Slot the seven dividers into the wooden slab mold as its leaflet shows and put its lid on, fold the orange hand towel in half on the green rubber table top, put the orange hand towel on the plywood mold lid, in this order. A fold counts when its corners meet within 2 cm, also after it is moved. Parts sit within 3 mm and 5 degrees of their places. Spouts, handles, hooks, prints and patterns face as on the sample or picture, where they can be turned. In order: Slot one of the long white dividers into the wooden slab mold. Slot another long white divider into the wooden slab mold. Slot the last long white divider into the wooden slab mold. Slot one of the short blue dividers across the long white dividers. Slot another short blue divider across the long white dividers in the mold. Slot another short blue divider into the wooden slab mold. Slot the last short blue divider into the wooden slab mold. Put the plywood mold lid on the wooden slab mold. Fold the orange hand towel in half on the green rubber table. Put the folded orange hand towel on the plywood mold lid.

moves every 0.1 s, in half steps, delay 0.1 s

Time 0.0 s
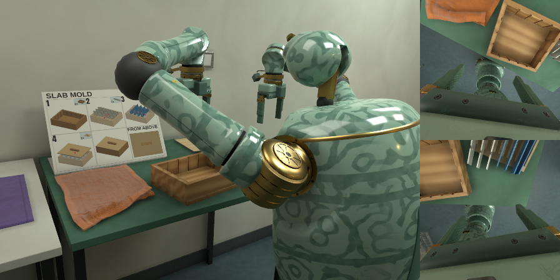C516 R555562523500600499567500574110e619531546 L489554470500600500567499575110e466515403

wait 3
Re502496500 Le498498500
L500502500
Re506490498 Le498494498
Re506488498 Le500492498
R500500500e508482496 Le500488496
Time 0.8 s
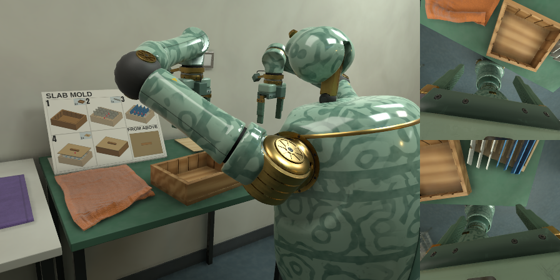C516 R555563524501600499567500574110e619530546 L489555470501600500567500574110e466514403

Re506484498 Le498490498
Re508482496 Le500486496
Re508480496 Le500488496
Re508480496 L500502498e500488498
Re508476496 Le500486496
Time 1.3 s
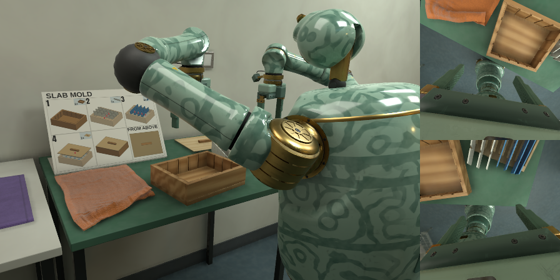C516 R555563523501600499567500574110e621525545 L489554470501600500567500574110e466511402

R500500498e508474494 Le502484498
Re506478496 Le502486498
Re506482496 Le502488498
Re506482496 Le502488498
Re506482496 Le502488498
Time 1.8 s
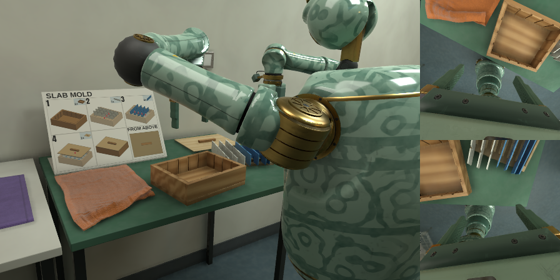C516 R555563523501600499567500574110e623519544 L488555470501600500567499575110e466507401

Re506480496 L502498498e502488498
R500498500e504480496 Le502486500
R500498500e504480496 Le502486500
Re504480496 Le502488498
Re504482496 Le502490498
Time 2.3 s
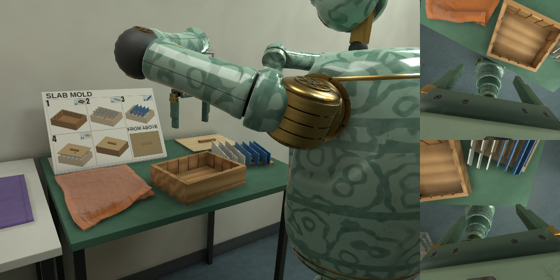C516 R555563524501600499567500574110e624514542 L489554470501600500567499575110e467504401

Re504480496 L502498498e504488498
R500498500e504476494 Le504484498
R500498500e502476494 Le504486498
Re502480496
Re502486498 L500498500e504490500
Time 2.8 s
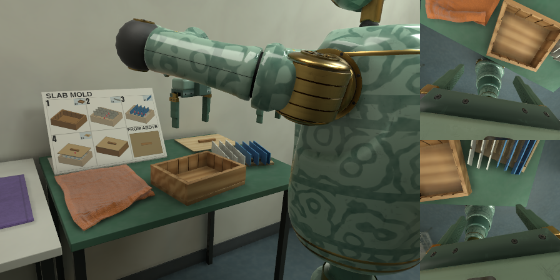C516 R555563524501600499567500574110e624508541 L489554470501600500567499575110e468500400

R500498498 Le502490498
hold
Re502494500 L500496498e502496500
hold
hold
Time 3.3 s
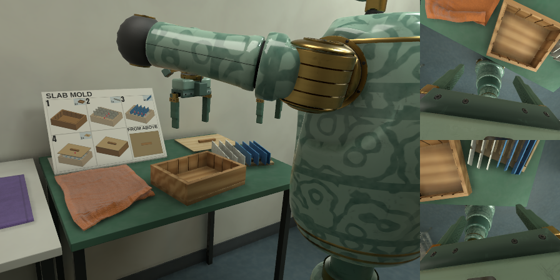C516 R555563523501600499567500574110e624505541 L489554470501600500567499575110e468499400

R502498500
hold
hold
hold
B502496498
B506487493
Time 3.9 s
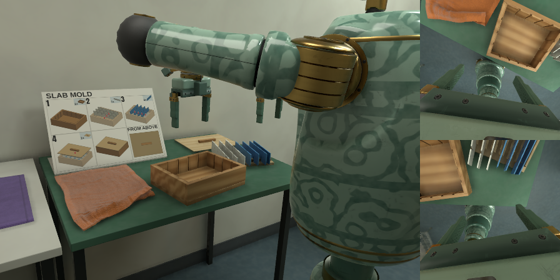C516 R555562523501600499567500574110e625505541 L489554470501600500567499575110e468498400

L502500502 B510477488
B514467483
B518459479
B521452476
B523447473
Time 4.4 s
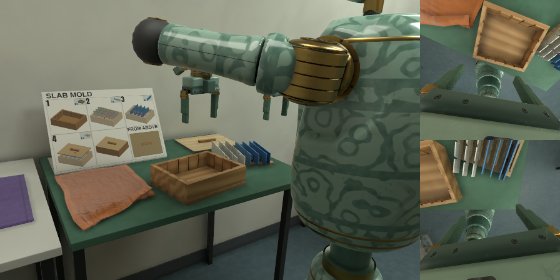C516 R565562539501600500570500571110e635505552 L496554489501600501570499571110e473498419

B524444471
B524443470
B524443471
B523446473
B521452475
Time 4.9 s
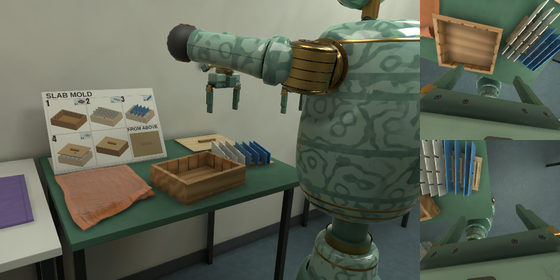C516 R590562570501600499577500563110e661505577 L516554528501600500577499564110e485498461

B518457478
B514466483
B511475487
B507485492
hold
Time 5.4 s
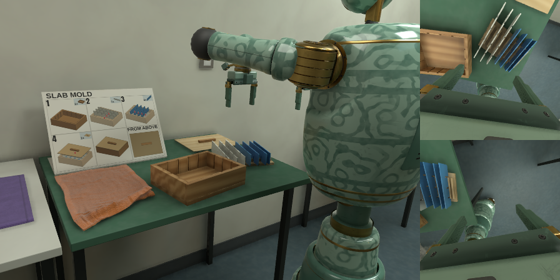C516 R608563590500600499581500558110e681505592 L532554553501600500581500558110e497498490

hold
hold
hold
hold
hold
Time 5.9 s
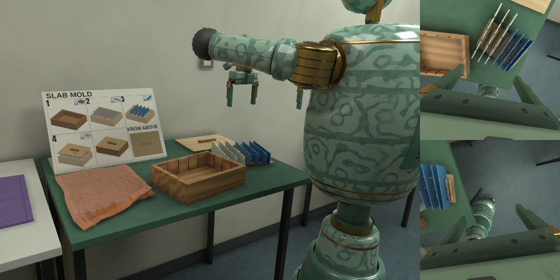C516 R610562592501600499582500557110e682505593 L534554556501600500582499557110e498498492

hold
R506504504500510500493 L498526506500506500486
R513510511500522500482 L497556518500512500465
R517516517500532500500 L495582526500518500500
R519518519500538500489 L493592530500520500479
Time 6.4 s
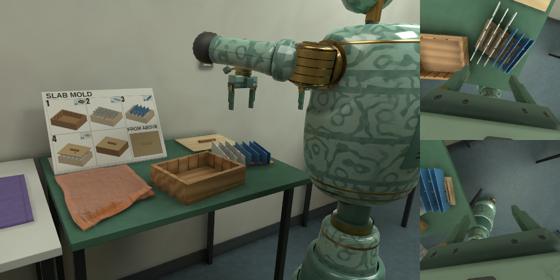C516 R611563593501600499585500553092e683506593 L533558557501600500583499555089e498502493

R521518519500540500500 L492600532500522500500
R521518519502538502489 L494600532502522502479
R521520521502538502500 L494600532502522502500
R521518521500540500489 L493598530502522502487
R521518519500540500500 L493584526502518500500
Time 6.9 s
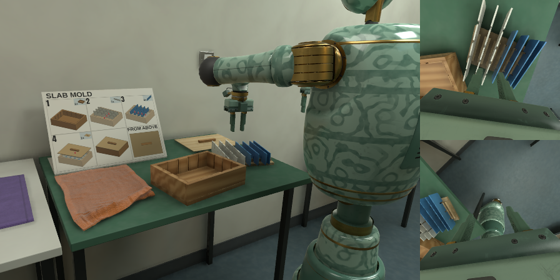C516 R617569599500600500598500519070e688509591 L532585566501600500593499537033e504520499

R521518519500538500489 L495562520502514500500
R521518519500538500500 L497534512
R521518519500538500494 L500512504
R517516515500532500500
R513512511502524500500
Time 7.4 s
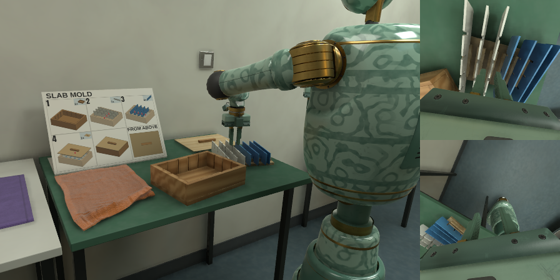C516 R623574604500600499599500483042e693512589 L531599571501600500596499527020e509530502

R508506508502514500500
hold
hold
hold
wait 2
R500498496
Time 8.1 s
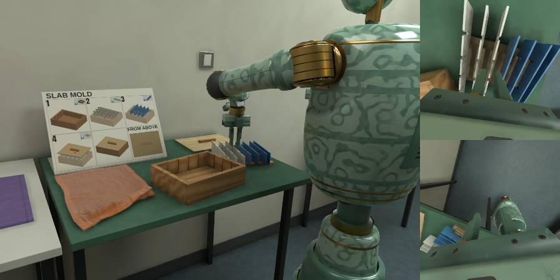C516 R624575606500600500596500471042e694513589 L531599571501600500596499528020e509530502

hold
hold
hold
L500516502
L500534502
L502542500
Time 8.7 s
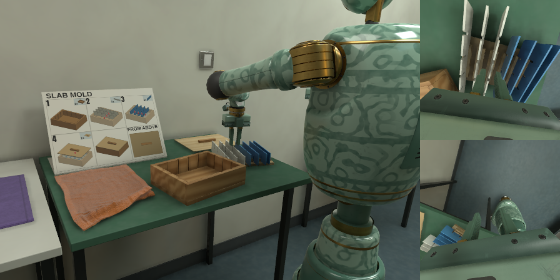C516 R624575605500600500596500472042e694513589 L531600571501600501596499528020e510530502

L502538500
L500524500
L502510500500500500500
L500502500
hold
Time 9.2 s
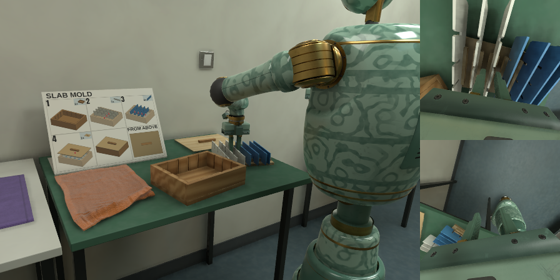C516 R624575606500600500596500472042e694513589 L531608571501600500596499528020e512535503

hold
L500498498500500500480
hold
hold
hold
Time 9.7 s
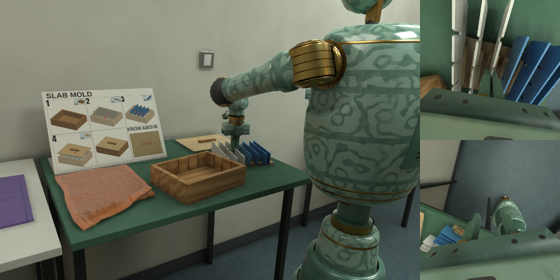C516 R624575606500600500596500472042e694513589 L531609571501600500596499528002e512535503

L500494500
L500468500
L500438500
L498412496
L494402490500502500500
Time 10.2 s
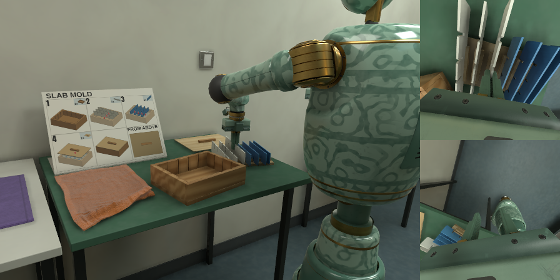C516 R624575606500600500596500472042e694513589 L531602571501600500596499528003e510531503

L481424473500514500500
L466460456498526500500
L455486440498534498500
L451496434498538498500
L451500432498538500500
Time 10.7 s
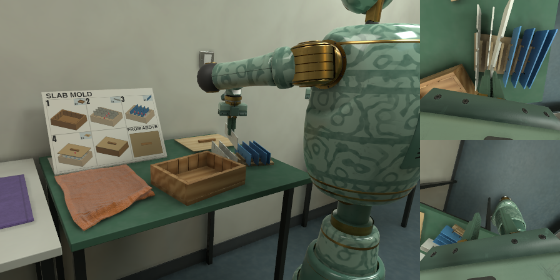C516 R624575606500600500596500472042e694513589 L524587563501600501599499512002e500523494

L449498434500538500500
L449500432500538500500
L449500432498538500500
L449500434498536500500
L449498434498538500500
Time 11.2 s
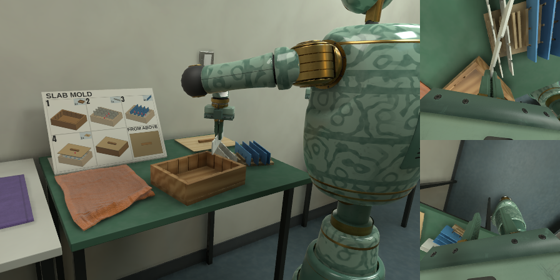C516 R624575605500600500596500472042e694513589 L510587546501600501597499477002e491524475

L451500434500538500500
L449498432500538500500
L449500432500538500500
L449500434498538500500
L453502438498536500500
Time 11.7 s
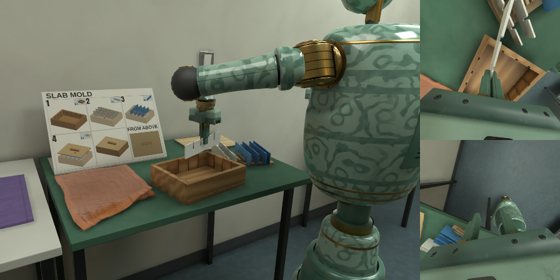C516 R624575605500600500596500472042e694513589 L498587530501600501585500448002e486524456

L459504446500534500500
L472514461500522500500
L483524477500512500500
L492518490
hold
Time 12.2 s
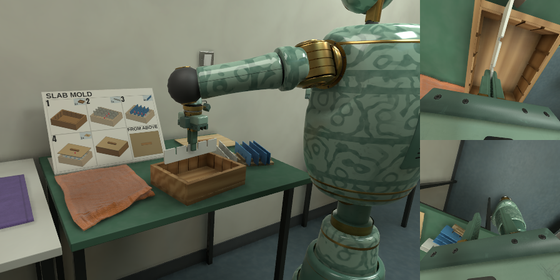C516 R624575605500600500596500472042e694513589 L487590517501600500568499427002e486524444

hold
hold
hold
L500508500
L500518502500500502500
L500522502
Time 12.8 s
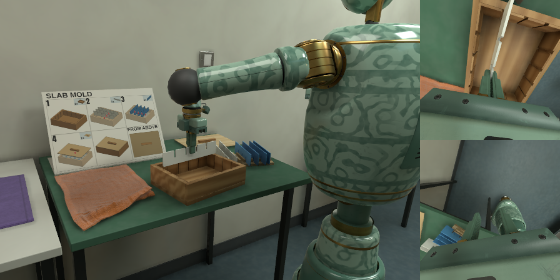C516 R624575605500600500596500472042e694513589 L487592516501600500568500426002e486525444

L500522500
L500526500
L500530498
L500532500
L500532500
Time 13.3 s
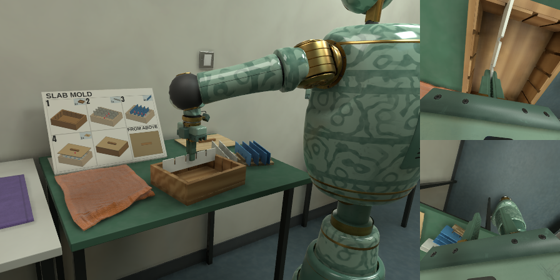C516 R624575605500600500596500472042e694513589 L487600517500600500568500426002e487528445

L502532500
L502532498
L500528498
L500520498
L500512500
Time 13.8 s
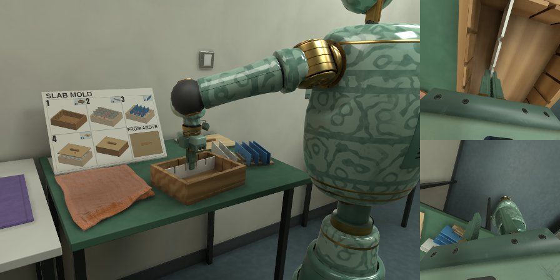C516 R624575605500600500596500472042e694513589 L487608517500600500568500426002e488531447

hold
hold
hold
L502502498500500500514
L502498498
hold
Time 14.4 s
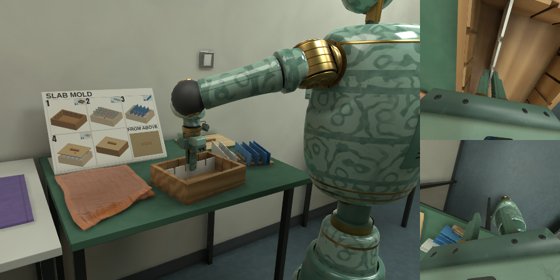C516 R624575605500600500596500472042e694513589 L487608517500600500568500426016e488532447

L500496500
hold
L500494500
L500470500
L502444502
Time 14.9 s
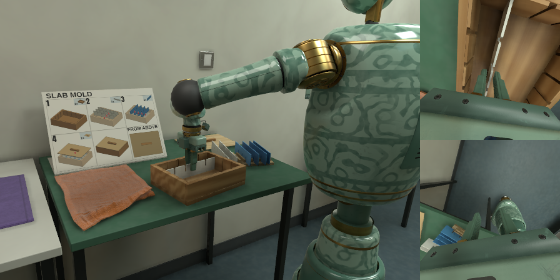C516 R624575606500600500596500472042e694513589 L487607517500600500568500426016e488532447

L506428510500496500500
L515430519500488500500
L524454535500478500500
L534482548500470498500
L539498556500464500500
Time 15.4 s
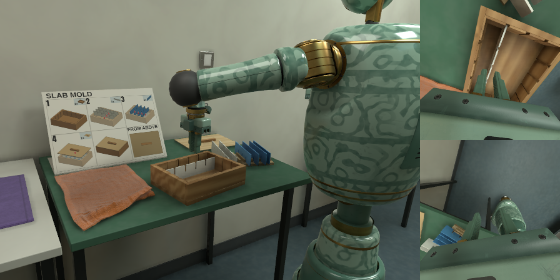C516 R624575605500600500596500472042e694513589 L490592522500600501576500435016e486526448

L543500558500464500500
L543500556500464500500
L541500556500464500503
L541502558500464500500
L541502558500464500500
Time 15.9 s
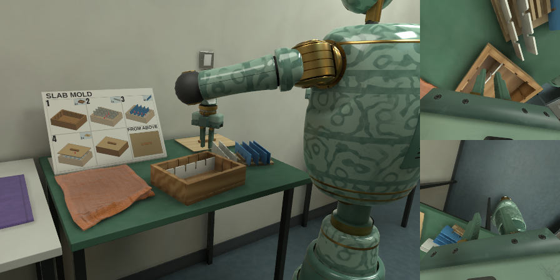C516 R624575605500600500596500472042e694513589 L501592537500600500593500463019e488528464

L541500558502464500500
L543500558502464500500
L543502558500464500500
L543500558500464500500
L541500558502464500500
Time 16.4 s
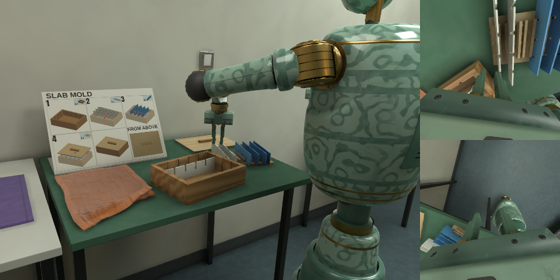C516 R624575605500600500596500472042e694513589 L513593553501600499600499495019e494528481

L541502556502464500500
L534506548502466500500
L530510541500468500500
L519524529500480500500
L513534517
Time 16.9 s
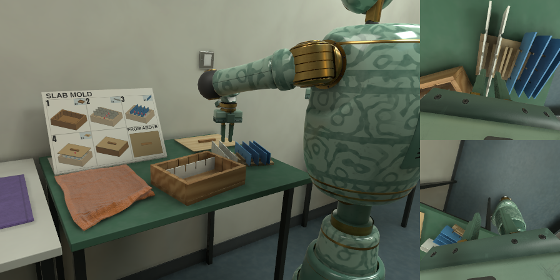C516 R624575606500600500596500472042e694513589 L522595566501600499597499526019e503529495

L506526508
hold
hold
L500500498
hold
hold
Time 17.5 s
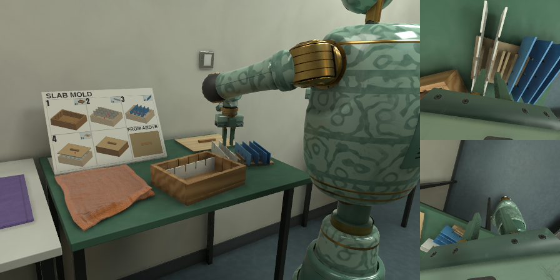C516 R624575605500600500596500472042e694513589 L523599567501600500596499527019e506531498

L500516498
L500532498
L500542498
L500538500
L502526500
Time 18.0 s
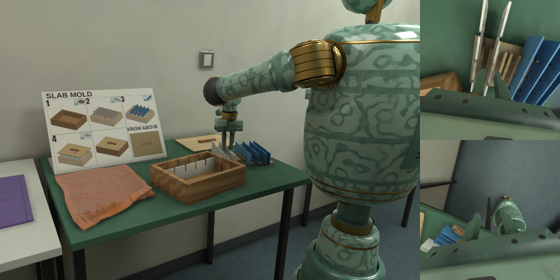C516 R624575605500600500596500472042e694513589 L523604567501600500596499527019e507534498

L502510500
hold
L500500498
L500500498500500500481
hold
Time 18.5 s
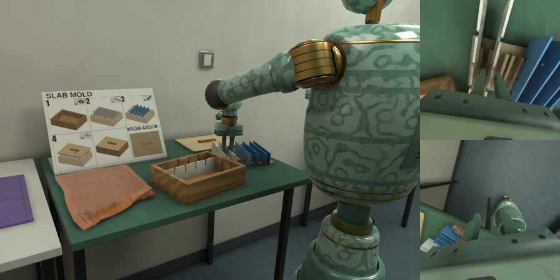C516 R624575606500600500596500472042e694513589 L523609567501600500596499527019e508536498

hold
hold
L500494500
L500468500
L500438500e480460497
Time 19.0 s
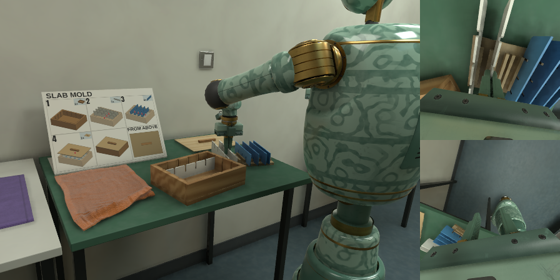C516 R624575606500600500596500472042e694513589 L523608567501600500596499527002e508536498

L498410498
L498404490500502500500
L489424473500514500500
L478458451500526500500
L471484435498534500500
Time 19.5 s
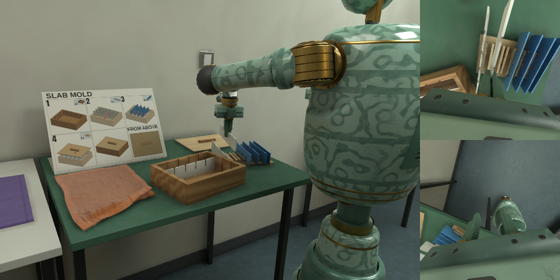C516 R624575606500600500596500472042e694513589 L521588563500600501598499520002e501525495

L467496430498536500500
L466500428498538500500
L466500428498538500500
L468498427500538498500
L469500429500538498500
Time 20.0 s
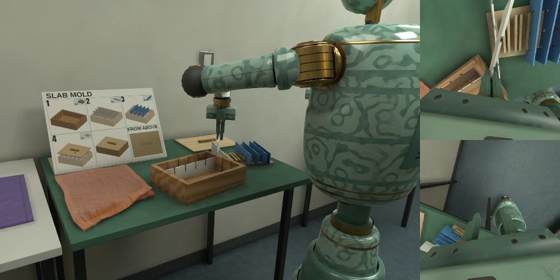C516 R624575606500600500596500472042e694513589 L512587545500600500599500487002e491525478

L467500430498538500500
L467500430498536500500
L469500429500536500500
L467500430500536500500
L466498428500538500500
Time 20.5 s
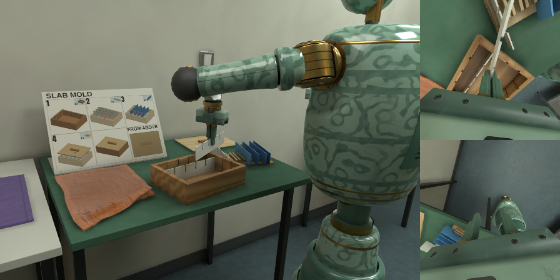C516 R624575606500600500596500472042e694513589 L504587527501600501589500454002e486524458

L469498429498538500500
L469502433498538500500
L473506441500534500500
L480516459500522500500
L489522475500510500500
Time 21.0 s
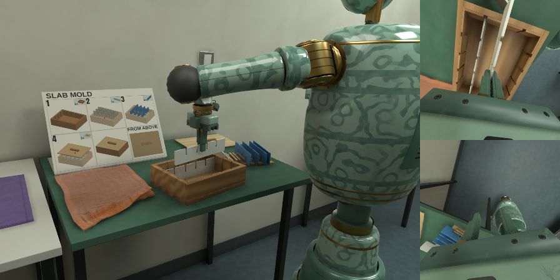C516 R624575605500600500596500472042e694513589 L495588510501600501570500428002e486522440

L495518488
L498506496500500502500
hold
L502498500
L502500500
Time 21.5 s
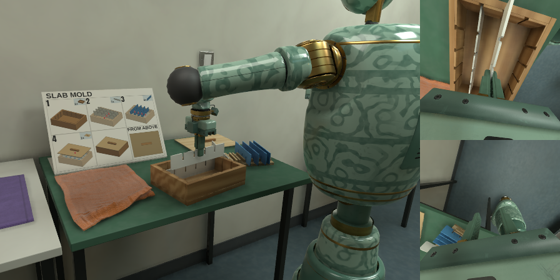C516 R624575605500600500596500472042e694513589 L494591508500600501568500427002e486523436

L500508500
L500518500
L500522498
L500524498
L500526500
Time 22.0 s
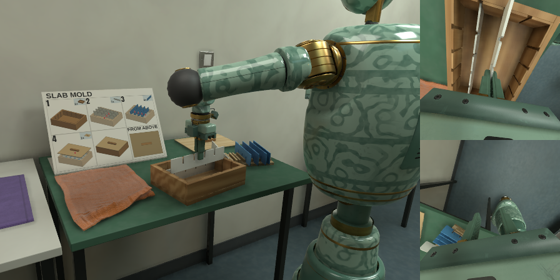C516 R624575605500600500596500472042e694513589 L494594508500600501568500427002e487524437

L500530500
L502530500
L500532498500502500500
L500534500
L500532500500500500500
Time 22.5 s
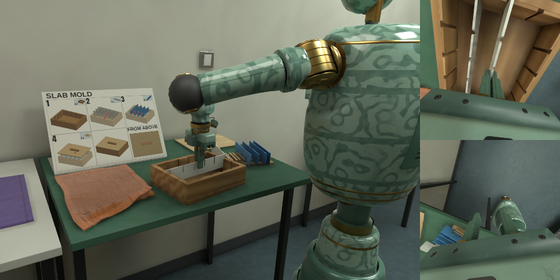C516 R624575605500600500596500472042e694513589 L494602508500600500568500426002e487528438

L500528500
L502520498
L502512498
hold
hold
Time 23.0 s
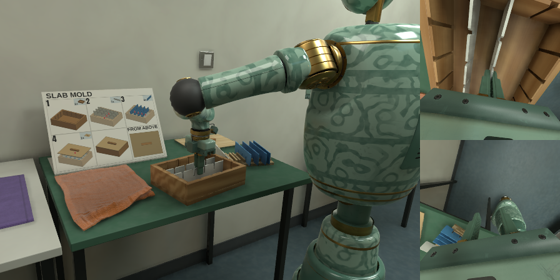C516 R625575605500600500596500472042e694513589 L494608508500600501568501426002e488530439

hold
L500502498500500500514
L500500498
R500498500 L500498500
hold
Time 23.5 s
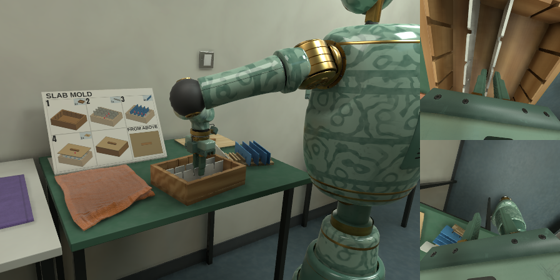C516 R624575605500600500596500472042e694513589 L494609508500600501568500426016e488530439

hold
L500494500
L500470500
L500444500500498500500
L504428508500496500500
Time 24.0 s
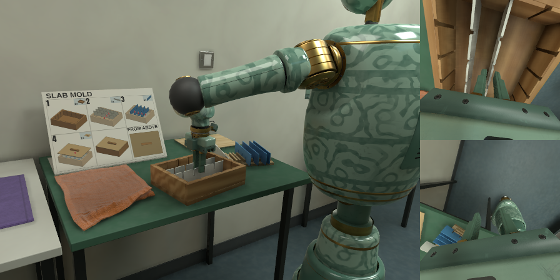C516 R624575606500600500596500472042e694513589 L494606508500600501568500426016e487529439

L509428522500490500500
L514452539498478498500
L519480555498468498500
L523498563500464500500
L523502565500464500500
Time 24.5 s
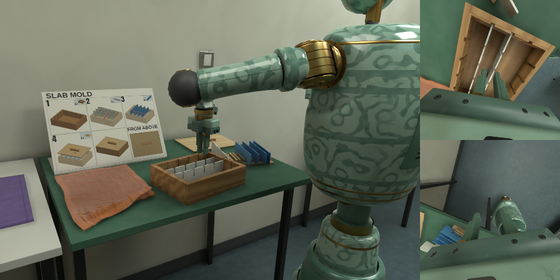C516 R624575606500600500596500472042e694513589 L498592518501600500580499440016e486526445

L523502565500464500500
L523500565502464500503
L525500563502464500500
L523502563500464500500
L523500565500464502500
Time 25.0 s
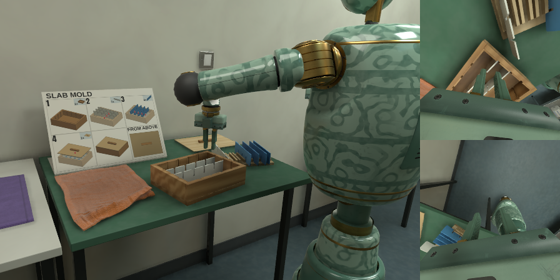C516 R624575606500600500596500472042e694513589 L504593535501600500595499469019e488528462

L523500567500464502500
L523500565502464500500
L523502565502464500500
L523502565502464500500
L523502563500464500500
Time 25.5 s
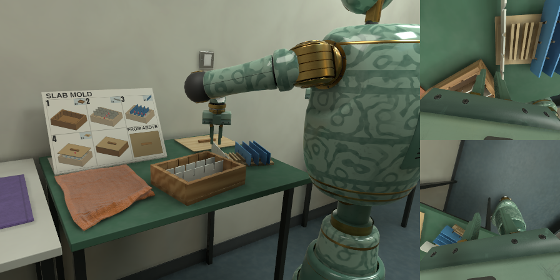C516 R624575606500600500596500472042e694513589 L510593552501600500600499502019e493529480

L521504555500466500500
L516510545502470502500
L512524531502480502500
L507536520
L504528508
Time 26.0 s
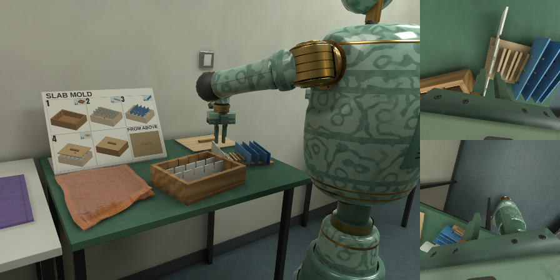C516 R624575606500600500596500472042e694513589 L515597564501600500596500527019e501530493

hold
hold
hold
hold
hold
L500516500
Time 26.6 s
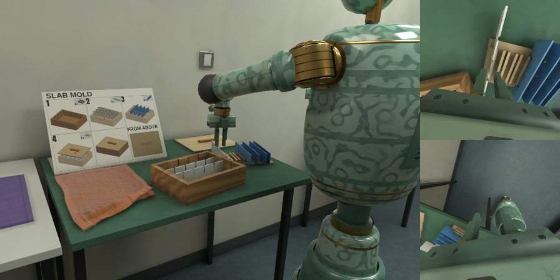C516 R624575606500600500596500472042e694513589 L515599565500600500596500527019e503532494

L500534500
L500542500
L500536500
L500524500
L500510500
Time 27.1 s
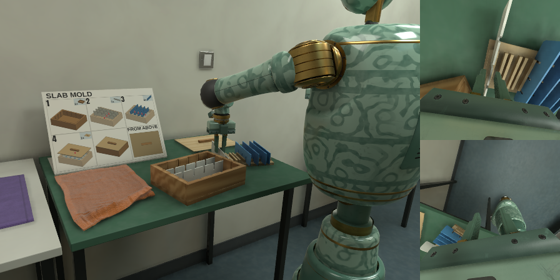C516 R624575606500600500596500472042e694513589 L515606565501600500596499527019e505536495

hold
hold
L500500498500500498481
hold
L500500500500500500500
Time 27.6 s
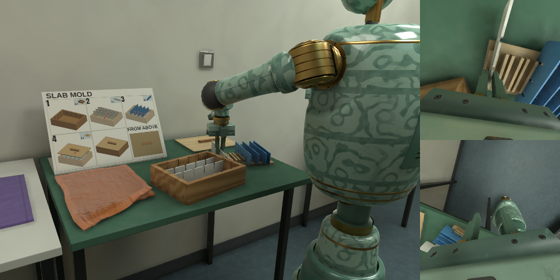C516 R624575606500600500596500472042e694513589 L515609565501600500596499527010e506537495

hold
L500494500
L500470500
L500438498
L500412496e476448493
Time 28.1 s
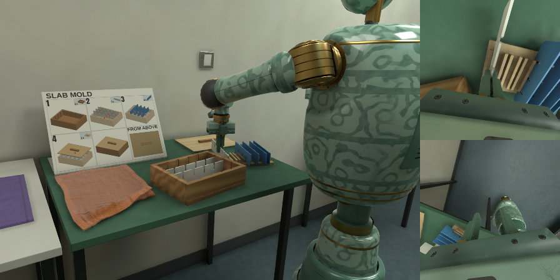C516 R624575606500600500596500472042e694513589 L515605565501600500596499527002e505536495

L500404490500502500500
L495426470500514500500
L491460446500526498500
L487484431498534498500
L486494423498538500500
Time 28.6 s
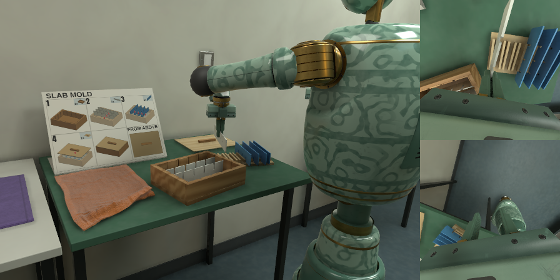C516 R624575606500600500596500472042e694513589 L513587557501600501599499514002e497525488

L486498421498538500500
L486500419498538500500
L486500419500538500500
L486500419500540500500
L486500419498540500500
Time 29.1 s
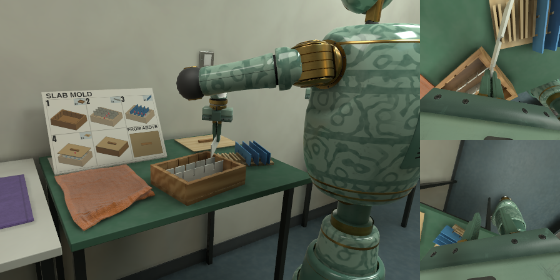C516 R624575606500600500596500472042e694513589 L509587537500600501598500480002e489525469

L486500421498538500500
L486500421498538498500
L486500421498538498500
L486500423500536500500
L486500421500538500500
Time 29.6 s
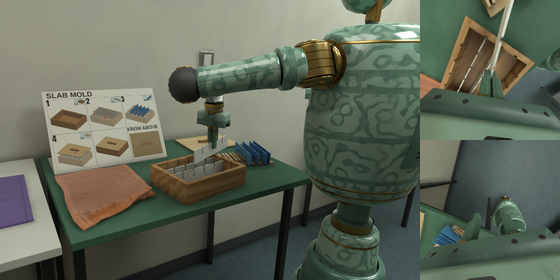C516 R624575606500600500596500472042e694513589 L505587517501600500585499448002e486524449

L486500427500536500500
L489504438500532500500
L492516454498522500500
L495524472498512500500
L497518488
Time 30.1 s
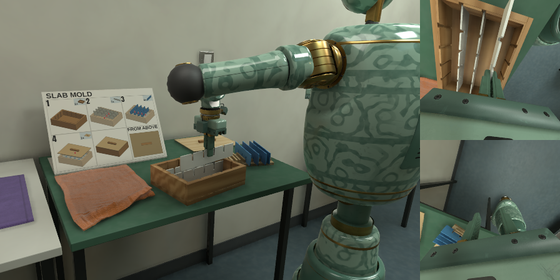C516 R624575605500600500596500472042e694513589 L502590501501600500568500427002e487521431

hold
hold
hold
L502508500
L502518498
L500524498
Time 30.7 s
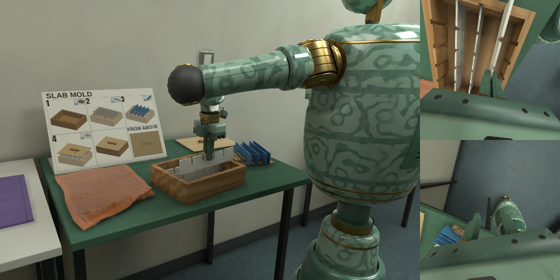C516 R624575606500600500596500472042e694513589 L502592500501600500568500426002e487522430

L500524500
L500526500
L500528500
L500530498
L502534498
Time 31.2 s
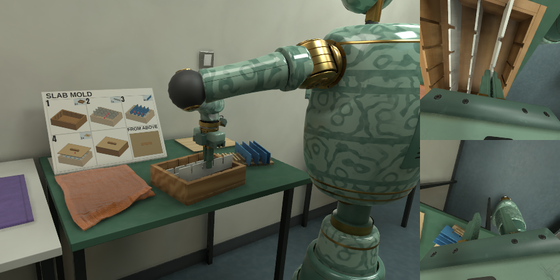C516 R624575606500600500596500472042e694513589 L502599500501600500568500427002e488524431

L502534500
L500534500
L500528500
L500520498
L500510500
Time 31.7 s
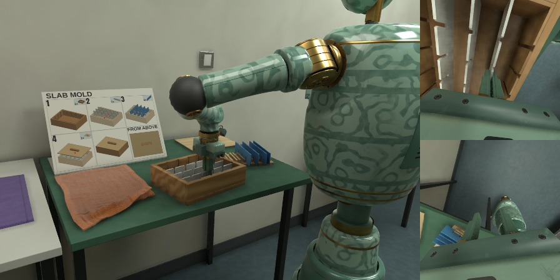C516 R624575606500600500596500472042e694513589 L502608500501600500568499427002e488528432

hold
hold
L500502498500500500514
L500500498
L500496500
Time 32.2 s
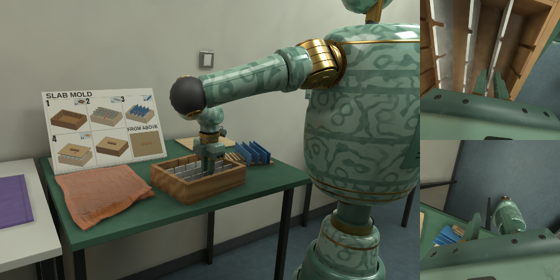C516 R624575606500600500596500472042e694513589 L502608500500600500568500427016e488528433

hold
hold
L500494500
L500470500
L502442502
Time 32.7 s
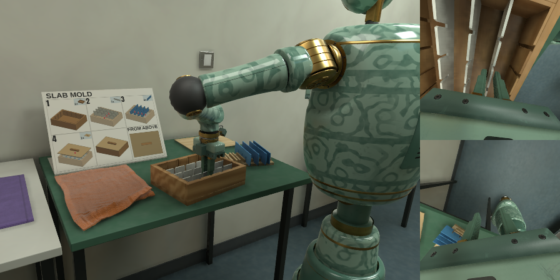C516 R624575606500600500596500472042e694513589 L502607500500600500568500427016e488528432

L511426511500494500500
L525428527500488500500
L545456554500478500500
L560486573500470498500
L568500583500464498500
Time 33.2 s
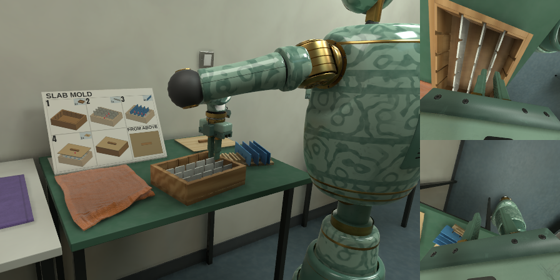C516 R624575605500600500596500472042e694513589 L507592506500600501574500433016e487525436

L568500583500464500500
L568500585500464500500
L568502583500466500500
L568502583500466500500
L570500585502464500500
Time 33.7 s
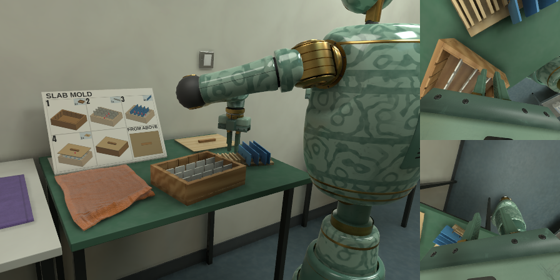C516 R624575606500600500596500472042e694513589 L527593530501600500593499462016e489530464

L568500583502464500500
L568500583502464500500
L568502581502464500500
L568502583502464500500
L568500585502464500500
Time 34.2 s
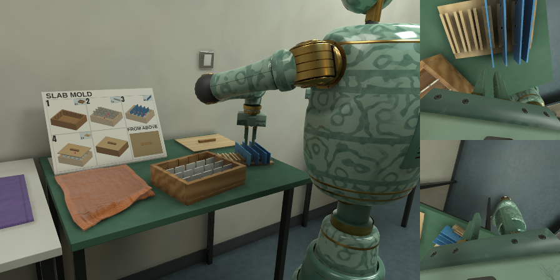C516 R624575606500600500596500472042e694513589 L545593552500600500600500494016e500531491

L568500583502464500500
L564504577502466500500
L553512565502468500500
L536526544502480498500
L519536525502492498500
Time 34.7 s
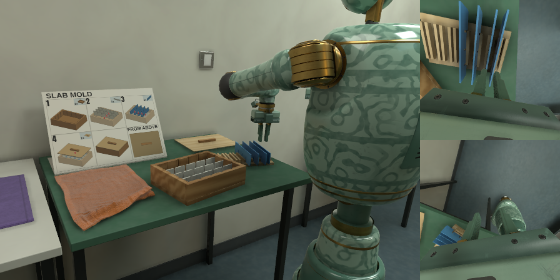C516 R624575606500600500596500472042e694513589 L562595571500600499597500524016e519531510

L506528510
hold
hold
hold
hold
L498516498
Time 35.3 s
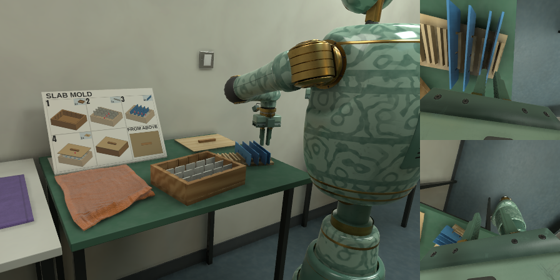C516 R624575606500600500596500472042e694513589 L563599573501600500597499526016e524534512

L500534496
L500542496
L500538498
L498524498
L496512498
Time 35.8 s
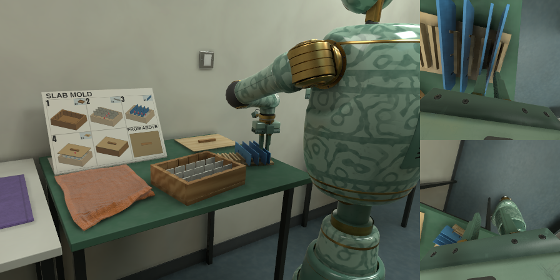C516 R624575606500600500596500472042e694513589 L563607573501600500597499526016e526538511

hold
hold
hold
L500500498500500500484
hold
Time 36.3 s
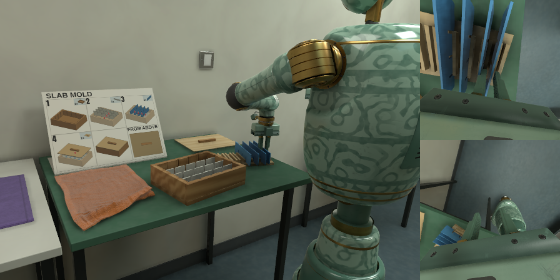C516 R624575606500600500596500472042e694513589 L562609573501600500597499526016e526539511

hold
hold
L500482500
L500450500
L498420498
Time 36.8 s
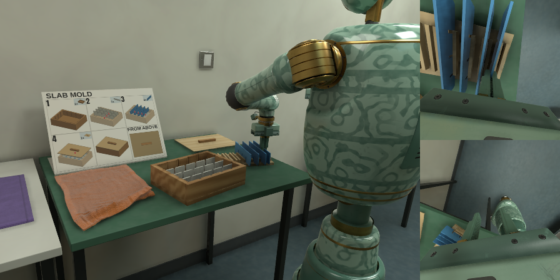C516 R624575606500600500596500472042e694513589 L562608573501600500597499526002e525538511

L498400494
L479412473498494500500
L453446444498486500500
L430478421498480500500
L424494412498478500500
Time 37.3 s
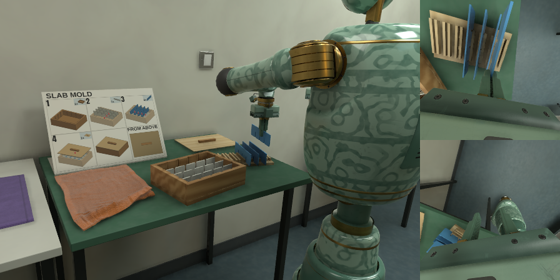C516 R625575606500600500596500472042e694513589 L558588567501600501595499530002e514527508

L423500410498478500500
L425500410498478500500
L423500410498478498500
L423500410498480498500
L423502410498480500500
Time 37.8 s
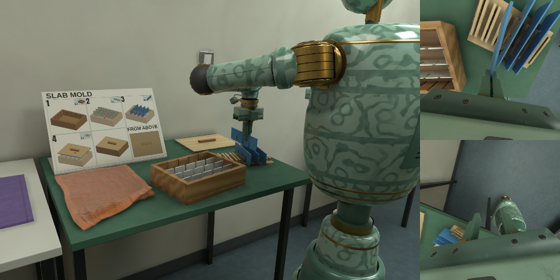C516 R624575606500600500596500472042e694513589 L538587545501600501588499548002e495524485

L423502410498478500500
L426500412498478500500
L426502414498478500500
L438510429500482500500
L460522452500490500500
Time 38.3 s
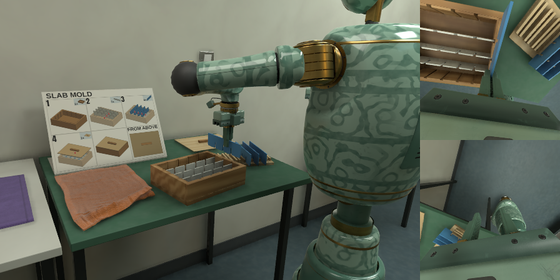C516 R624575606500600500596500472042e694513589 L517587522501600500577499564002e486521457

L481524475498496500500
L494514490
hold
hold
hold
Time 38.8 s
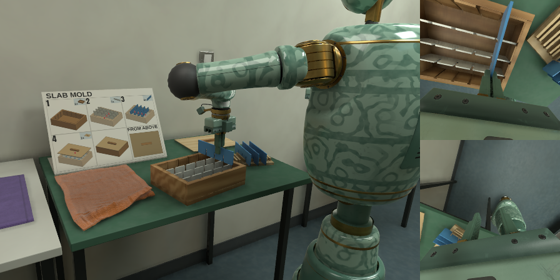C516 R624575606500600500596500472042e694513589 L512591516501600500574499567002e485522449

hold
L498508500
L496518500502500502500
L498522500
L500522500
L500526500
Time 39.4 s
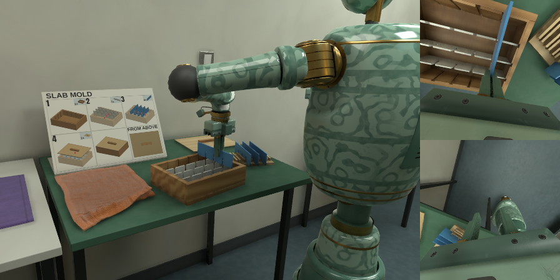C516 R624575606500600500596500472042e694513589 L511594516501600501574499567002e485523449

L500530500
L500532500
L500534500
L500534498
L500534498
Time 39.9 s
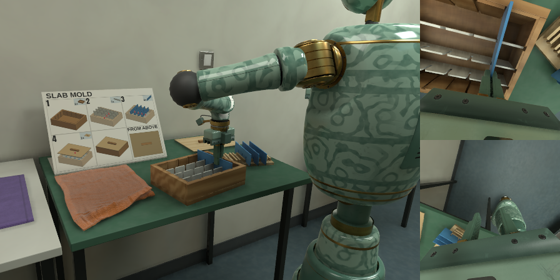C516 R624575606500600500596500472042e694513589 L511602516501600501574499567002e486527450

L500528500
L502520498500500500500
L500510498
hold
hold
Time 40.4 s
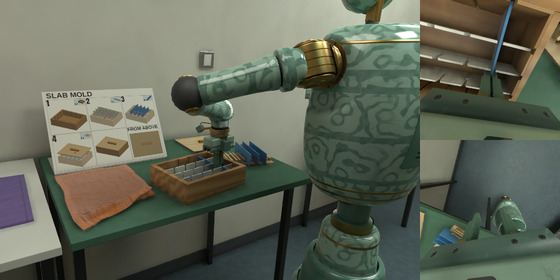C516 R625575606500600500596500472042e694513589 L511608516501600501574499567002e487530451

L500502498500500500514
L500500500
L500500498
L502496500
hold
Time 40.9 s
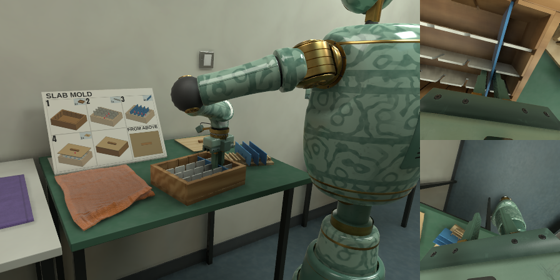C516 R624575606500600500596500472042e694513589 L511608516501600500574499567016e487530451

L502494500
L500472500
L500444502
L511424513500502500500
L525426527500506500500
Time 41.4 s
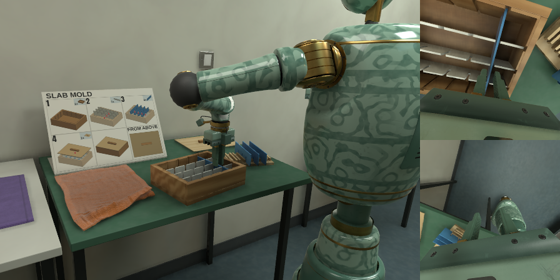C516 R624575606500600500596500472042e694513589 L511600517501600501574499567016e486527450

L544452550500512500500
L560482571498518500500
L566500581498520500500
L568504583500520500503
L568502579502520500500
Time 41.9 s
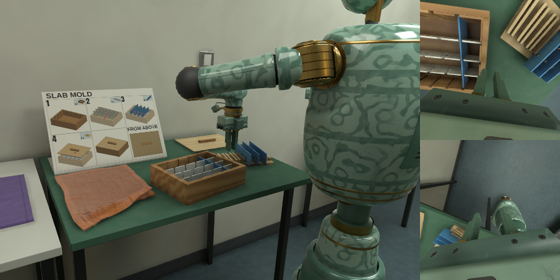C516 R624575606500600500596500472042e694513589 L525592533500600500582500557017e488525468

L568500579502520500500
L568500579502520500500
L568502581502520500500
L568502581502520500500
L568502581502520500500
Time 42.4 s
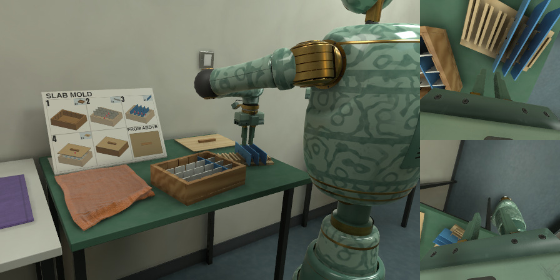C516 R624575606500600500596500472042e694513589 L543593553501600500591500541019e500527492

L564506577500520500500
L557514569500520500500
L540526548502512500500
L521536525
L506526508
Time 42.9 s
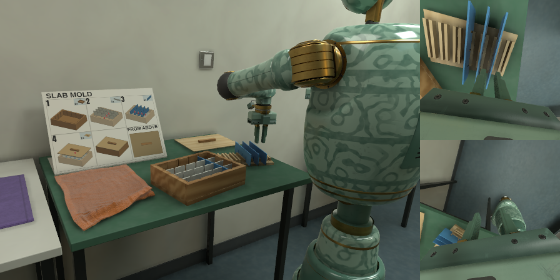C516 R625575606500600500596500472042e694513589 L557596569500600499596500527019e518530509

hold
hold
hold
L498518500
L498536500
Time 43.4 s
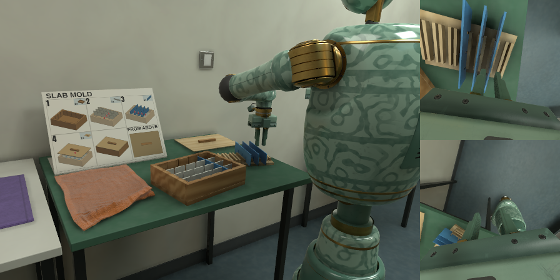C516 R624575606500600500596500472042e694513589 L558599571501600500596499527019e519533509

L500544498
L500538498
L500524498
L500510500
hold
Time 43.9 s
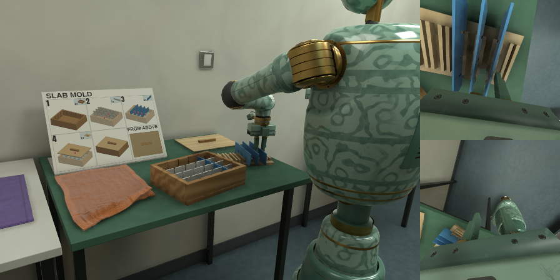C516 R624575606500600500596500472042e694513589 L558608571501600500596499527019e522538509

hold
L500498498500500500481
hold
hold
L500500500
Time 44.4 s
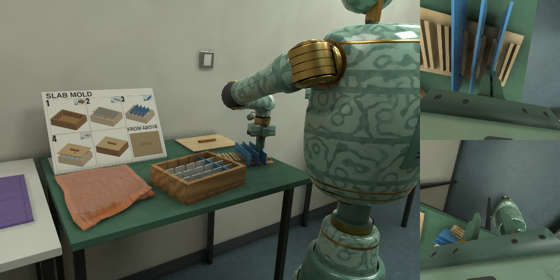C516 R624575606500600500596500472042e694513589 L558609571501600500596499527002e522538509

L500494500
L500468500
L500438500
L498412498
L493404488
L470426463500494498500
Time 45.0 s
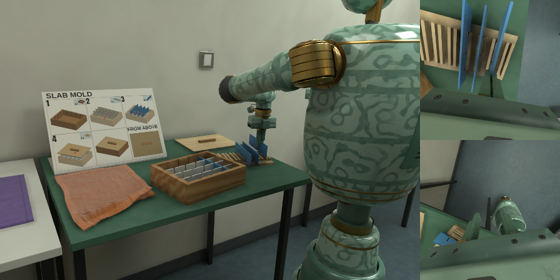C516 R624575606500600500596500472042e694513589 L558598571501600500596499527002e519532509

L447460437500486498500e431480445
L430484419498482500500e424494428
L426496414498482500500e428494419
L426502412498482500500
L426502414498482500500
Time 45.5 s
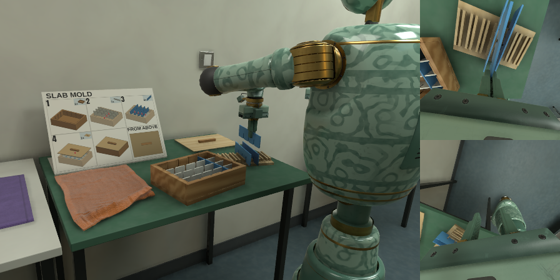C516 R624575605500600500596500472042e694513589 L544587555501600501593499537002e502526495

L428502413498482500500
L426500414498480500500
L426500412498480500500
L426502412498482500500
L428502413498482500500
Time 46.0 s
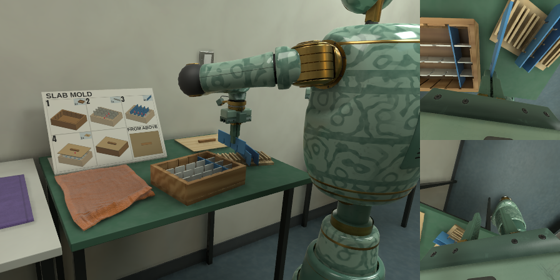C516 R624575606500600500596500472042e694513589 L525587534501600501585499552002e488523470

L428500415498482500500
L428500415500482500500
L436504423500484500500
L453516444498488500500
L472526467498494500500
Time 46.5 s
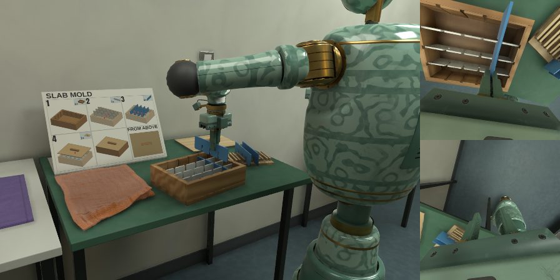C516 R624575605500600500596500472042e694513589 L506588512501600501576499565002e485520443

L489520487
hold
L500500500
hold
hold
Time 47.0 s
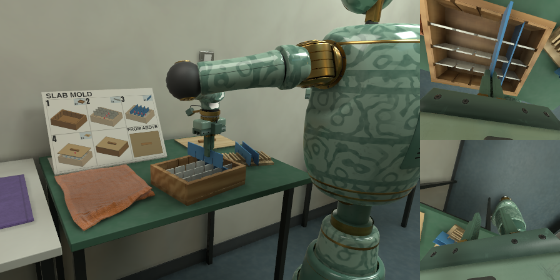C516 R624575606500600500596500472042e694513589 L502591508501600500574499567002e486520438

L502508500
L502518500
L502522500
L500522500
L500526500
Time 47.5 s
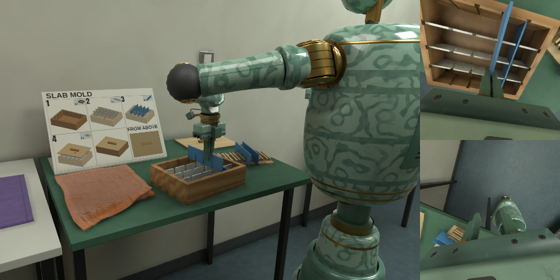C516 R624575606500600500596500472042e694513589 L502595508501600500574499567002e486522439

L500528498
L500530498
L500534500
L500534500
L500534500
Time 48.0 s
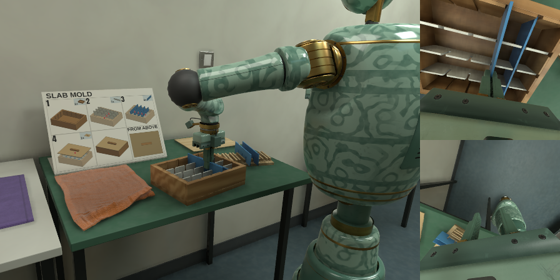C516 R624575606500600500596500472042e694513589 L502604508501600500574499567002e486525440

L500528500
L500522498
hold
L500506498500500500500
hold
hold
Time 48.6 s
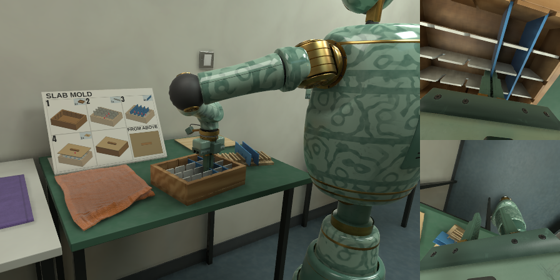C516 R625575606500600500596500472042e694513589 L502608508501600500574499567002e487528441

L502504500500500500514
L502500500
hold
L500496498
hold
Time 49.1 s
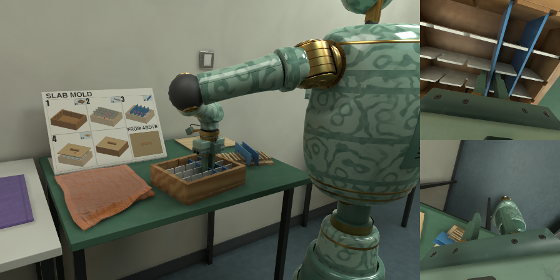C516 R624575606500600500596500472042e694513589 L502608508501600500574499567016e487528441

L500494500
L500470500
L502440502
L513424515500502500500
L528428535500506500500
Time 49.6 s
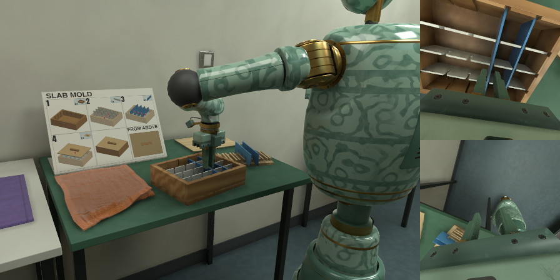C516 R624575606500600500596500472042e694513589 L502600508501600501574499567016e486525440

L547454562500514500500
L560484579500518500500
L566500587500520500500
L566502587500520500503
L566502587500518500500
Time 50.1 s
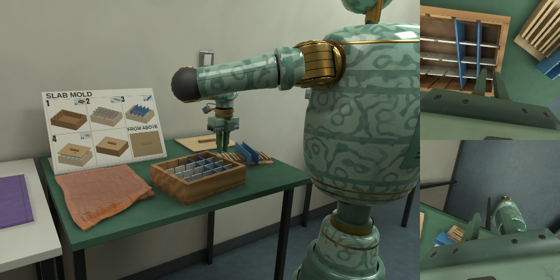C516 R624575606500600500596500472042e694513589 L515592524501600500582499558016e486525458

L568502587500518500500
L568502587502520500500
L566500587502520500500
L566500589502520500500
L566502587502520500500
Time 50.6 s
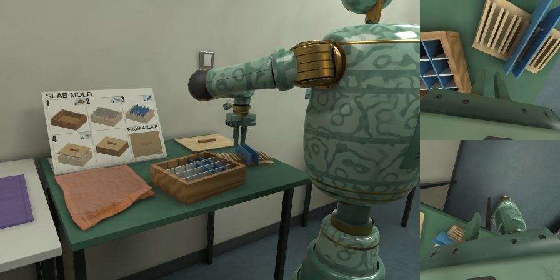C516 R624575606500600500596500472042e694513589 L534593549501600500591499541019e496528485

L566504583502520500500
L560510577502518500500
L541526554502512500500
L521536529
L506528510
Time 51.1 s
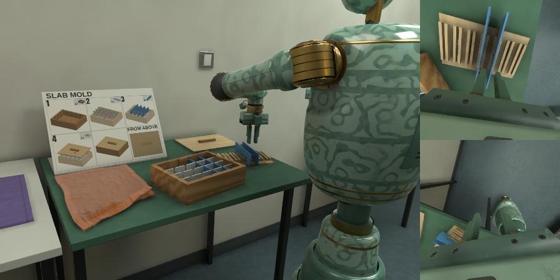C516 R625575606500600500596500472042e694513589 L549597568501600500596499527019e512531504

hold
L498502498500500500500
L500500498
hold
L500502500
L500516500
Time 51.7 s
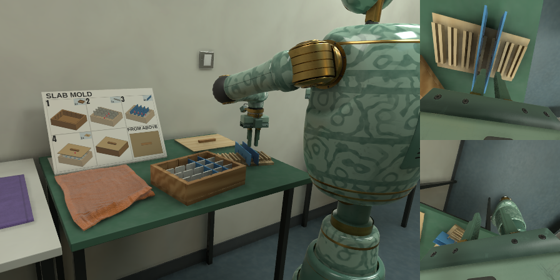C516 R624575606500600500596500472042e694513589 L550599568501600500596499527019e514533505

L500532500
L502540498
L500536498
L500524498
L500512500
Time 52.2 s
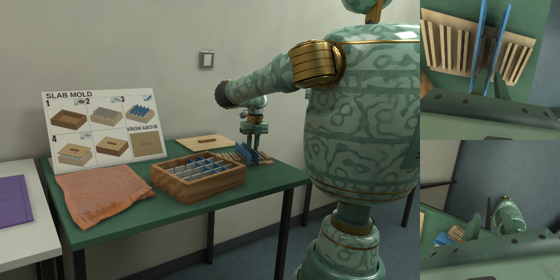C516 R624575606500600500596500472042e694513589 L550606568501600500596499527019e516537505

hold
hold
L500498500502500500481
hold
hold
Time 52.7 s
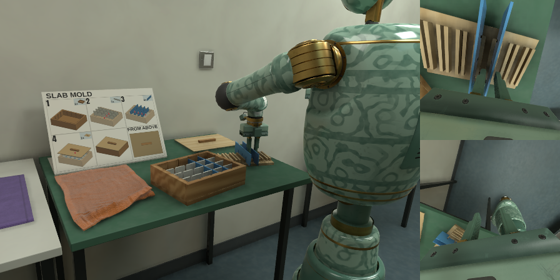C516 R624575606500600500596500472042e694513589 L550609569501600500596499527014e517538505

hold
L500494498
L500466498
L500434498
L496410496
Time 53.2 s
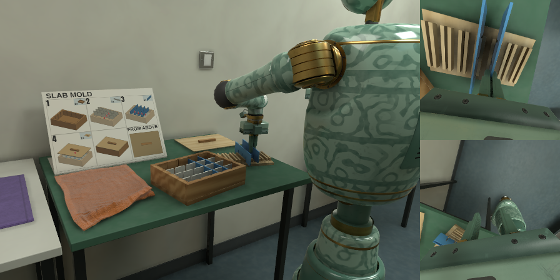C516 R624575606500600500596500472042e694513589 L550604568501600501596499527002e516537505

L489402487
L468428458498492500500
L444464427498486500500
L429490409498482498500
L425498408498482498500
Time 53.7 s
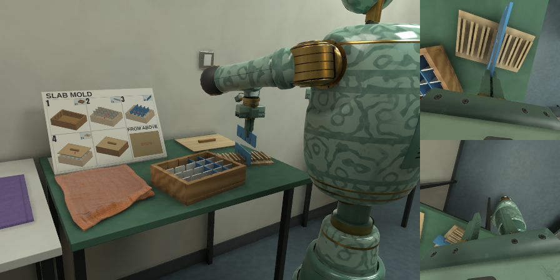C516 R624575606500600500596500472042e694513589 L541587558501600501594499533002e504526498

L425502408498482500500
L429502407498482500500
L427502405498482500500
L427500407498482500500
L427500407498482500500
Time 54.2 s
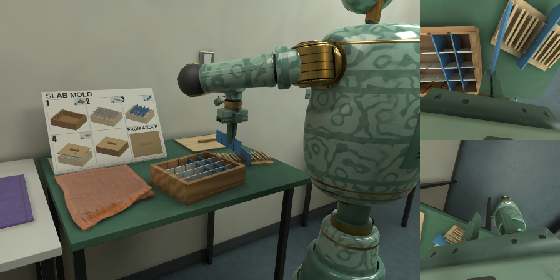C516 R624575606500600500596500472042e694513589 L522587535501600501588499548002e489523472

L427500407498482500500
L429500409498482500500
L427500407500482500500
L430502411500482500500
L436504417498482500500
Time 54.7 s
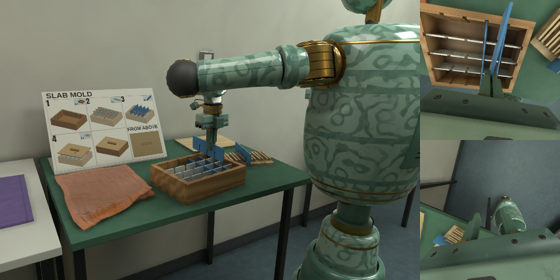C516 R624575606500600500596500472042e694513589 L504587514501600501580499560002e485520444

L453516440498488500500
L470526463
L487518485500498502500
hold
hold
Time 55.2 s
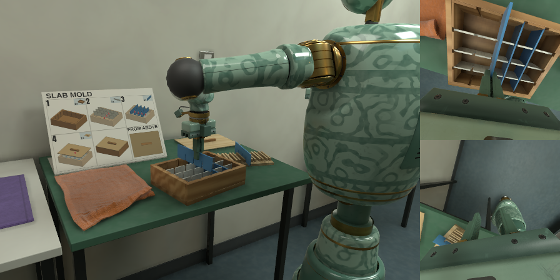C516 R624575606500600500596500472042e694513589 L493591500501600501574499568002e487518429

L502500500
L500502500
L500508500
L500516502
L502522502
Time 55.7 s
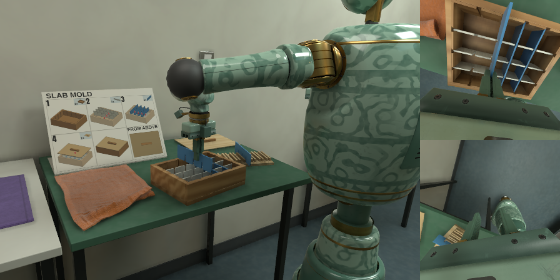C516 R624575606500600500596500472042e694513589 L493592500500600501574499568002e487518429

L500524500
L500526498
L500530498
L500532500
L500532500
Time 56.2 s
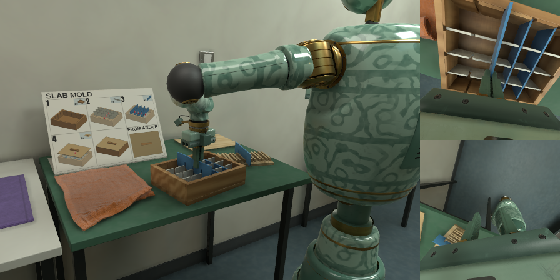C516 R624575606500600500596500472042e694513589 L493600500501600501574499568002e487521431

L502532498
L500532500
L500528500
L500520500
L502510498
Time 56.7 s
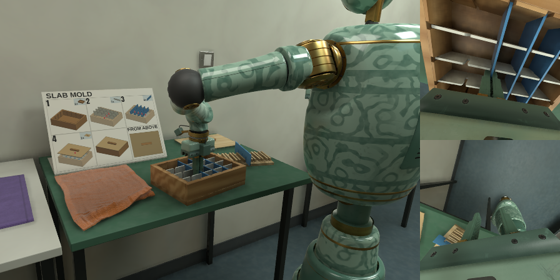C516 R624575606500600500596500472042e694513589 L493608500501600501574499568002e487524433

hold
L500506498
hold
L500506498500500500514
L500504498
L500498500
L500492500
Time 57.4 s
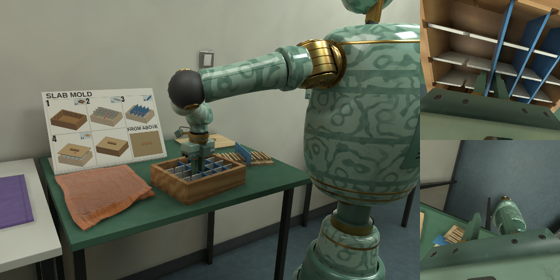C516 R624575606500600500596500472042e694513589 L493609500501600500574499567016e487525433

hold
hold
L500496500
L500472500
L502444502
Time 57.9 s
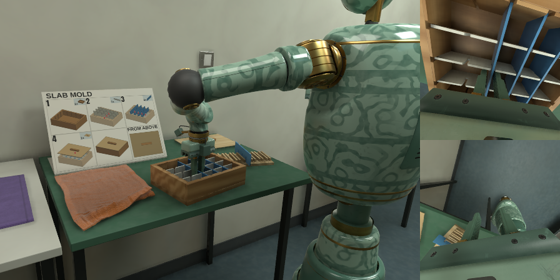C516 R624575606500600500596500472042e694513589 L493607500501600501574499567016e487524433

L511426511500502500500
L521426527500506500500
L537452554500510500500
L552484576500514500500
L560500585500518500500
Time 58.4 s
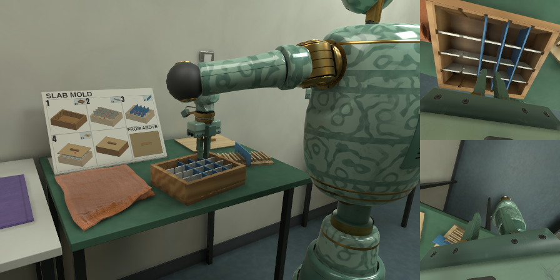C516 R624575605500600500596500472042e694513589 L499592508500600501577499563016e486520435

L560502583500518500500
L562500585500518500500
L560500583500516500503
L560502585500516500500
L562502585500518500500
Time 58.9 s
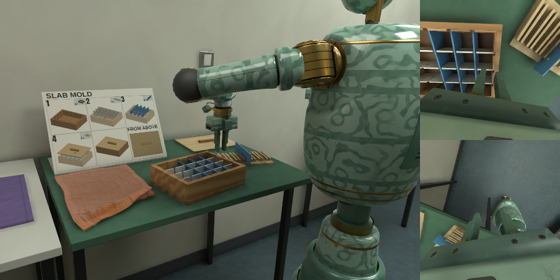C516 R624575606500600500596500472042e694513589 L515593531501600500586500550019e487526461

L560500583502518500500
L560500583502518500500
L560502583500516500500
L560502583500516500500
L558506581502518500500
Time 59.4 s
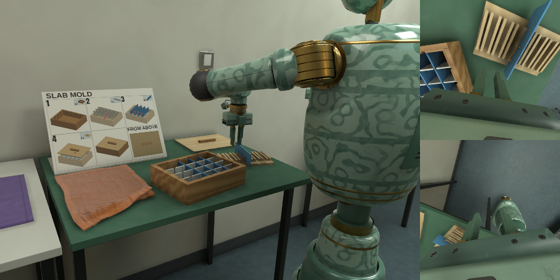C516 R624575606500600500596500472042e694513589 L531593553501600499593500536019e497528486

L550512572502518500500
L534526548
L517534525
L504526508
hold
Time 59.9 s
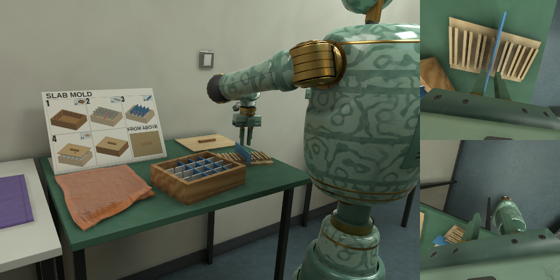C516 R624575606500600500596500472042e694513589 L541599566501600499596499527019e509532501

hold
hold
L502516498
L502534498500502500500
L500542500
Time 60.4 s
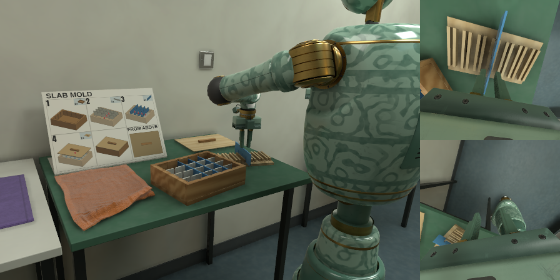C516 R624575606500600500596500472042e694513589 L541602566501600500596499527019e510534501

L500538500
L500524498
L500510498
L500502500
hold
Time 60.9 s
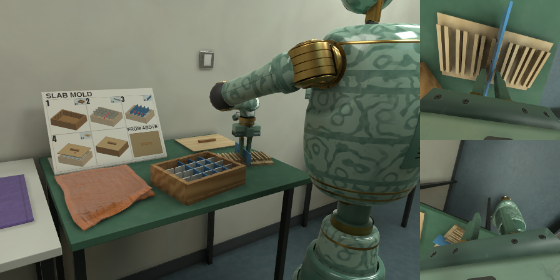C516 R624575606500600500596500472042e694513589 L541608566501600500596499526019e512538501

hold
L500498498500500500481
hold
hold
hold
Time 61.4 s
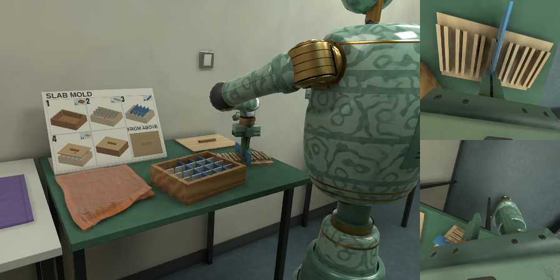C516 R624575606500600500596500472042e694513589 L541609566501600500596499526003e512538501

L500494500
L500470500
L500440500
L498414496
L494404490500498500500
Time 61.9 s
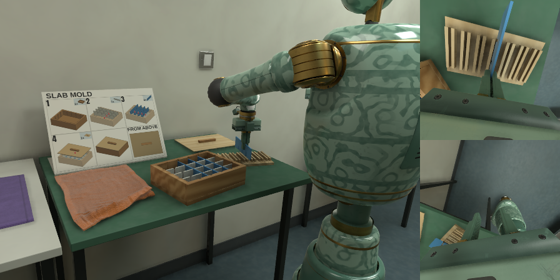C516 R624575606500600500596500472042e694513589 L541600566501600500596499526002e510535501

L474426463500492500500
L453460434500488498500
L438484415500486498500
L434494411498484500500
L436500411498484500500
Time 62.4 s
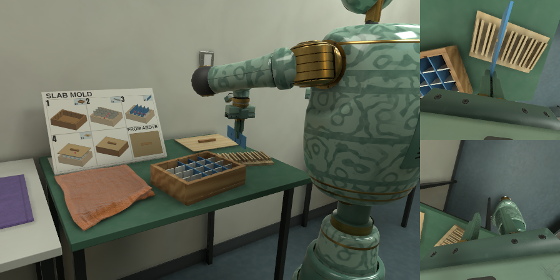C516 R624575606500600500596500472042e694513589 L532587555501600501594499533002e498525490

L436500413498484500500
L436502411498484500500
L433502409498484500500
L433500409500484500500
L434500411500484500500
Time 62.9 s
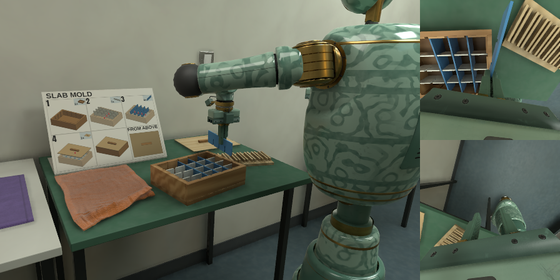C516 R624575606500600500596500472042e694513589 L513587530501600501588499548002e487523465

L436500413498484500500
L436500413498484500500
L436500411498484500500
L436500411500484500500
L438500415500484500500
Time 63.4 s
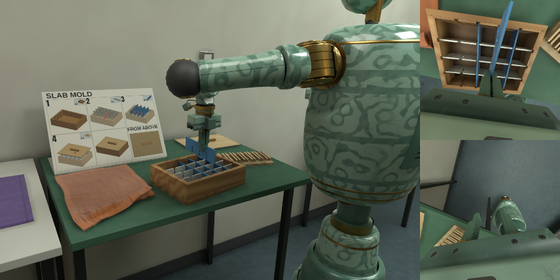C516 R624575606500600500596500472042e694513589 L496587507501600501580499560002e486519438

L442504423500484500500
L457516442498490500500
L476524467498494500500
L491518486
hold
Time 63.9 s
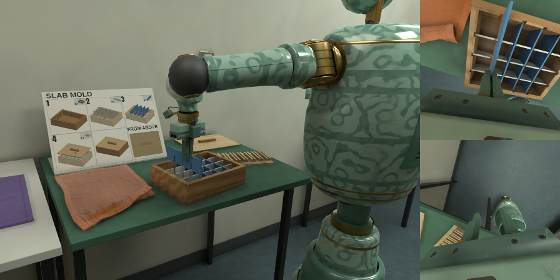C516 R624575605500600500596500472042e694513589 L485591492501600500574499568002e489516422

L500500500
hold
L500502500
L502508500
L502516500
L502522500
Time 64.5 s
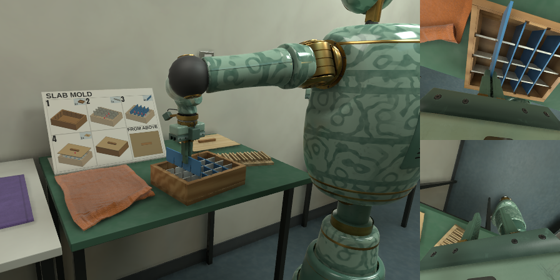C516 R624575606500600500596500472042e694513589 L484593492501600500574499568002e489516422

L500524500
L500526500
L500528498
L500530498
L502534500
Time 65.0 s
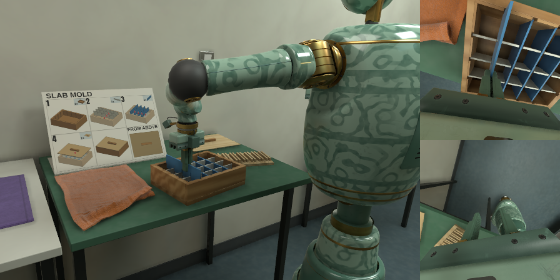C516 R624575606500600500596500472042e694513589 L484600492501600500573499568002e489518424

L502534500
L500532500
L500528500
L500520500
L500510498
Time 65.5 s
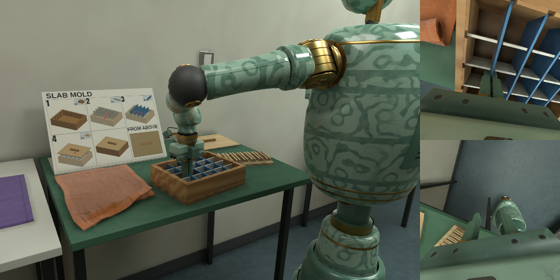C516 R624575606500600500596500472042e694513589 L484608492501600500573499568002e489522426

hold
hold
L500504498500500500514
L500500498
hold
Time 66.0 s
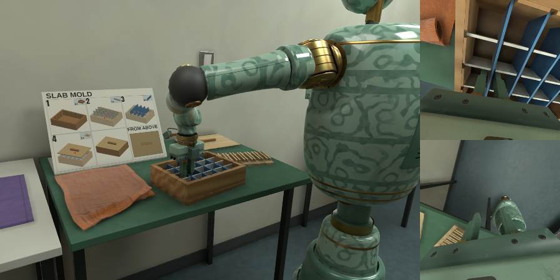C516 R624575606500600500596500472042e694513589 L485609492501600500574499568016e489522426

hold
hold
L500494500
L500480500
L502464500
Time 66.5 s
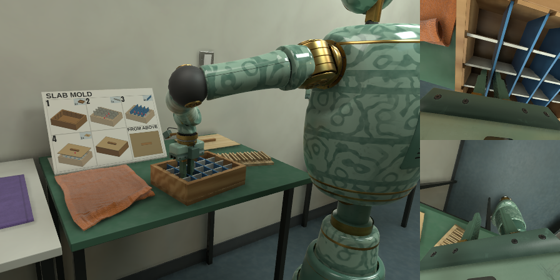C516 R624575606500600500596500472042e694513589 L484607492501600500574499568016e489522426

L502446500
L500436500
L500444498
L500458500
L500478500500500500500
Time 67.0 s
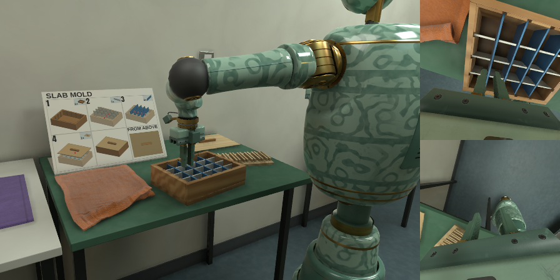C516 R624575606500600500596500472042e694513589 L485594492501600500574499568016e489517423

hold
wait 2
B500502501
B500509505
B499520510
B498530515
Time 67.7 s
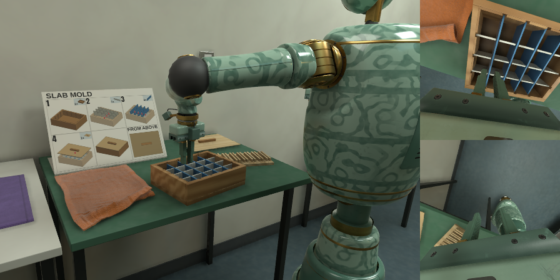C516 R623575605500600500596500472042e692513588 L484592491501600500573499568016e488517421

B498539519
L498500496 B498545523
B497550525
B497552526
B497551526
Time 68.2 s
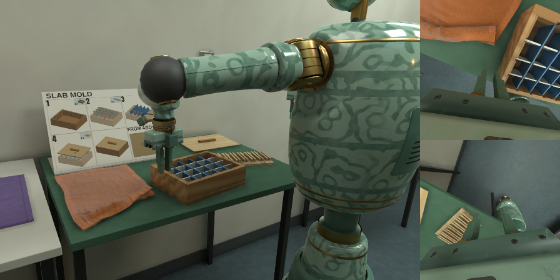C516 R601575594500600500598500478042e668513581 L469592471501600500569499572016e477517398

B498548524
B498544522
B498535518
B498526514
B499517509
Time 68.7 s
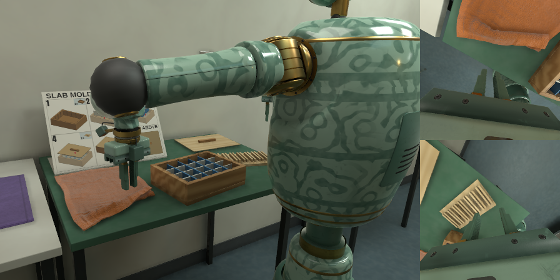C516 R568575574501600501599499487042e640513569 L448592440501600501562499579016e465517372

B500507505
B504501508
B509499518
B515499531
B519499543
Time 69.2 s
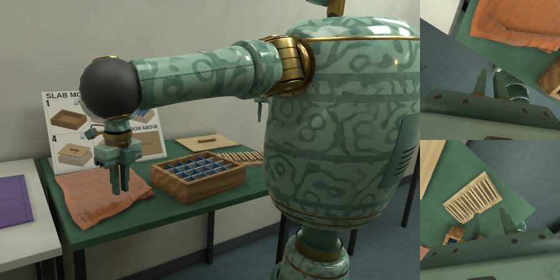C516 R560575572500600500600500491042e631513569 L446592433500600501559499581016e464517365

B524499552
B526499558
B528498561
B528498562
B527499560
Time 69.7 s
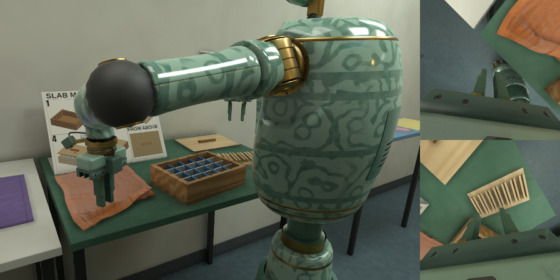C516 R527575574500600500599500510042e597513585 L440592416500600501542499591016e471517353

B524499554
B521499545
B516499534
B510500522
B504500510
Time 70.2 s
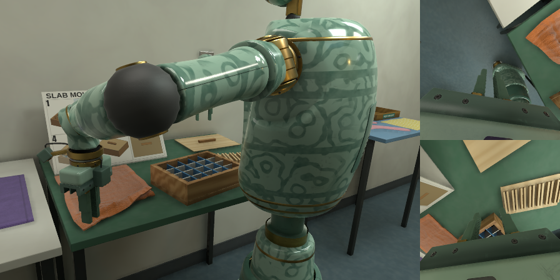C516 R494575570500600500596500528042e562513594 L438592399500600501525499597016e480516343

hold
hold
hold
hold
hold
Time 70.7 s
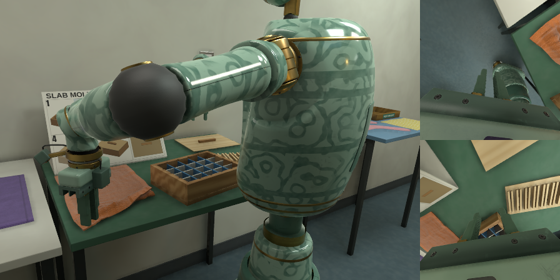C516 R492575570500600500595500530042e559513594 L439592398500600501524499597016e481517342

hold
hold
hold
R503504516500510500500 L507486514500510500503
R506510534500520500500 L513472527500520500506
R508514550500530500500 L518458539500530500500
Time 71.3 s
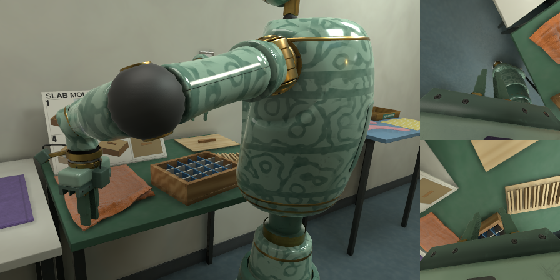C516 R492575571500600500596500527042e559513595 L439591398500600501526499597020e481516342

R509516558500536500500 L520452545500534500504
R509516562500538500500 L522450549500536500500
R507516562500538500500 L522450549500538500504
R507516560500536500500 L520452547500538500500
R509518560500536500500 L522452549500536500504
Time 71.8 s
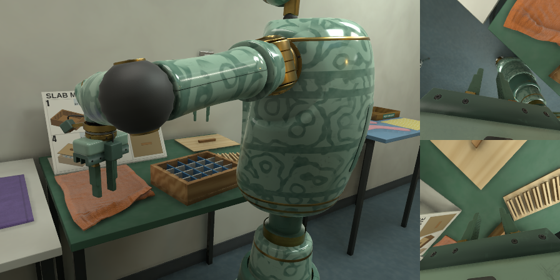C516 R494580585501600500600499496042e564514595 L444579410500600501554499584030e477515345

R509516560500536502500 L522450549500536500500
R509516562500538500500 L522450549498536500503
R509516562500538500500 L520450547498536498500
R507518560500536500500 L520452547500536498503
R509518560500536500500 L518460539500530500500
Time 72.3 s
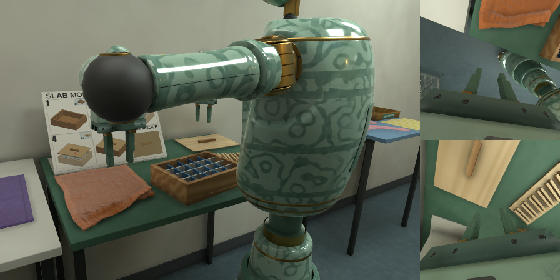C516 R496584601501600499593499463042e566516595 L450566423500600500579500562037e469514352

R507516560502538500500 L516468531500524500500
R509516560502538500500 L509482518
R509518560500536500500
R507518558500536502500
R507520556500538500500 L500500498
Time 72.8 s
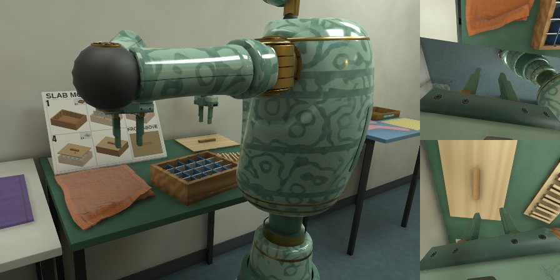C516 R498589616501600499578499437042e564518595 L453559429500600500588500547040e465511358

R508524548500536500500
R506530542500534500500
R504546534502522500500
R501558526502510500500
R503562516
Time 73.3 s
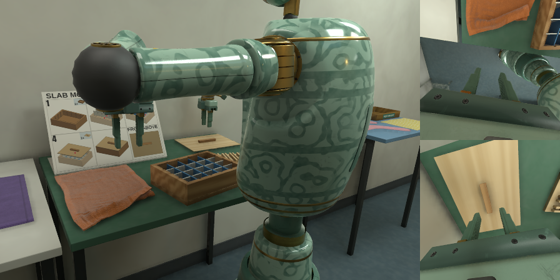C516 R500597630501600499553499415042e558522593 L453559429500600500588500547040e465511358

R502556506
R502534500
hold
hold
R500498500
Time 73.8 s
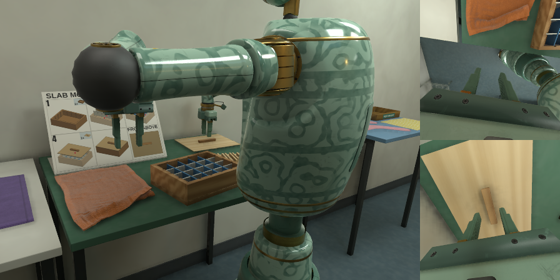C516 R501608632501600499552499415042e554528591 L453559429500600500588500547040e465511358

R500502500
R506514502
R510528502502500502500
R508536502
R504534500
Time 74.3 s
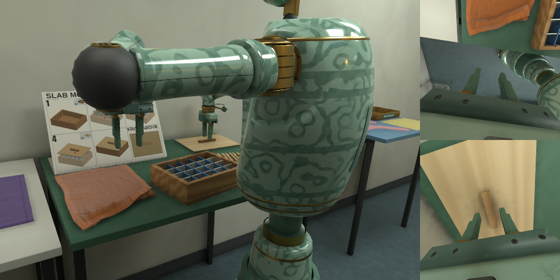C516 R502612632500600500552500415042e554530591 L453559429500600500588500547040e465511358

R502522498
R502510500
R500502500
R500500500
hold
R500500500500500500460
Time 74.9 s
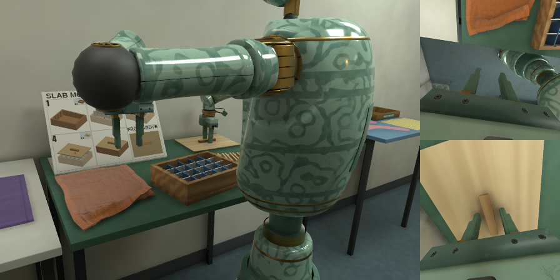C516 R502616632500600501552500415042e553532590 L453559429500600500588500547040e465511358

R500500500500500500460
R500500500500500500473
hold
R500484500
R502454500
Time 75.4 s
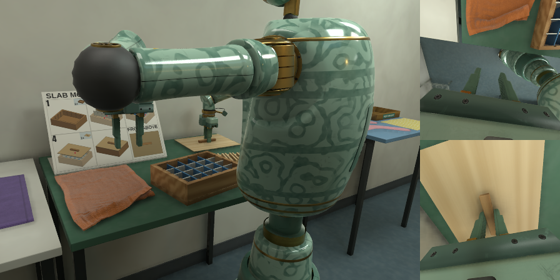C516 R502616632500600500552500415018e553532590 L453559429500600500588500547040e465511358

R502422500
R502398500
R505396484
R512406457
R519436429
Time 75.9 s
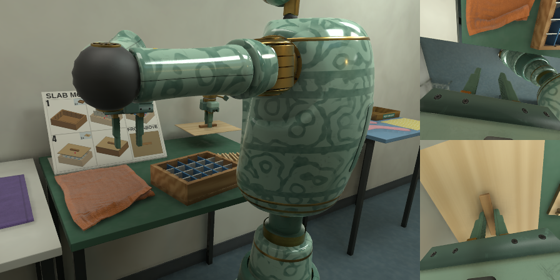C516 R503595630500600501552501415018e561522594 L453559429500600500588500547040e465511358

R525468405
R527492393
R527500389
R525500391
R521500387500498498500
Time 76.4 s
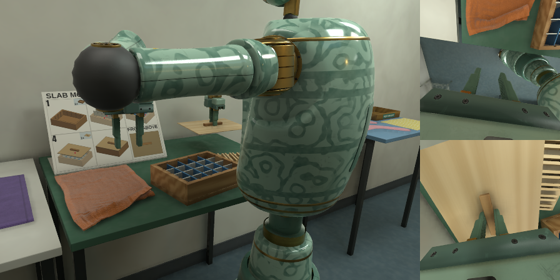C516 R509589604500600501552501414018e577516595 L453559429500600500588500547040e465511358

R513498387
R504500386498496498500
R494500386498494498500
R487498389498492498500
R483498389498492498500e442516499
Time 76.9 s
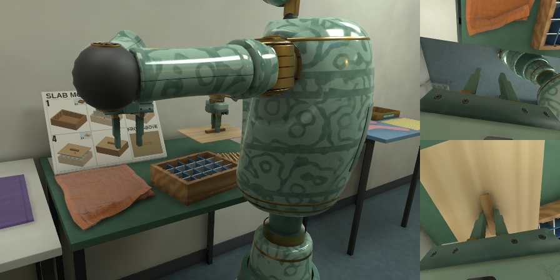C516 R509589575501600501555500416018e577517595 L453559429500600500588500547040e465511358

R481500389498492496500e428518496
R479498391498492496500
R479498389498492498500
R479498391498494498500
R481498389498494498500
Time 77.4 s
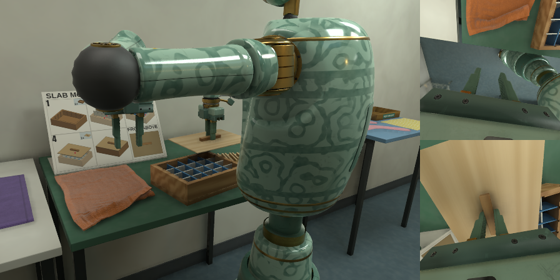C516 R504589547504600500560498420018e559523593 L453559429500600500588500547040e465511358

R481498391498492498500
R481498391498492498500
R481500393498492498500
R481502397498492498500
R484510417500494498500
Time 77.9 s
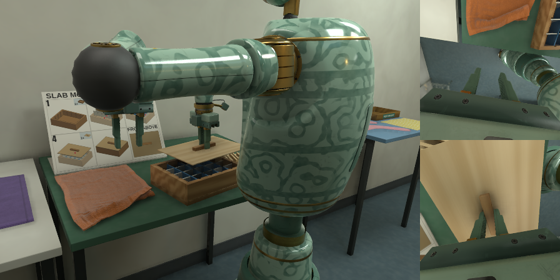C516 R498589518506600499565496424018e533530582 L453559429500600500588500547040e465511358

R489522446
R497524474
hold
hold
hold
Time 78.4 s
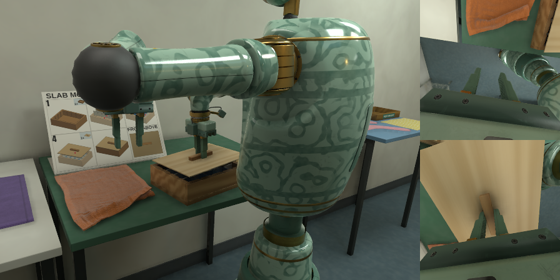C516 R496594508507600500567495426018e523535573 L453559429500600500588500547040e465511358

hold
R496506500498500500500
R494514500
R496516502
R498514500
R498508496
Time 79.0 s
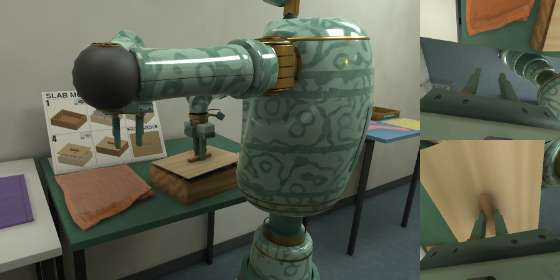C516 R495596508507600499567495426018e524536573 L453559429500600500588500547040e465511358

R496504494498500502500
R496504496496500504500
R500506500494500506500
R498506504
R496502506500500502500
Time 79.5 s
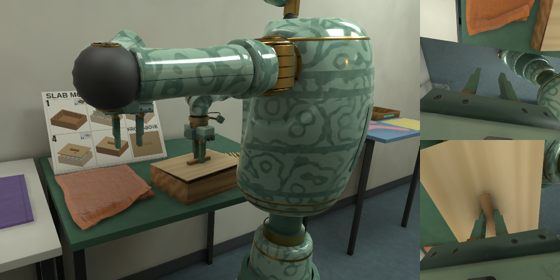C516 R495598508505600497567495426018e526538573 L453559429500600500588500547040e465511358

R498502504504500504500
R500506502506500508500
R502506502
R502506500502500502500
R502506500
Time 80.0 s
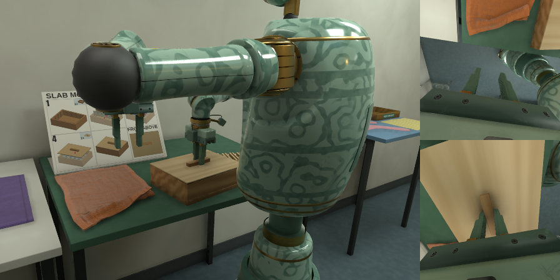C516 R494600508500600499567499426018e526538573 L453559429500600500588500547040e465511358

R502506498
hold
hold
R502502498500500500522
R502500500
R502498500
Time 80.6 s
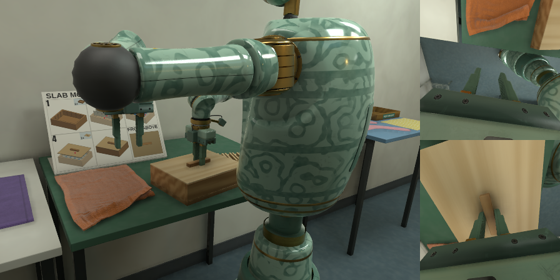C516 R494600508500600500567500426036e525538573 L453559429500600500588500547040e465511358

R502498500
hold
R500494500
R500468500
R502438500
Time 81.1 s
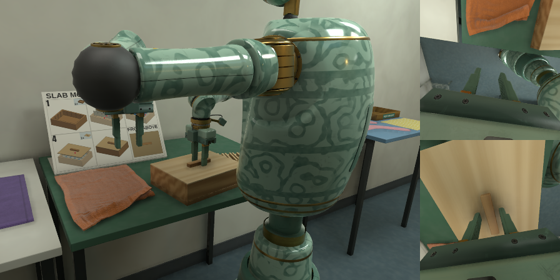C516 R495599508500600500567500426040e525538573 L453559429500600500588500547040e465511358

R502426500
R502434500
R502458500
hold
hold
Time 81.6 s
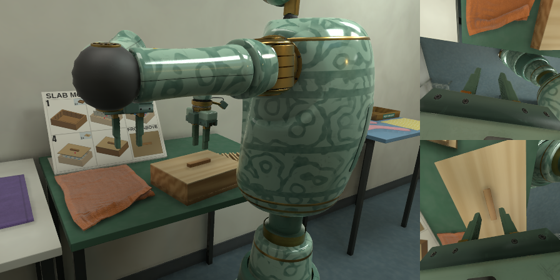C516 R495584508500600500567500426040e523530575 L453559429500600500588500547040e465511358

hold
hold
B500501499
B501507492
B503518479
B506531464
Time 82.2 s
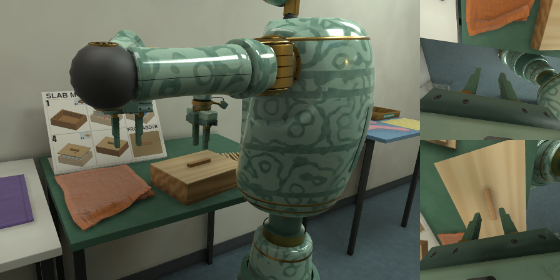C516 R495585508500600499566500425040e523530574 L452559430500600500589500546040e464511358

B509541452
B511549443
B512553440
B512554439
B511549443
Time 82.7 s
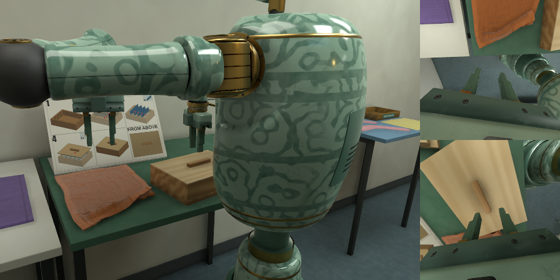C516 R492585501500600500553500415040e531530561 L436559431500600500595500530040e435511358

B509542450
B507532462
B504520477
hold
hold
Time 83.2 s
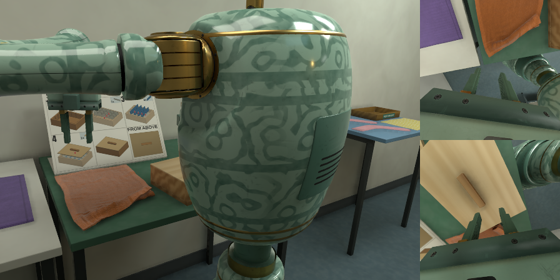C516 R487585495500600500538500408040e536530548 L421559434500600500599500515040e409511363

hold
hold
hold
hold
hold
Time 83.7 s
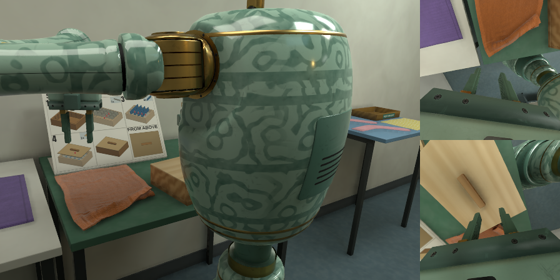C516 R488585495500600500538500408040e537530548 L421559434500600500599500515040e409511363

R473504489500496500491 L502512500500510500500
R441508475500490500479 L502528498500522502500
R414510464500486500500 L500540498500530502500
R402512459500484500489 L500544498502534500500
R400514457500484500500 L502546498502536500500
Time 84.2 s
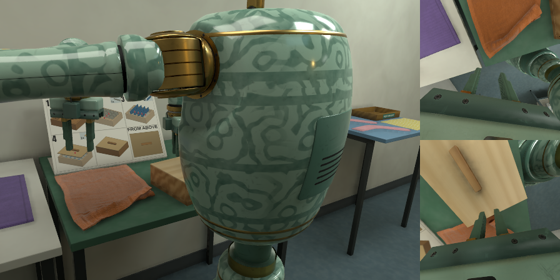C516 R474587489501600500545499411007e526530543 L422566434499600500600501498040e409514363

R402518457500484502494 L502548498502538502500
R416536464500486502500 L502548498502538502500
R437556475500490502500 L500548498500538502500
R465568486500494502500e484542463 L502546500500538502500
R488564495e501544478 L502546500502538502500
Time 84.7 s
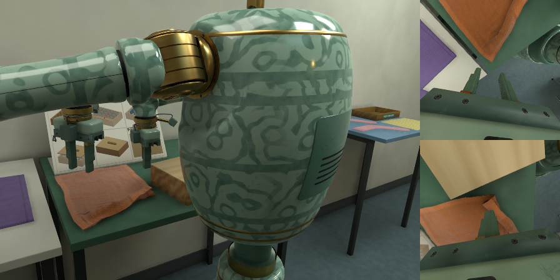C516 R453597481501600500555499417000e508532528 L422579434498600501593502464040e410522361

R500540500 L502548500502536502500
L502548498502536502500
L502548498502538502500
L502546498502538502500
L502546500500538502500
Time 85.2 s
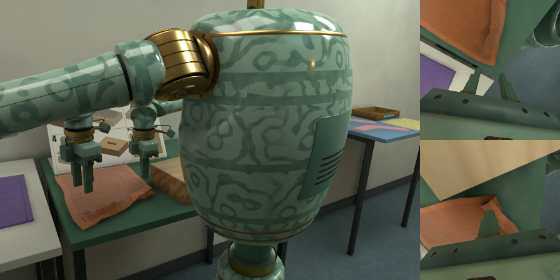C516 R452604481500600500556500417000e508538525 L422592434498600504576504435040e412529360

L502546500500536502500
L502540500502530502500
L502530498502524502500
L502516498
L502504500500504500500
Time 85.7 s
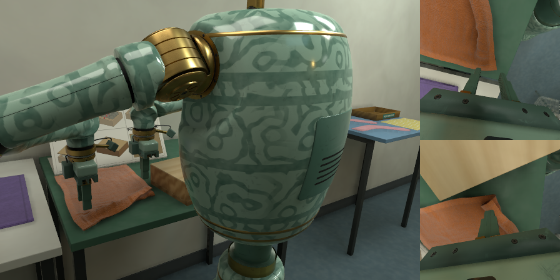C516 R452604481500600500556500417000e508538525 L422602434498600505556506418040e414534360

hold
L500498500
R500502498
R496520494
R494540490
R494548490
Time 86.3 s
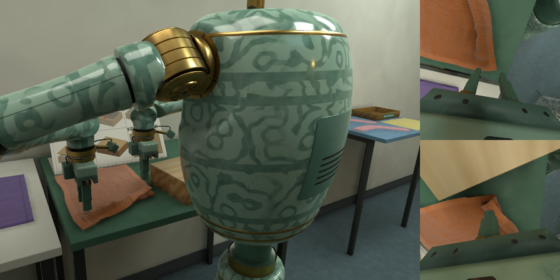C516 R452605480500600500556500417000e508539524 L422602434498600505555506417040e414534360

R496542494
R498536498e495506488
R502530498e498502494
R511518489
R523508479
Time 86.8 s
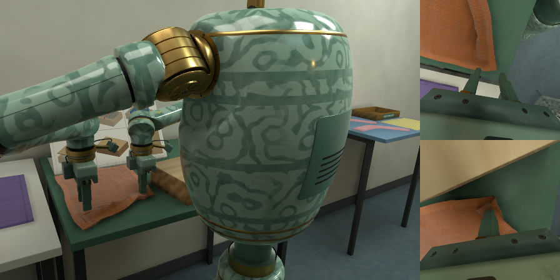C516 R451616479500600500556500417000e507543520 L422602434498600505555506417040e414534360

R529506475
R531508474
R529512475e502504500
R531516474e498500498
R533514472e500502498
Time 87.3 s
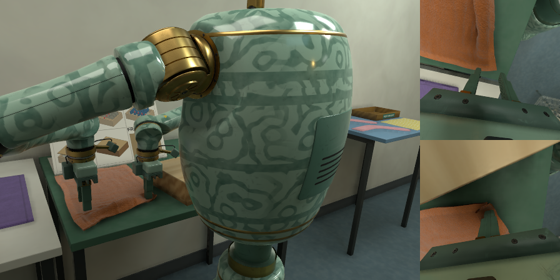C516 R457618473499600500556501417000e508544520 L422602434498600505555506417040e414534360

R535512472
R535508472
R537506470
R537506470e498502496
R535504472e492492496
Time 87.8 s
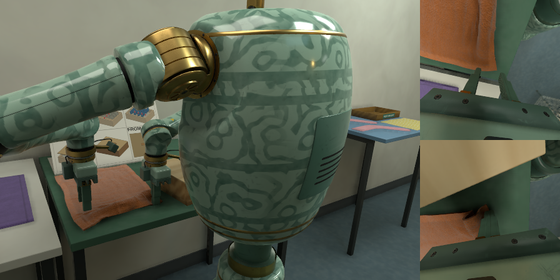C516 R464619467499600501556501417000e508545520 L422602434498600505555505417040e414534360

R525490481
R514470491500500498523
R506450500502500502500
R506438502506502504533
R506444504506502504500
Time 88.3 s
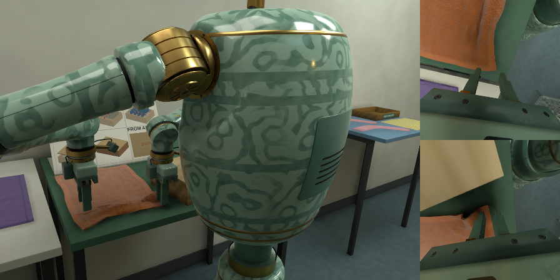C516 R469613463499600501556502417023e506540521 L422602434498600505555506417040e414534360

R506456504506500502500
R504474502504500502500
hold
hold
hold
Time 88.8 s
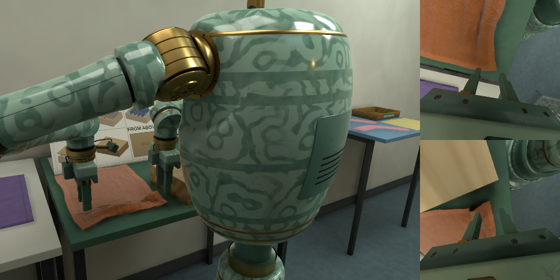C516 R469604463496600505555506417040e504533523 L422602434498600505555506417040e414534360

hold
R498508502 L500510500500490500500
R496518504500498500500 L502520500500478502500
R496524506500496500500 L502526498500470502500
R496528506500494500500 L502528498500468500500
R496536504 L502536498500474500500
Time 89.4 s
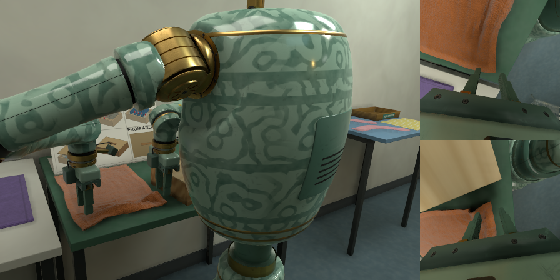C516 R469606464497600505556506417040e505535522 L422605434497600505563506423040e415536360

R498542504500498500500 L500542498500482502500
R498538502 L500540500
R500532500 L502532500502496500500
R500526500 L502526500
R500522500 L500522500500500500500
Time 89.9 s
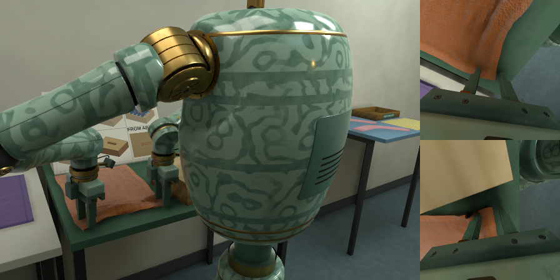C516 R468616465497600505558506419040e506540521 L422615433496600504576506435040e416540361

R500512500 L500514500
R500506500
hold
hold
R498506502 L498506502
R496504506500500500497 L494504504502500502496
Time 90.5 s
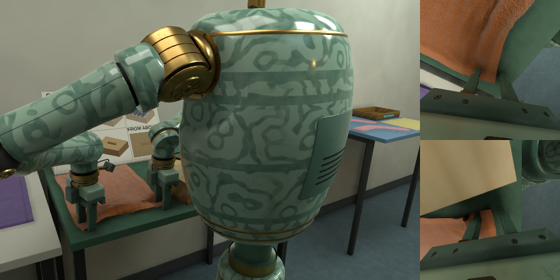C516 R468619465497600505558506419040e506541520 L422618433496600504576506435040e417541362

R492504508502500502500 L492504506
R491504512504500504489 L490504508502500504492
R491504512506500504500 L489504511504500506500
R493504512506500504491 L490504508504500504492
R491504514 L490504508
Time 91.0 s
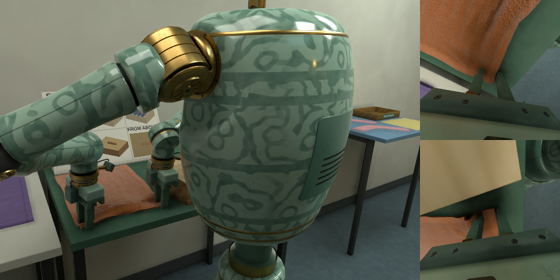C516 R467619466495600508558509419020e506541520 L421618435493600507576510436020e417542362

R493504512502500502492 L490504508500500502493
R492504510 L490504508
R496504508500500500494 L494504506500500502494
R494504508500500500494 L494504504502500500494
R498506506 L496506502
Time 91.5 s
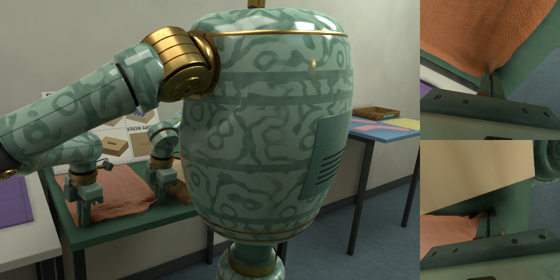C516 R466619468494599508558510419004e506540520 L420618436492599507576511436005e417542363

L496506502500500500500
R498502506 L496500502
R500476504500502498500 L498476500498504500500
R504444500498502498500 L500446498498508498500
R508414492498502498500 L504414496498512496500
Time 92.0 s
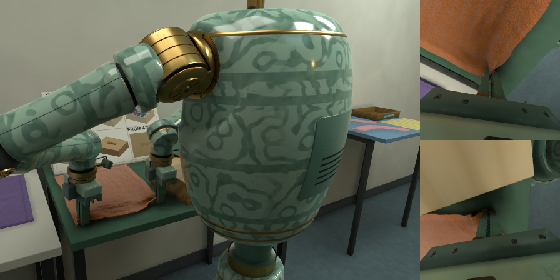C516 R466617468494600508558510419004e506539521 L419616436493599507575510435005e416541362

R511400489498502496500 L508398494496514496500
R511392489496502496500 L508392492496514496500
R510392492496500496500 L506392492496514496500
R509392490496500496500 L506390492494514496500
R511392489496502496500 L506390492494514496500
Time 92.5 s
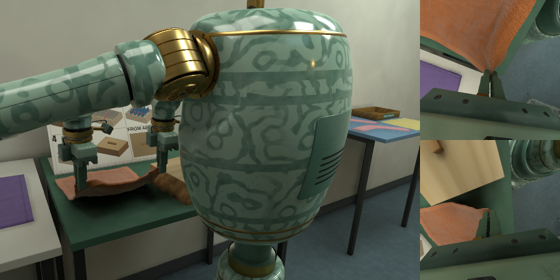C516 R468589466497600505557506418004e504524526 L421588434496600505566506425005e413529359

R511390489496502494500 L506390492494514496500
R509394490496502494500 L506392494496514494500
R508412490 L506410494496512496500
R508432492496500498500 L504428494496508496500
R506462496498500498500 L504460498
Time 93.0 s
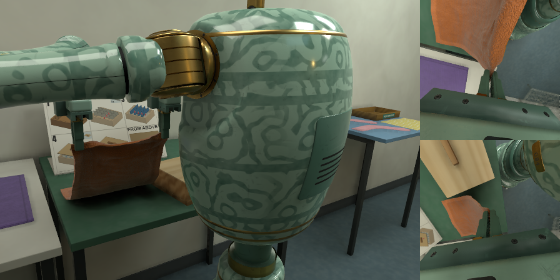C516 R469564464499600501556501417004e503508527 L422563432499600502558502419005e410516360

R502486500 L502484500
L500498500500502500500
hold
hold
L502500500
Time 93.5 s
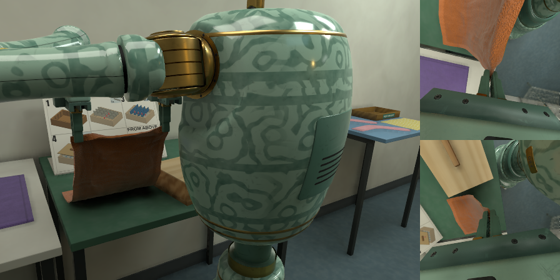C516 R470559463500600500556500417004e503505527 L422558432500600501556500417005e410514361

hold
R500500500
hold
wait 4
R491524518 L491524516
R480550539 L480548533
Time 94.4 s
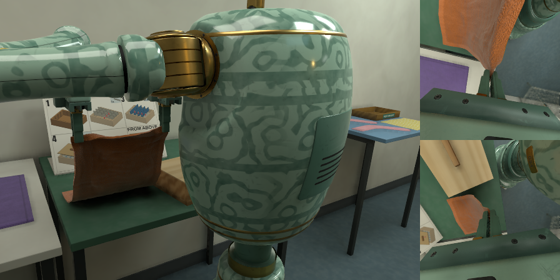C516 R470560463500600500556500417004e503505527 L422558432500600501556501417005e410514361

R471568557 L468568552
R463574566500498500500e523546523 L463574560500498500500
R457572572500496500500 L459574564500496500500
R454568574500496500500 L457570566500496502500
R450568575500496502500 L455570566500496502500
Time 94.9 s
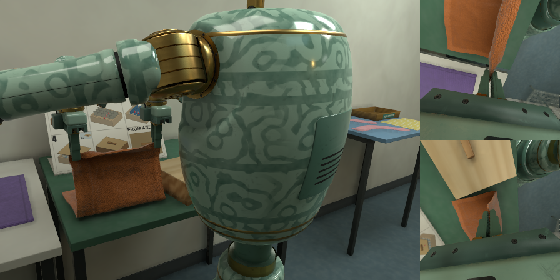C516 R461578480501600500557500418004e508514532 L413577447501600500558499418005e408524372

R449570573500496502500 L453572566500496502500
R453576568 L455578564502496502500
R457582562 L459584560502498502500
R461586554 L462586552
R466582548 L466582548
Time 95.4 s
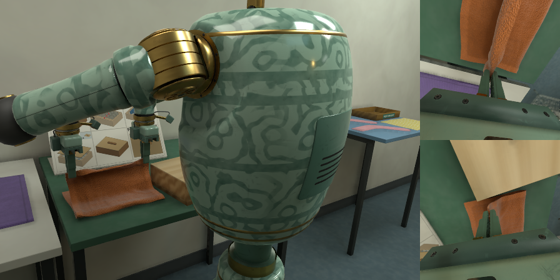C516 R449598498501600500559500419004e509524532 L402597463501600500560499420005e410536390

R474568535 L474568535
R481552525 L481552525
R489540515 L487542517
R491536510 L491536512
R494522506 L494522506
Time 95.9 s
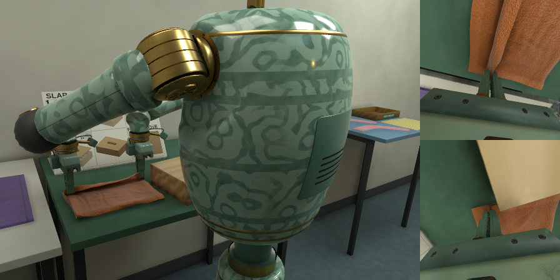C516 R444613505501600500559500419004e508533527 L397612471501600500560499420005e416544402

R496508504500500500531 L496508504500500502529
R491500512 L491500512
R483496521 L485496523
R487484519 L487486521
R492472506498500500507 L492472510500500500507
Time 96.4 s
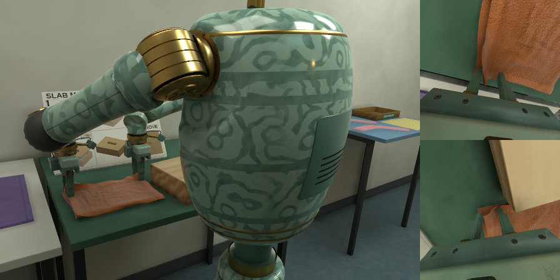C516 R441616509501600500559500419035e506535524 L394614475500600500560500420034e417545407

R492458496494502496500 L496458508496502496500
R486452495490504492505 L494452510490504492505
R484454495488504493500 L493454516488506491500
R486464497490504492500 L493462514490506492500
R494480496 L498478506494502496500
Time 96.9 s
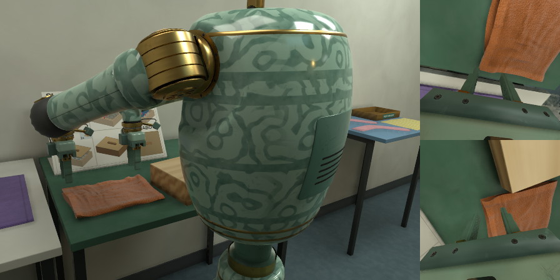C516 R437605509505600493557491418047e503529523 L392604478506600493557491418046e417539414

R498490496 L500490500
hold
hold
L512522499508502506463
L524540497515502511460
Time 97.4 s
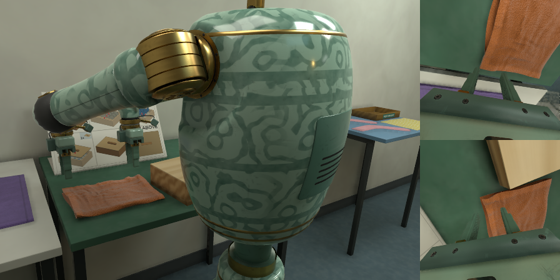C516 R437603508506599492556489418047e502528522 L392602478506599492557489418046e418537417

L524550495514500509472
L514548497
L508544500502500502500
L504532500
L504516494
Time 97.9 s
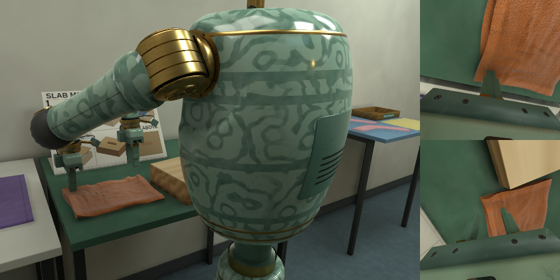C516 R437604508506599492556489418047e502528522 L396615478500600500557500418000e419545410

L505504488
L507500484
L507498486
L506484492
L500468498500500498526
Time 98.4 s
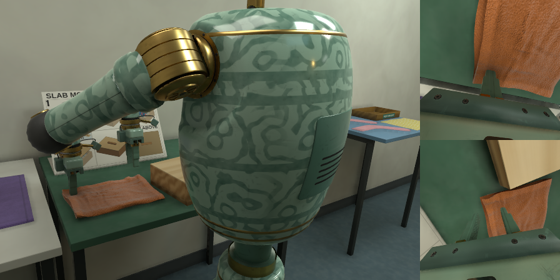C516 R437603508506599492556490418047e502528522 L397616475500600500557500418000e418546407

L488452507496500496500
L479448513490500492540
L475452517488500491520
L477460515490500492500
L488476507494500496500
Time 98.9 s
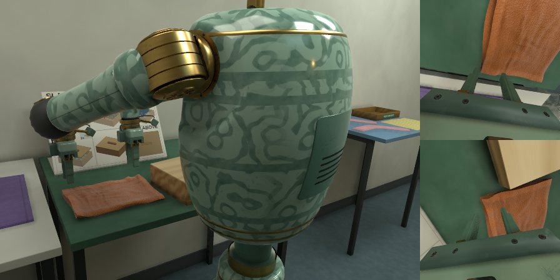C516 R437603508506599492556490418047e502528522 L393604478506600493556491418046e417540413

L496490500
hold
hold
R504522502 L504522500500498500500
R508544502 L508544498
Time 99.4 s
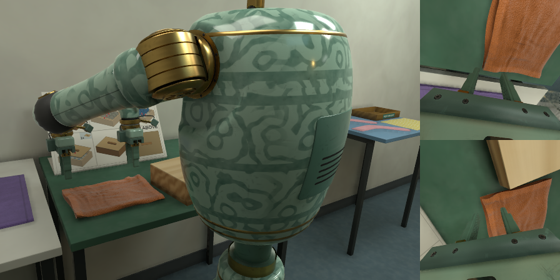C516 R437603508506599492556490418047e502528522 L392602478507599492556489418046e418538417

R508554502 L508554498
R504550500 L504550500
R502540498 L504540500
R502528500 L502526500
R502520500 L500518500
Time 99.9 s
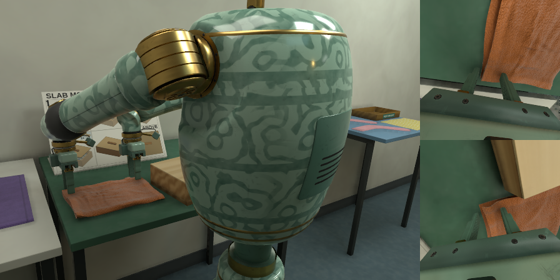C516 R438615509507599491556489418047e502535518 L393614478507599491557489418046e422542420

R500516500 L500518500
R500510500
hold
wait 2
R504504496496500498500 L504506496498500498500
R506504492494498496495 L506504492496500498496
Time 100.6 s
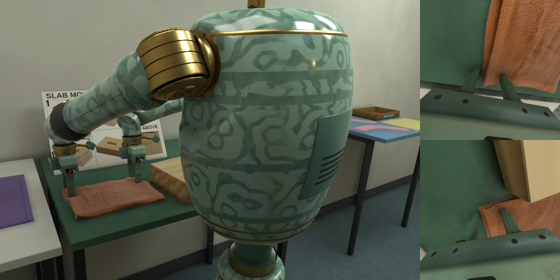C516 R438619509506599492556489418047e501537516 L393617478507599492557489418046e423543422

R507504488492500494500 L509504488494500496500
R511506483490500492488 L509504486492500494490
R511506483490500492500 L509506486490500492500
R509506486492500494490 L509504488490500492490
R511508483494500496500 L511506485
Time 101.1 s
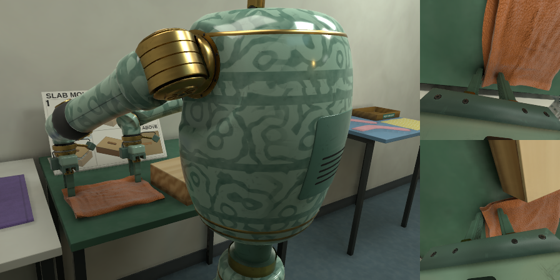C516 R439618507510598486556482419033e500537514 L394617477510599487557483419033e424543424

R509508488496500498490 L509506488496500498490
R509508486 L507508488
R508508492498500498494 L504508492498500498493
R508508492500500498494 L504508492500500498493
R506508492 L506510492
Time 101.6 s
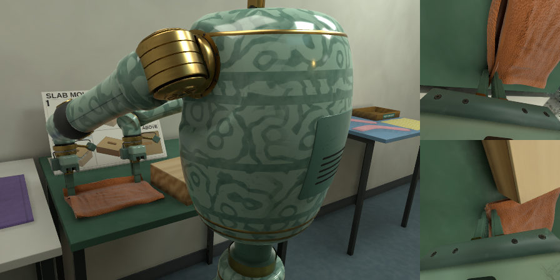C516 R440618505511598483556480419008e501537515 L396617475512598483556480420008e424543424

hold
R508506492 L506506490
R513488483 L509490484
R521466475500500500500 L517468473
R526440467e527476551 L524444465500500502500e458488424
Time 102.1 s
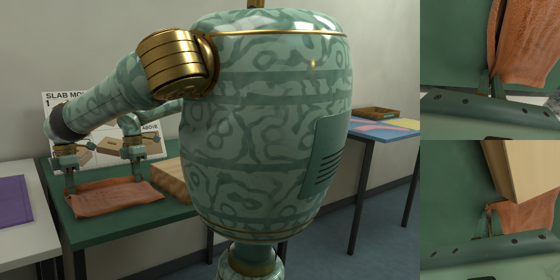C516 R441617504512598484556480419007e502536517 L396616474512598484556480420007e422543420

R528422465502500502500e522470549 L526424461502500502500
R528414465 L528414459
R528418465502500500500 L526418461500500500500
R525432471 L522432467500500500500
R519448477500500500500 L517448475500500500500
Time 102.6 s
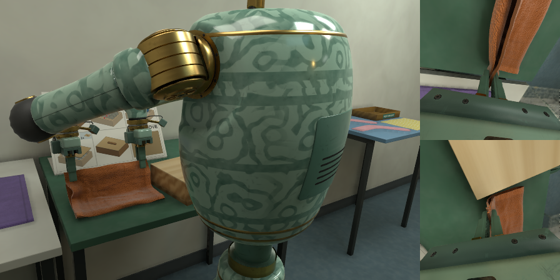C516 R448599495510598486556482419007e507528529 L402598465510598486556482419007e412538402

R511472487500500500500 L509472486
L504488494
hold
hold
hold
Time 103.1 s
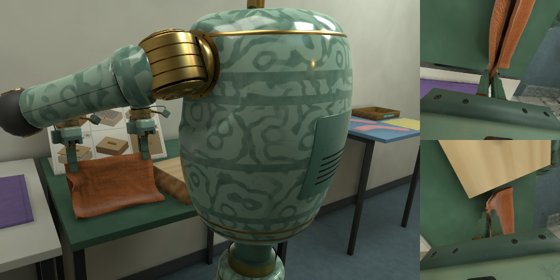C516 R450592492510599486556483419007e508524531 L405591462510598486556482419007e410534397

hold
R511474485498500498500 L509474486498500498500
R521446471496500494500 L521446473496498496500
R528422461492500492500 L528420461492500494500
R532410456490498492500 L532408456490500492500
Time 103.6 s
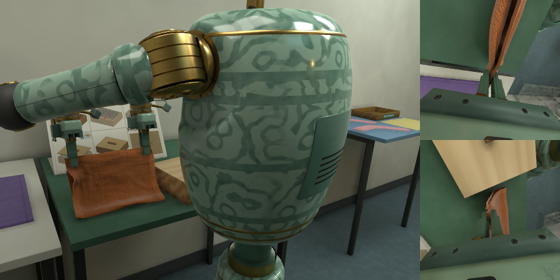C516 R452585488512598483555480419007e508522532 L407584458512598484556480420007e409530395

R530402460 L530400460
R528398465496500496500 L528398465496500496500
R533400474 L533398472
R541406486 L543404484
R564432507496496496500 L568428503494498496500
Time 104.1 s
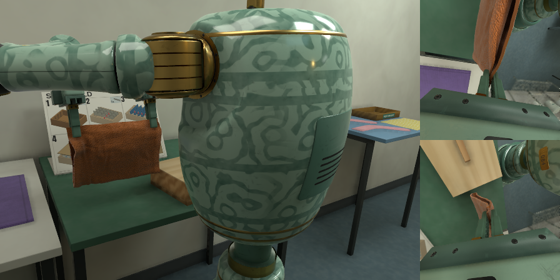C516 R460559479514597479555475420007e509509534 L415558449515597480556475421007e405513388

R587462524492494492500e558496547 L593460515490494492500
R602486533492494490500e573514555 L607484525490494491500
R604498537492494490500 L612494529492494490500
R602504535492494490500 L610500529492494492500e509500566
R602504535492494492500 L609502527492494492500e514504571
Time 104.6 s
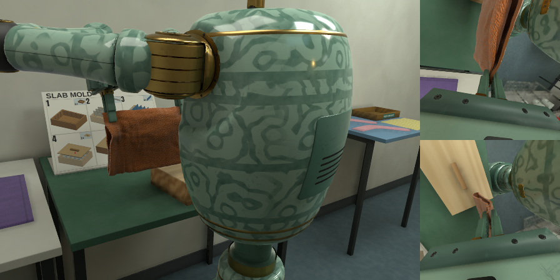C516 R483552486520594474557467425007e524507545 L439551454521594474557467425007e406503397

R604504537492496492500 L612502529492496492500e518506575
R604504539492496492500 L612500529492496492500
R604502537492494490500 L612500529492494492500
R602502535492494490500 L610502529492494492500
R602502535492494490500 L608502529492494490500
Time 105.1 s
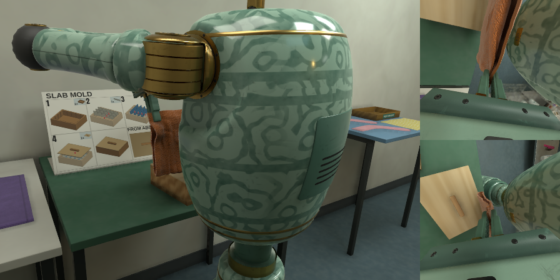C516 R510552495527591468558458430007e550510554 L468551461527591468558458430007e411504416

R602504539492494492500 L610504531492494490500
R588514542496494494500 L598514533
R566528545500496498500 L574528538500496498500
R520546547506496504500 L524548545506496504500
R474562551512498509500 L478562549512498509500
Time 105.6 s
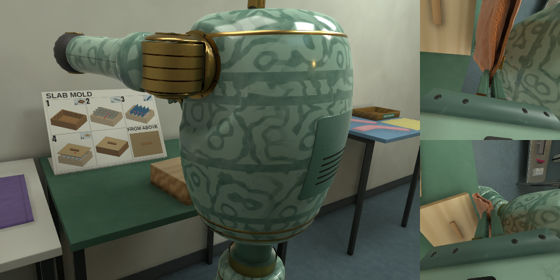C516 R532557506531589465559454434007e579509554 L491556470531589466559454434007e422507435

R447570557517498513500 L449572557517498515500e506546504
R437570563519500517500 L439574563519500517500
R437570565521500519500 L441572565519500517500
R439572567521500517500 L441574565519500517500
R437572565519500517500 L439574565519500517500
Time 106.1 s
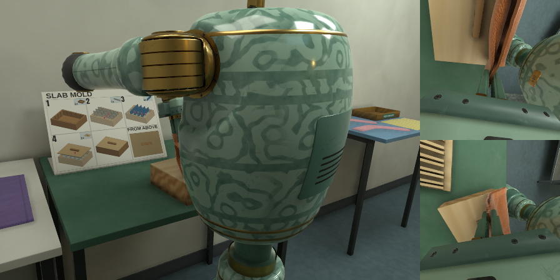C516 R520573520521595478564469429007e577514554 L479572484521595478564469430007e425517438

R439570561517500517500 L441572561517500517500
R450562550513500513500 L452564548515500513500
R464554538510500509500 L466556536512500509500
R471546527508500508500 L473548527508500508500
R477540519506500508500 L477542521506500506500
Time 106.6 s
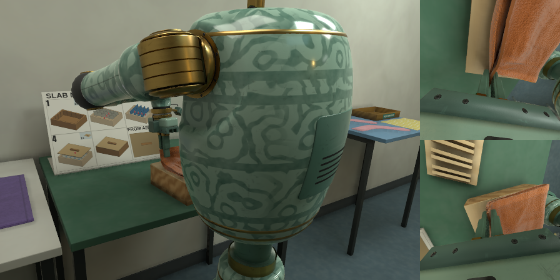C516 R508591535511599489567485427007e570520554 L467590499510599490567485427007e429528439

R487524511 L487524513504500504500
R490508506502502502527 L494510506502500504528
R487498513 L489500513502500502500
R479494519502500502511 L481498521502500500520
R483480517 L485480517
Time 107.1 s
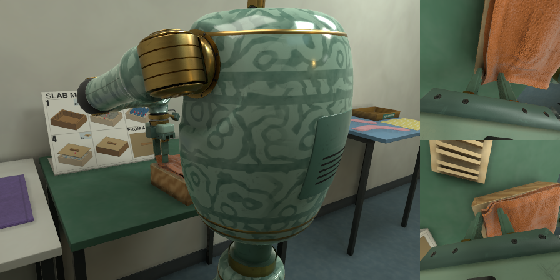C516 R503597539508599492566489426036e568523554 L462595503508599492567489427036e432532440

R492460506502500502515 L494460508502500502515
R498434502506500506500 L498434502506500508500
R500418500510500509509 L498418502510500509509
R498420502510500509500 L496418502510500509500
R498438502508500506500 L498438502508500508500
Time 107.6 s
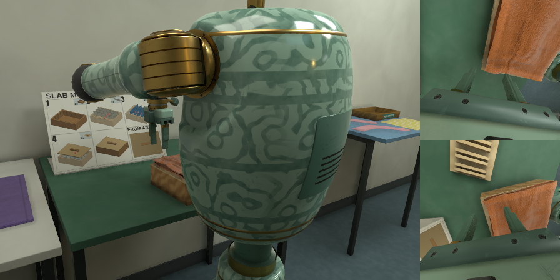C516 R501582541502600498567497426060e569517555 L460581505503600498567496426060e429524440

R498464502504500504500 L500464502
hold
L500498500
hold
hold
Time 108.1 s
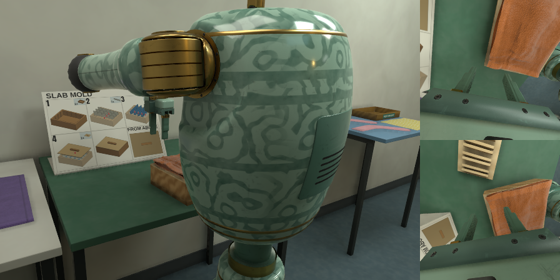C516 R501576542500600500567500426060e571513555 L460575506500600500567500426060e428518440

hold
R500498498
hold
hold
hold
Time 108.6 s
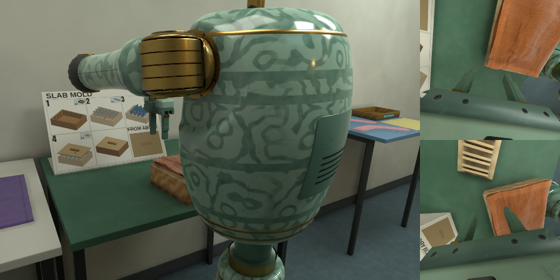C516 R501576542500600500567500426060e571513555 L460575506500600500567500426060e428518440

hold
hold
hold
hold
hold
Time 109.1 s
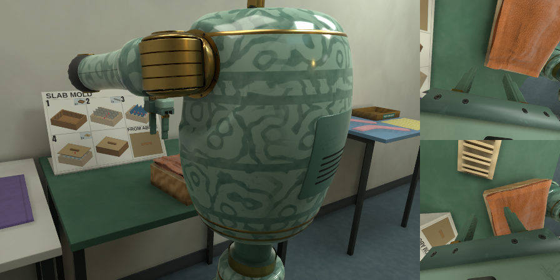C516 R501576541500600500567500426060e571513555 L460575506500600500567500426060e428518440

done
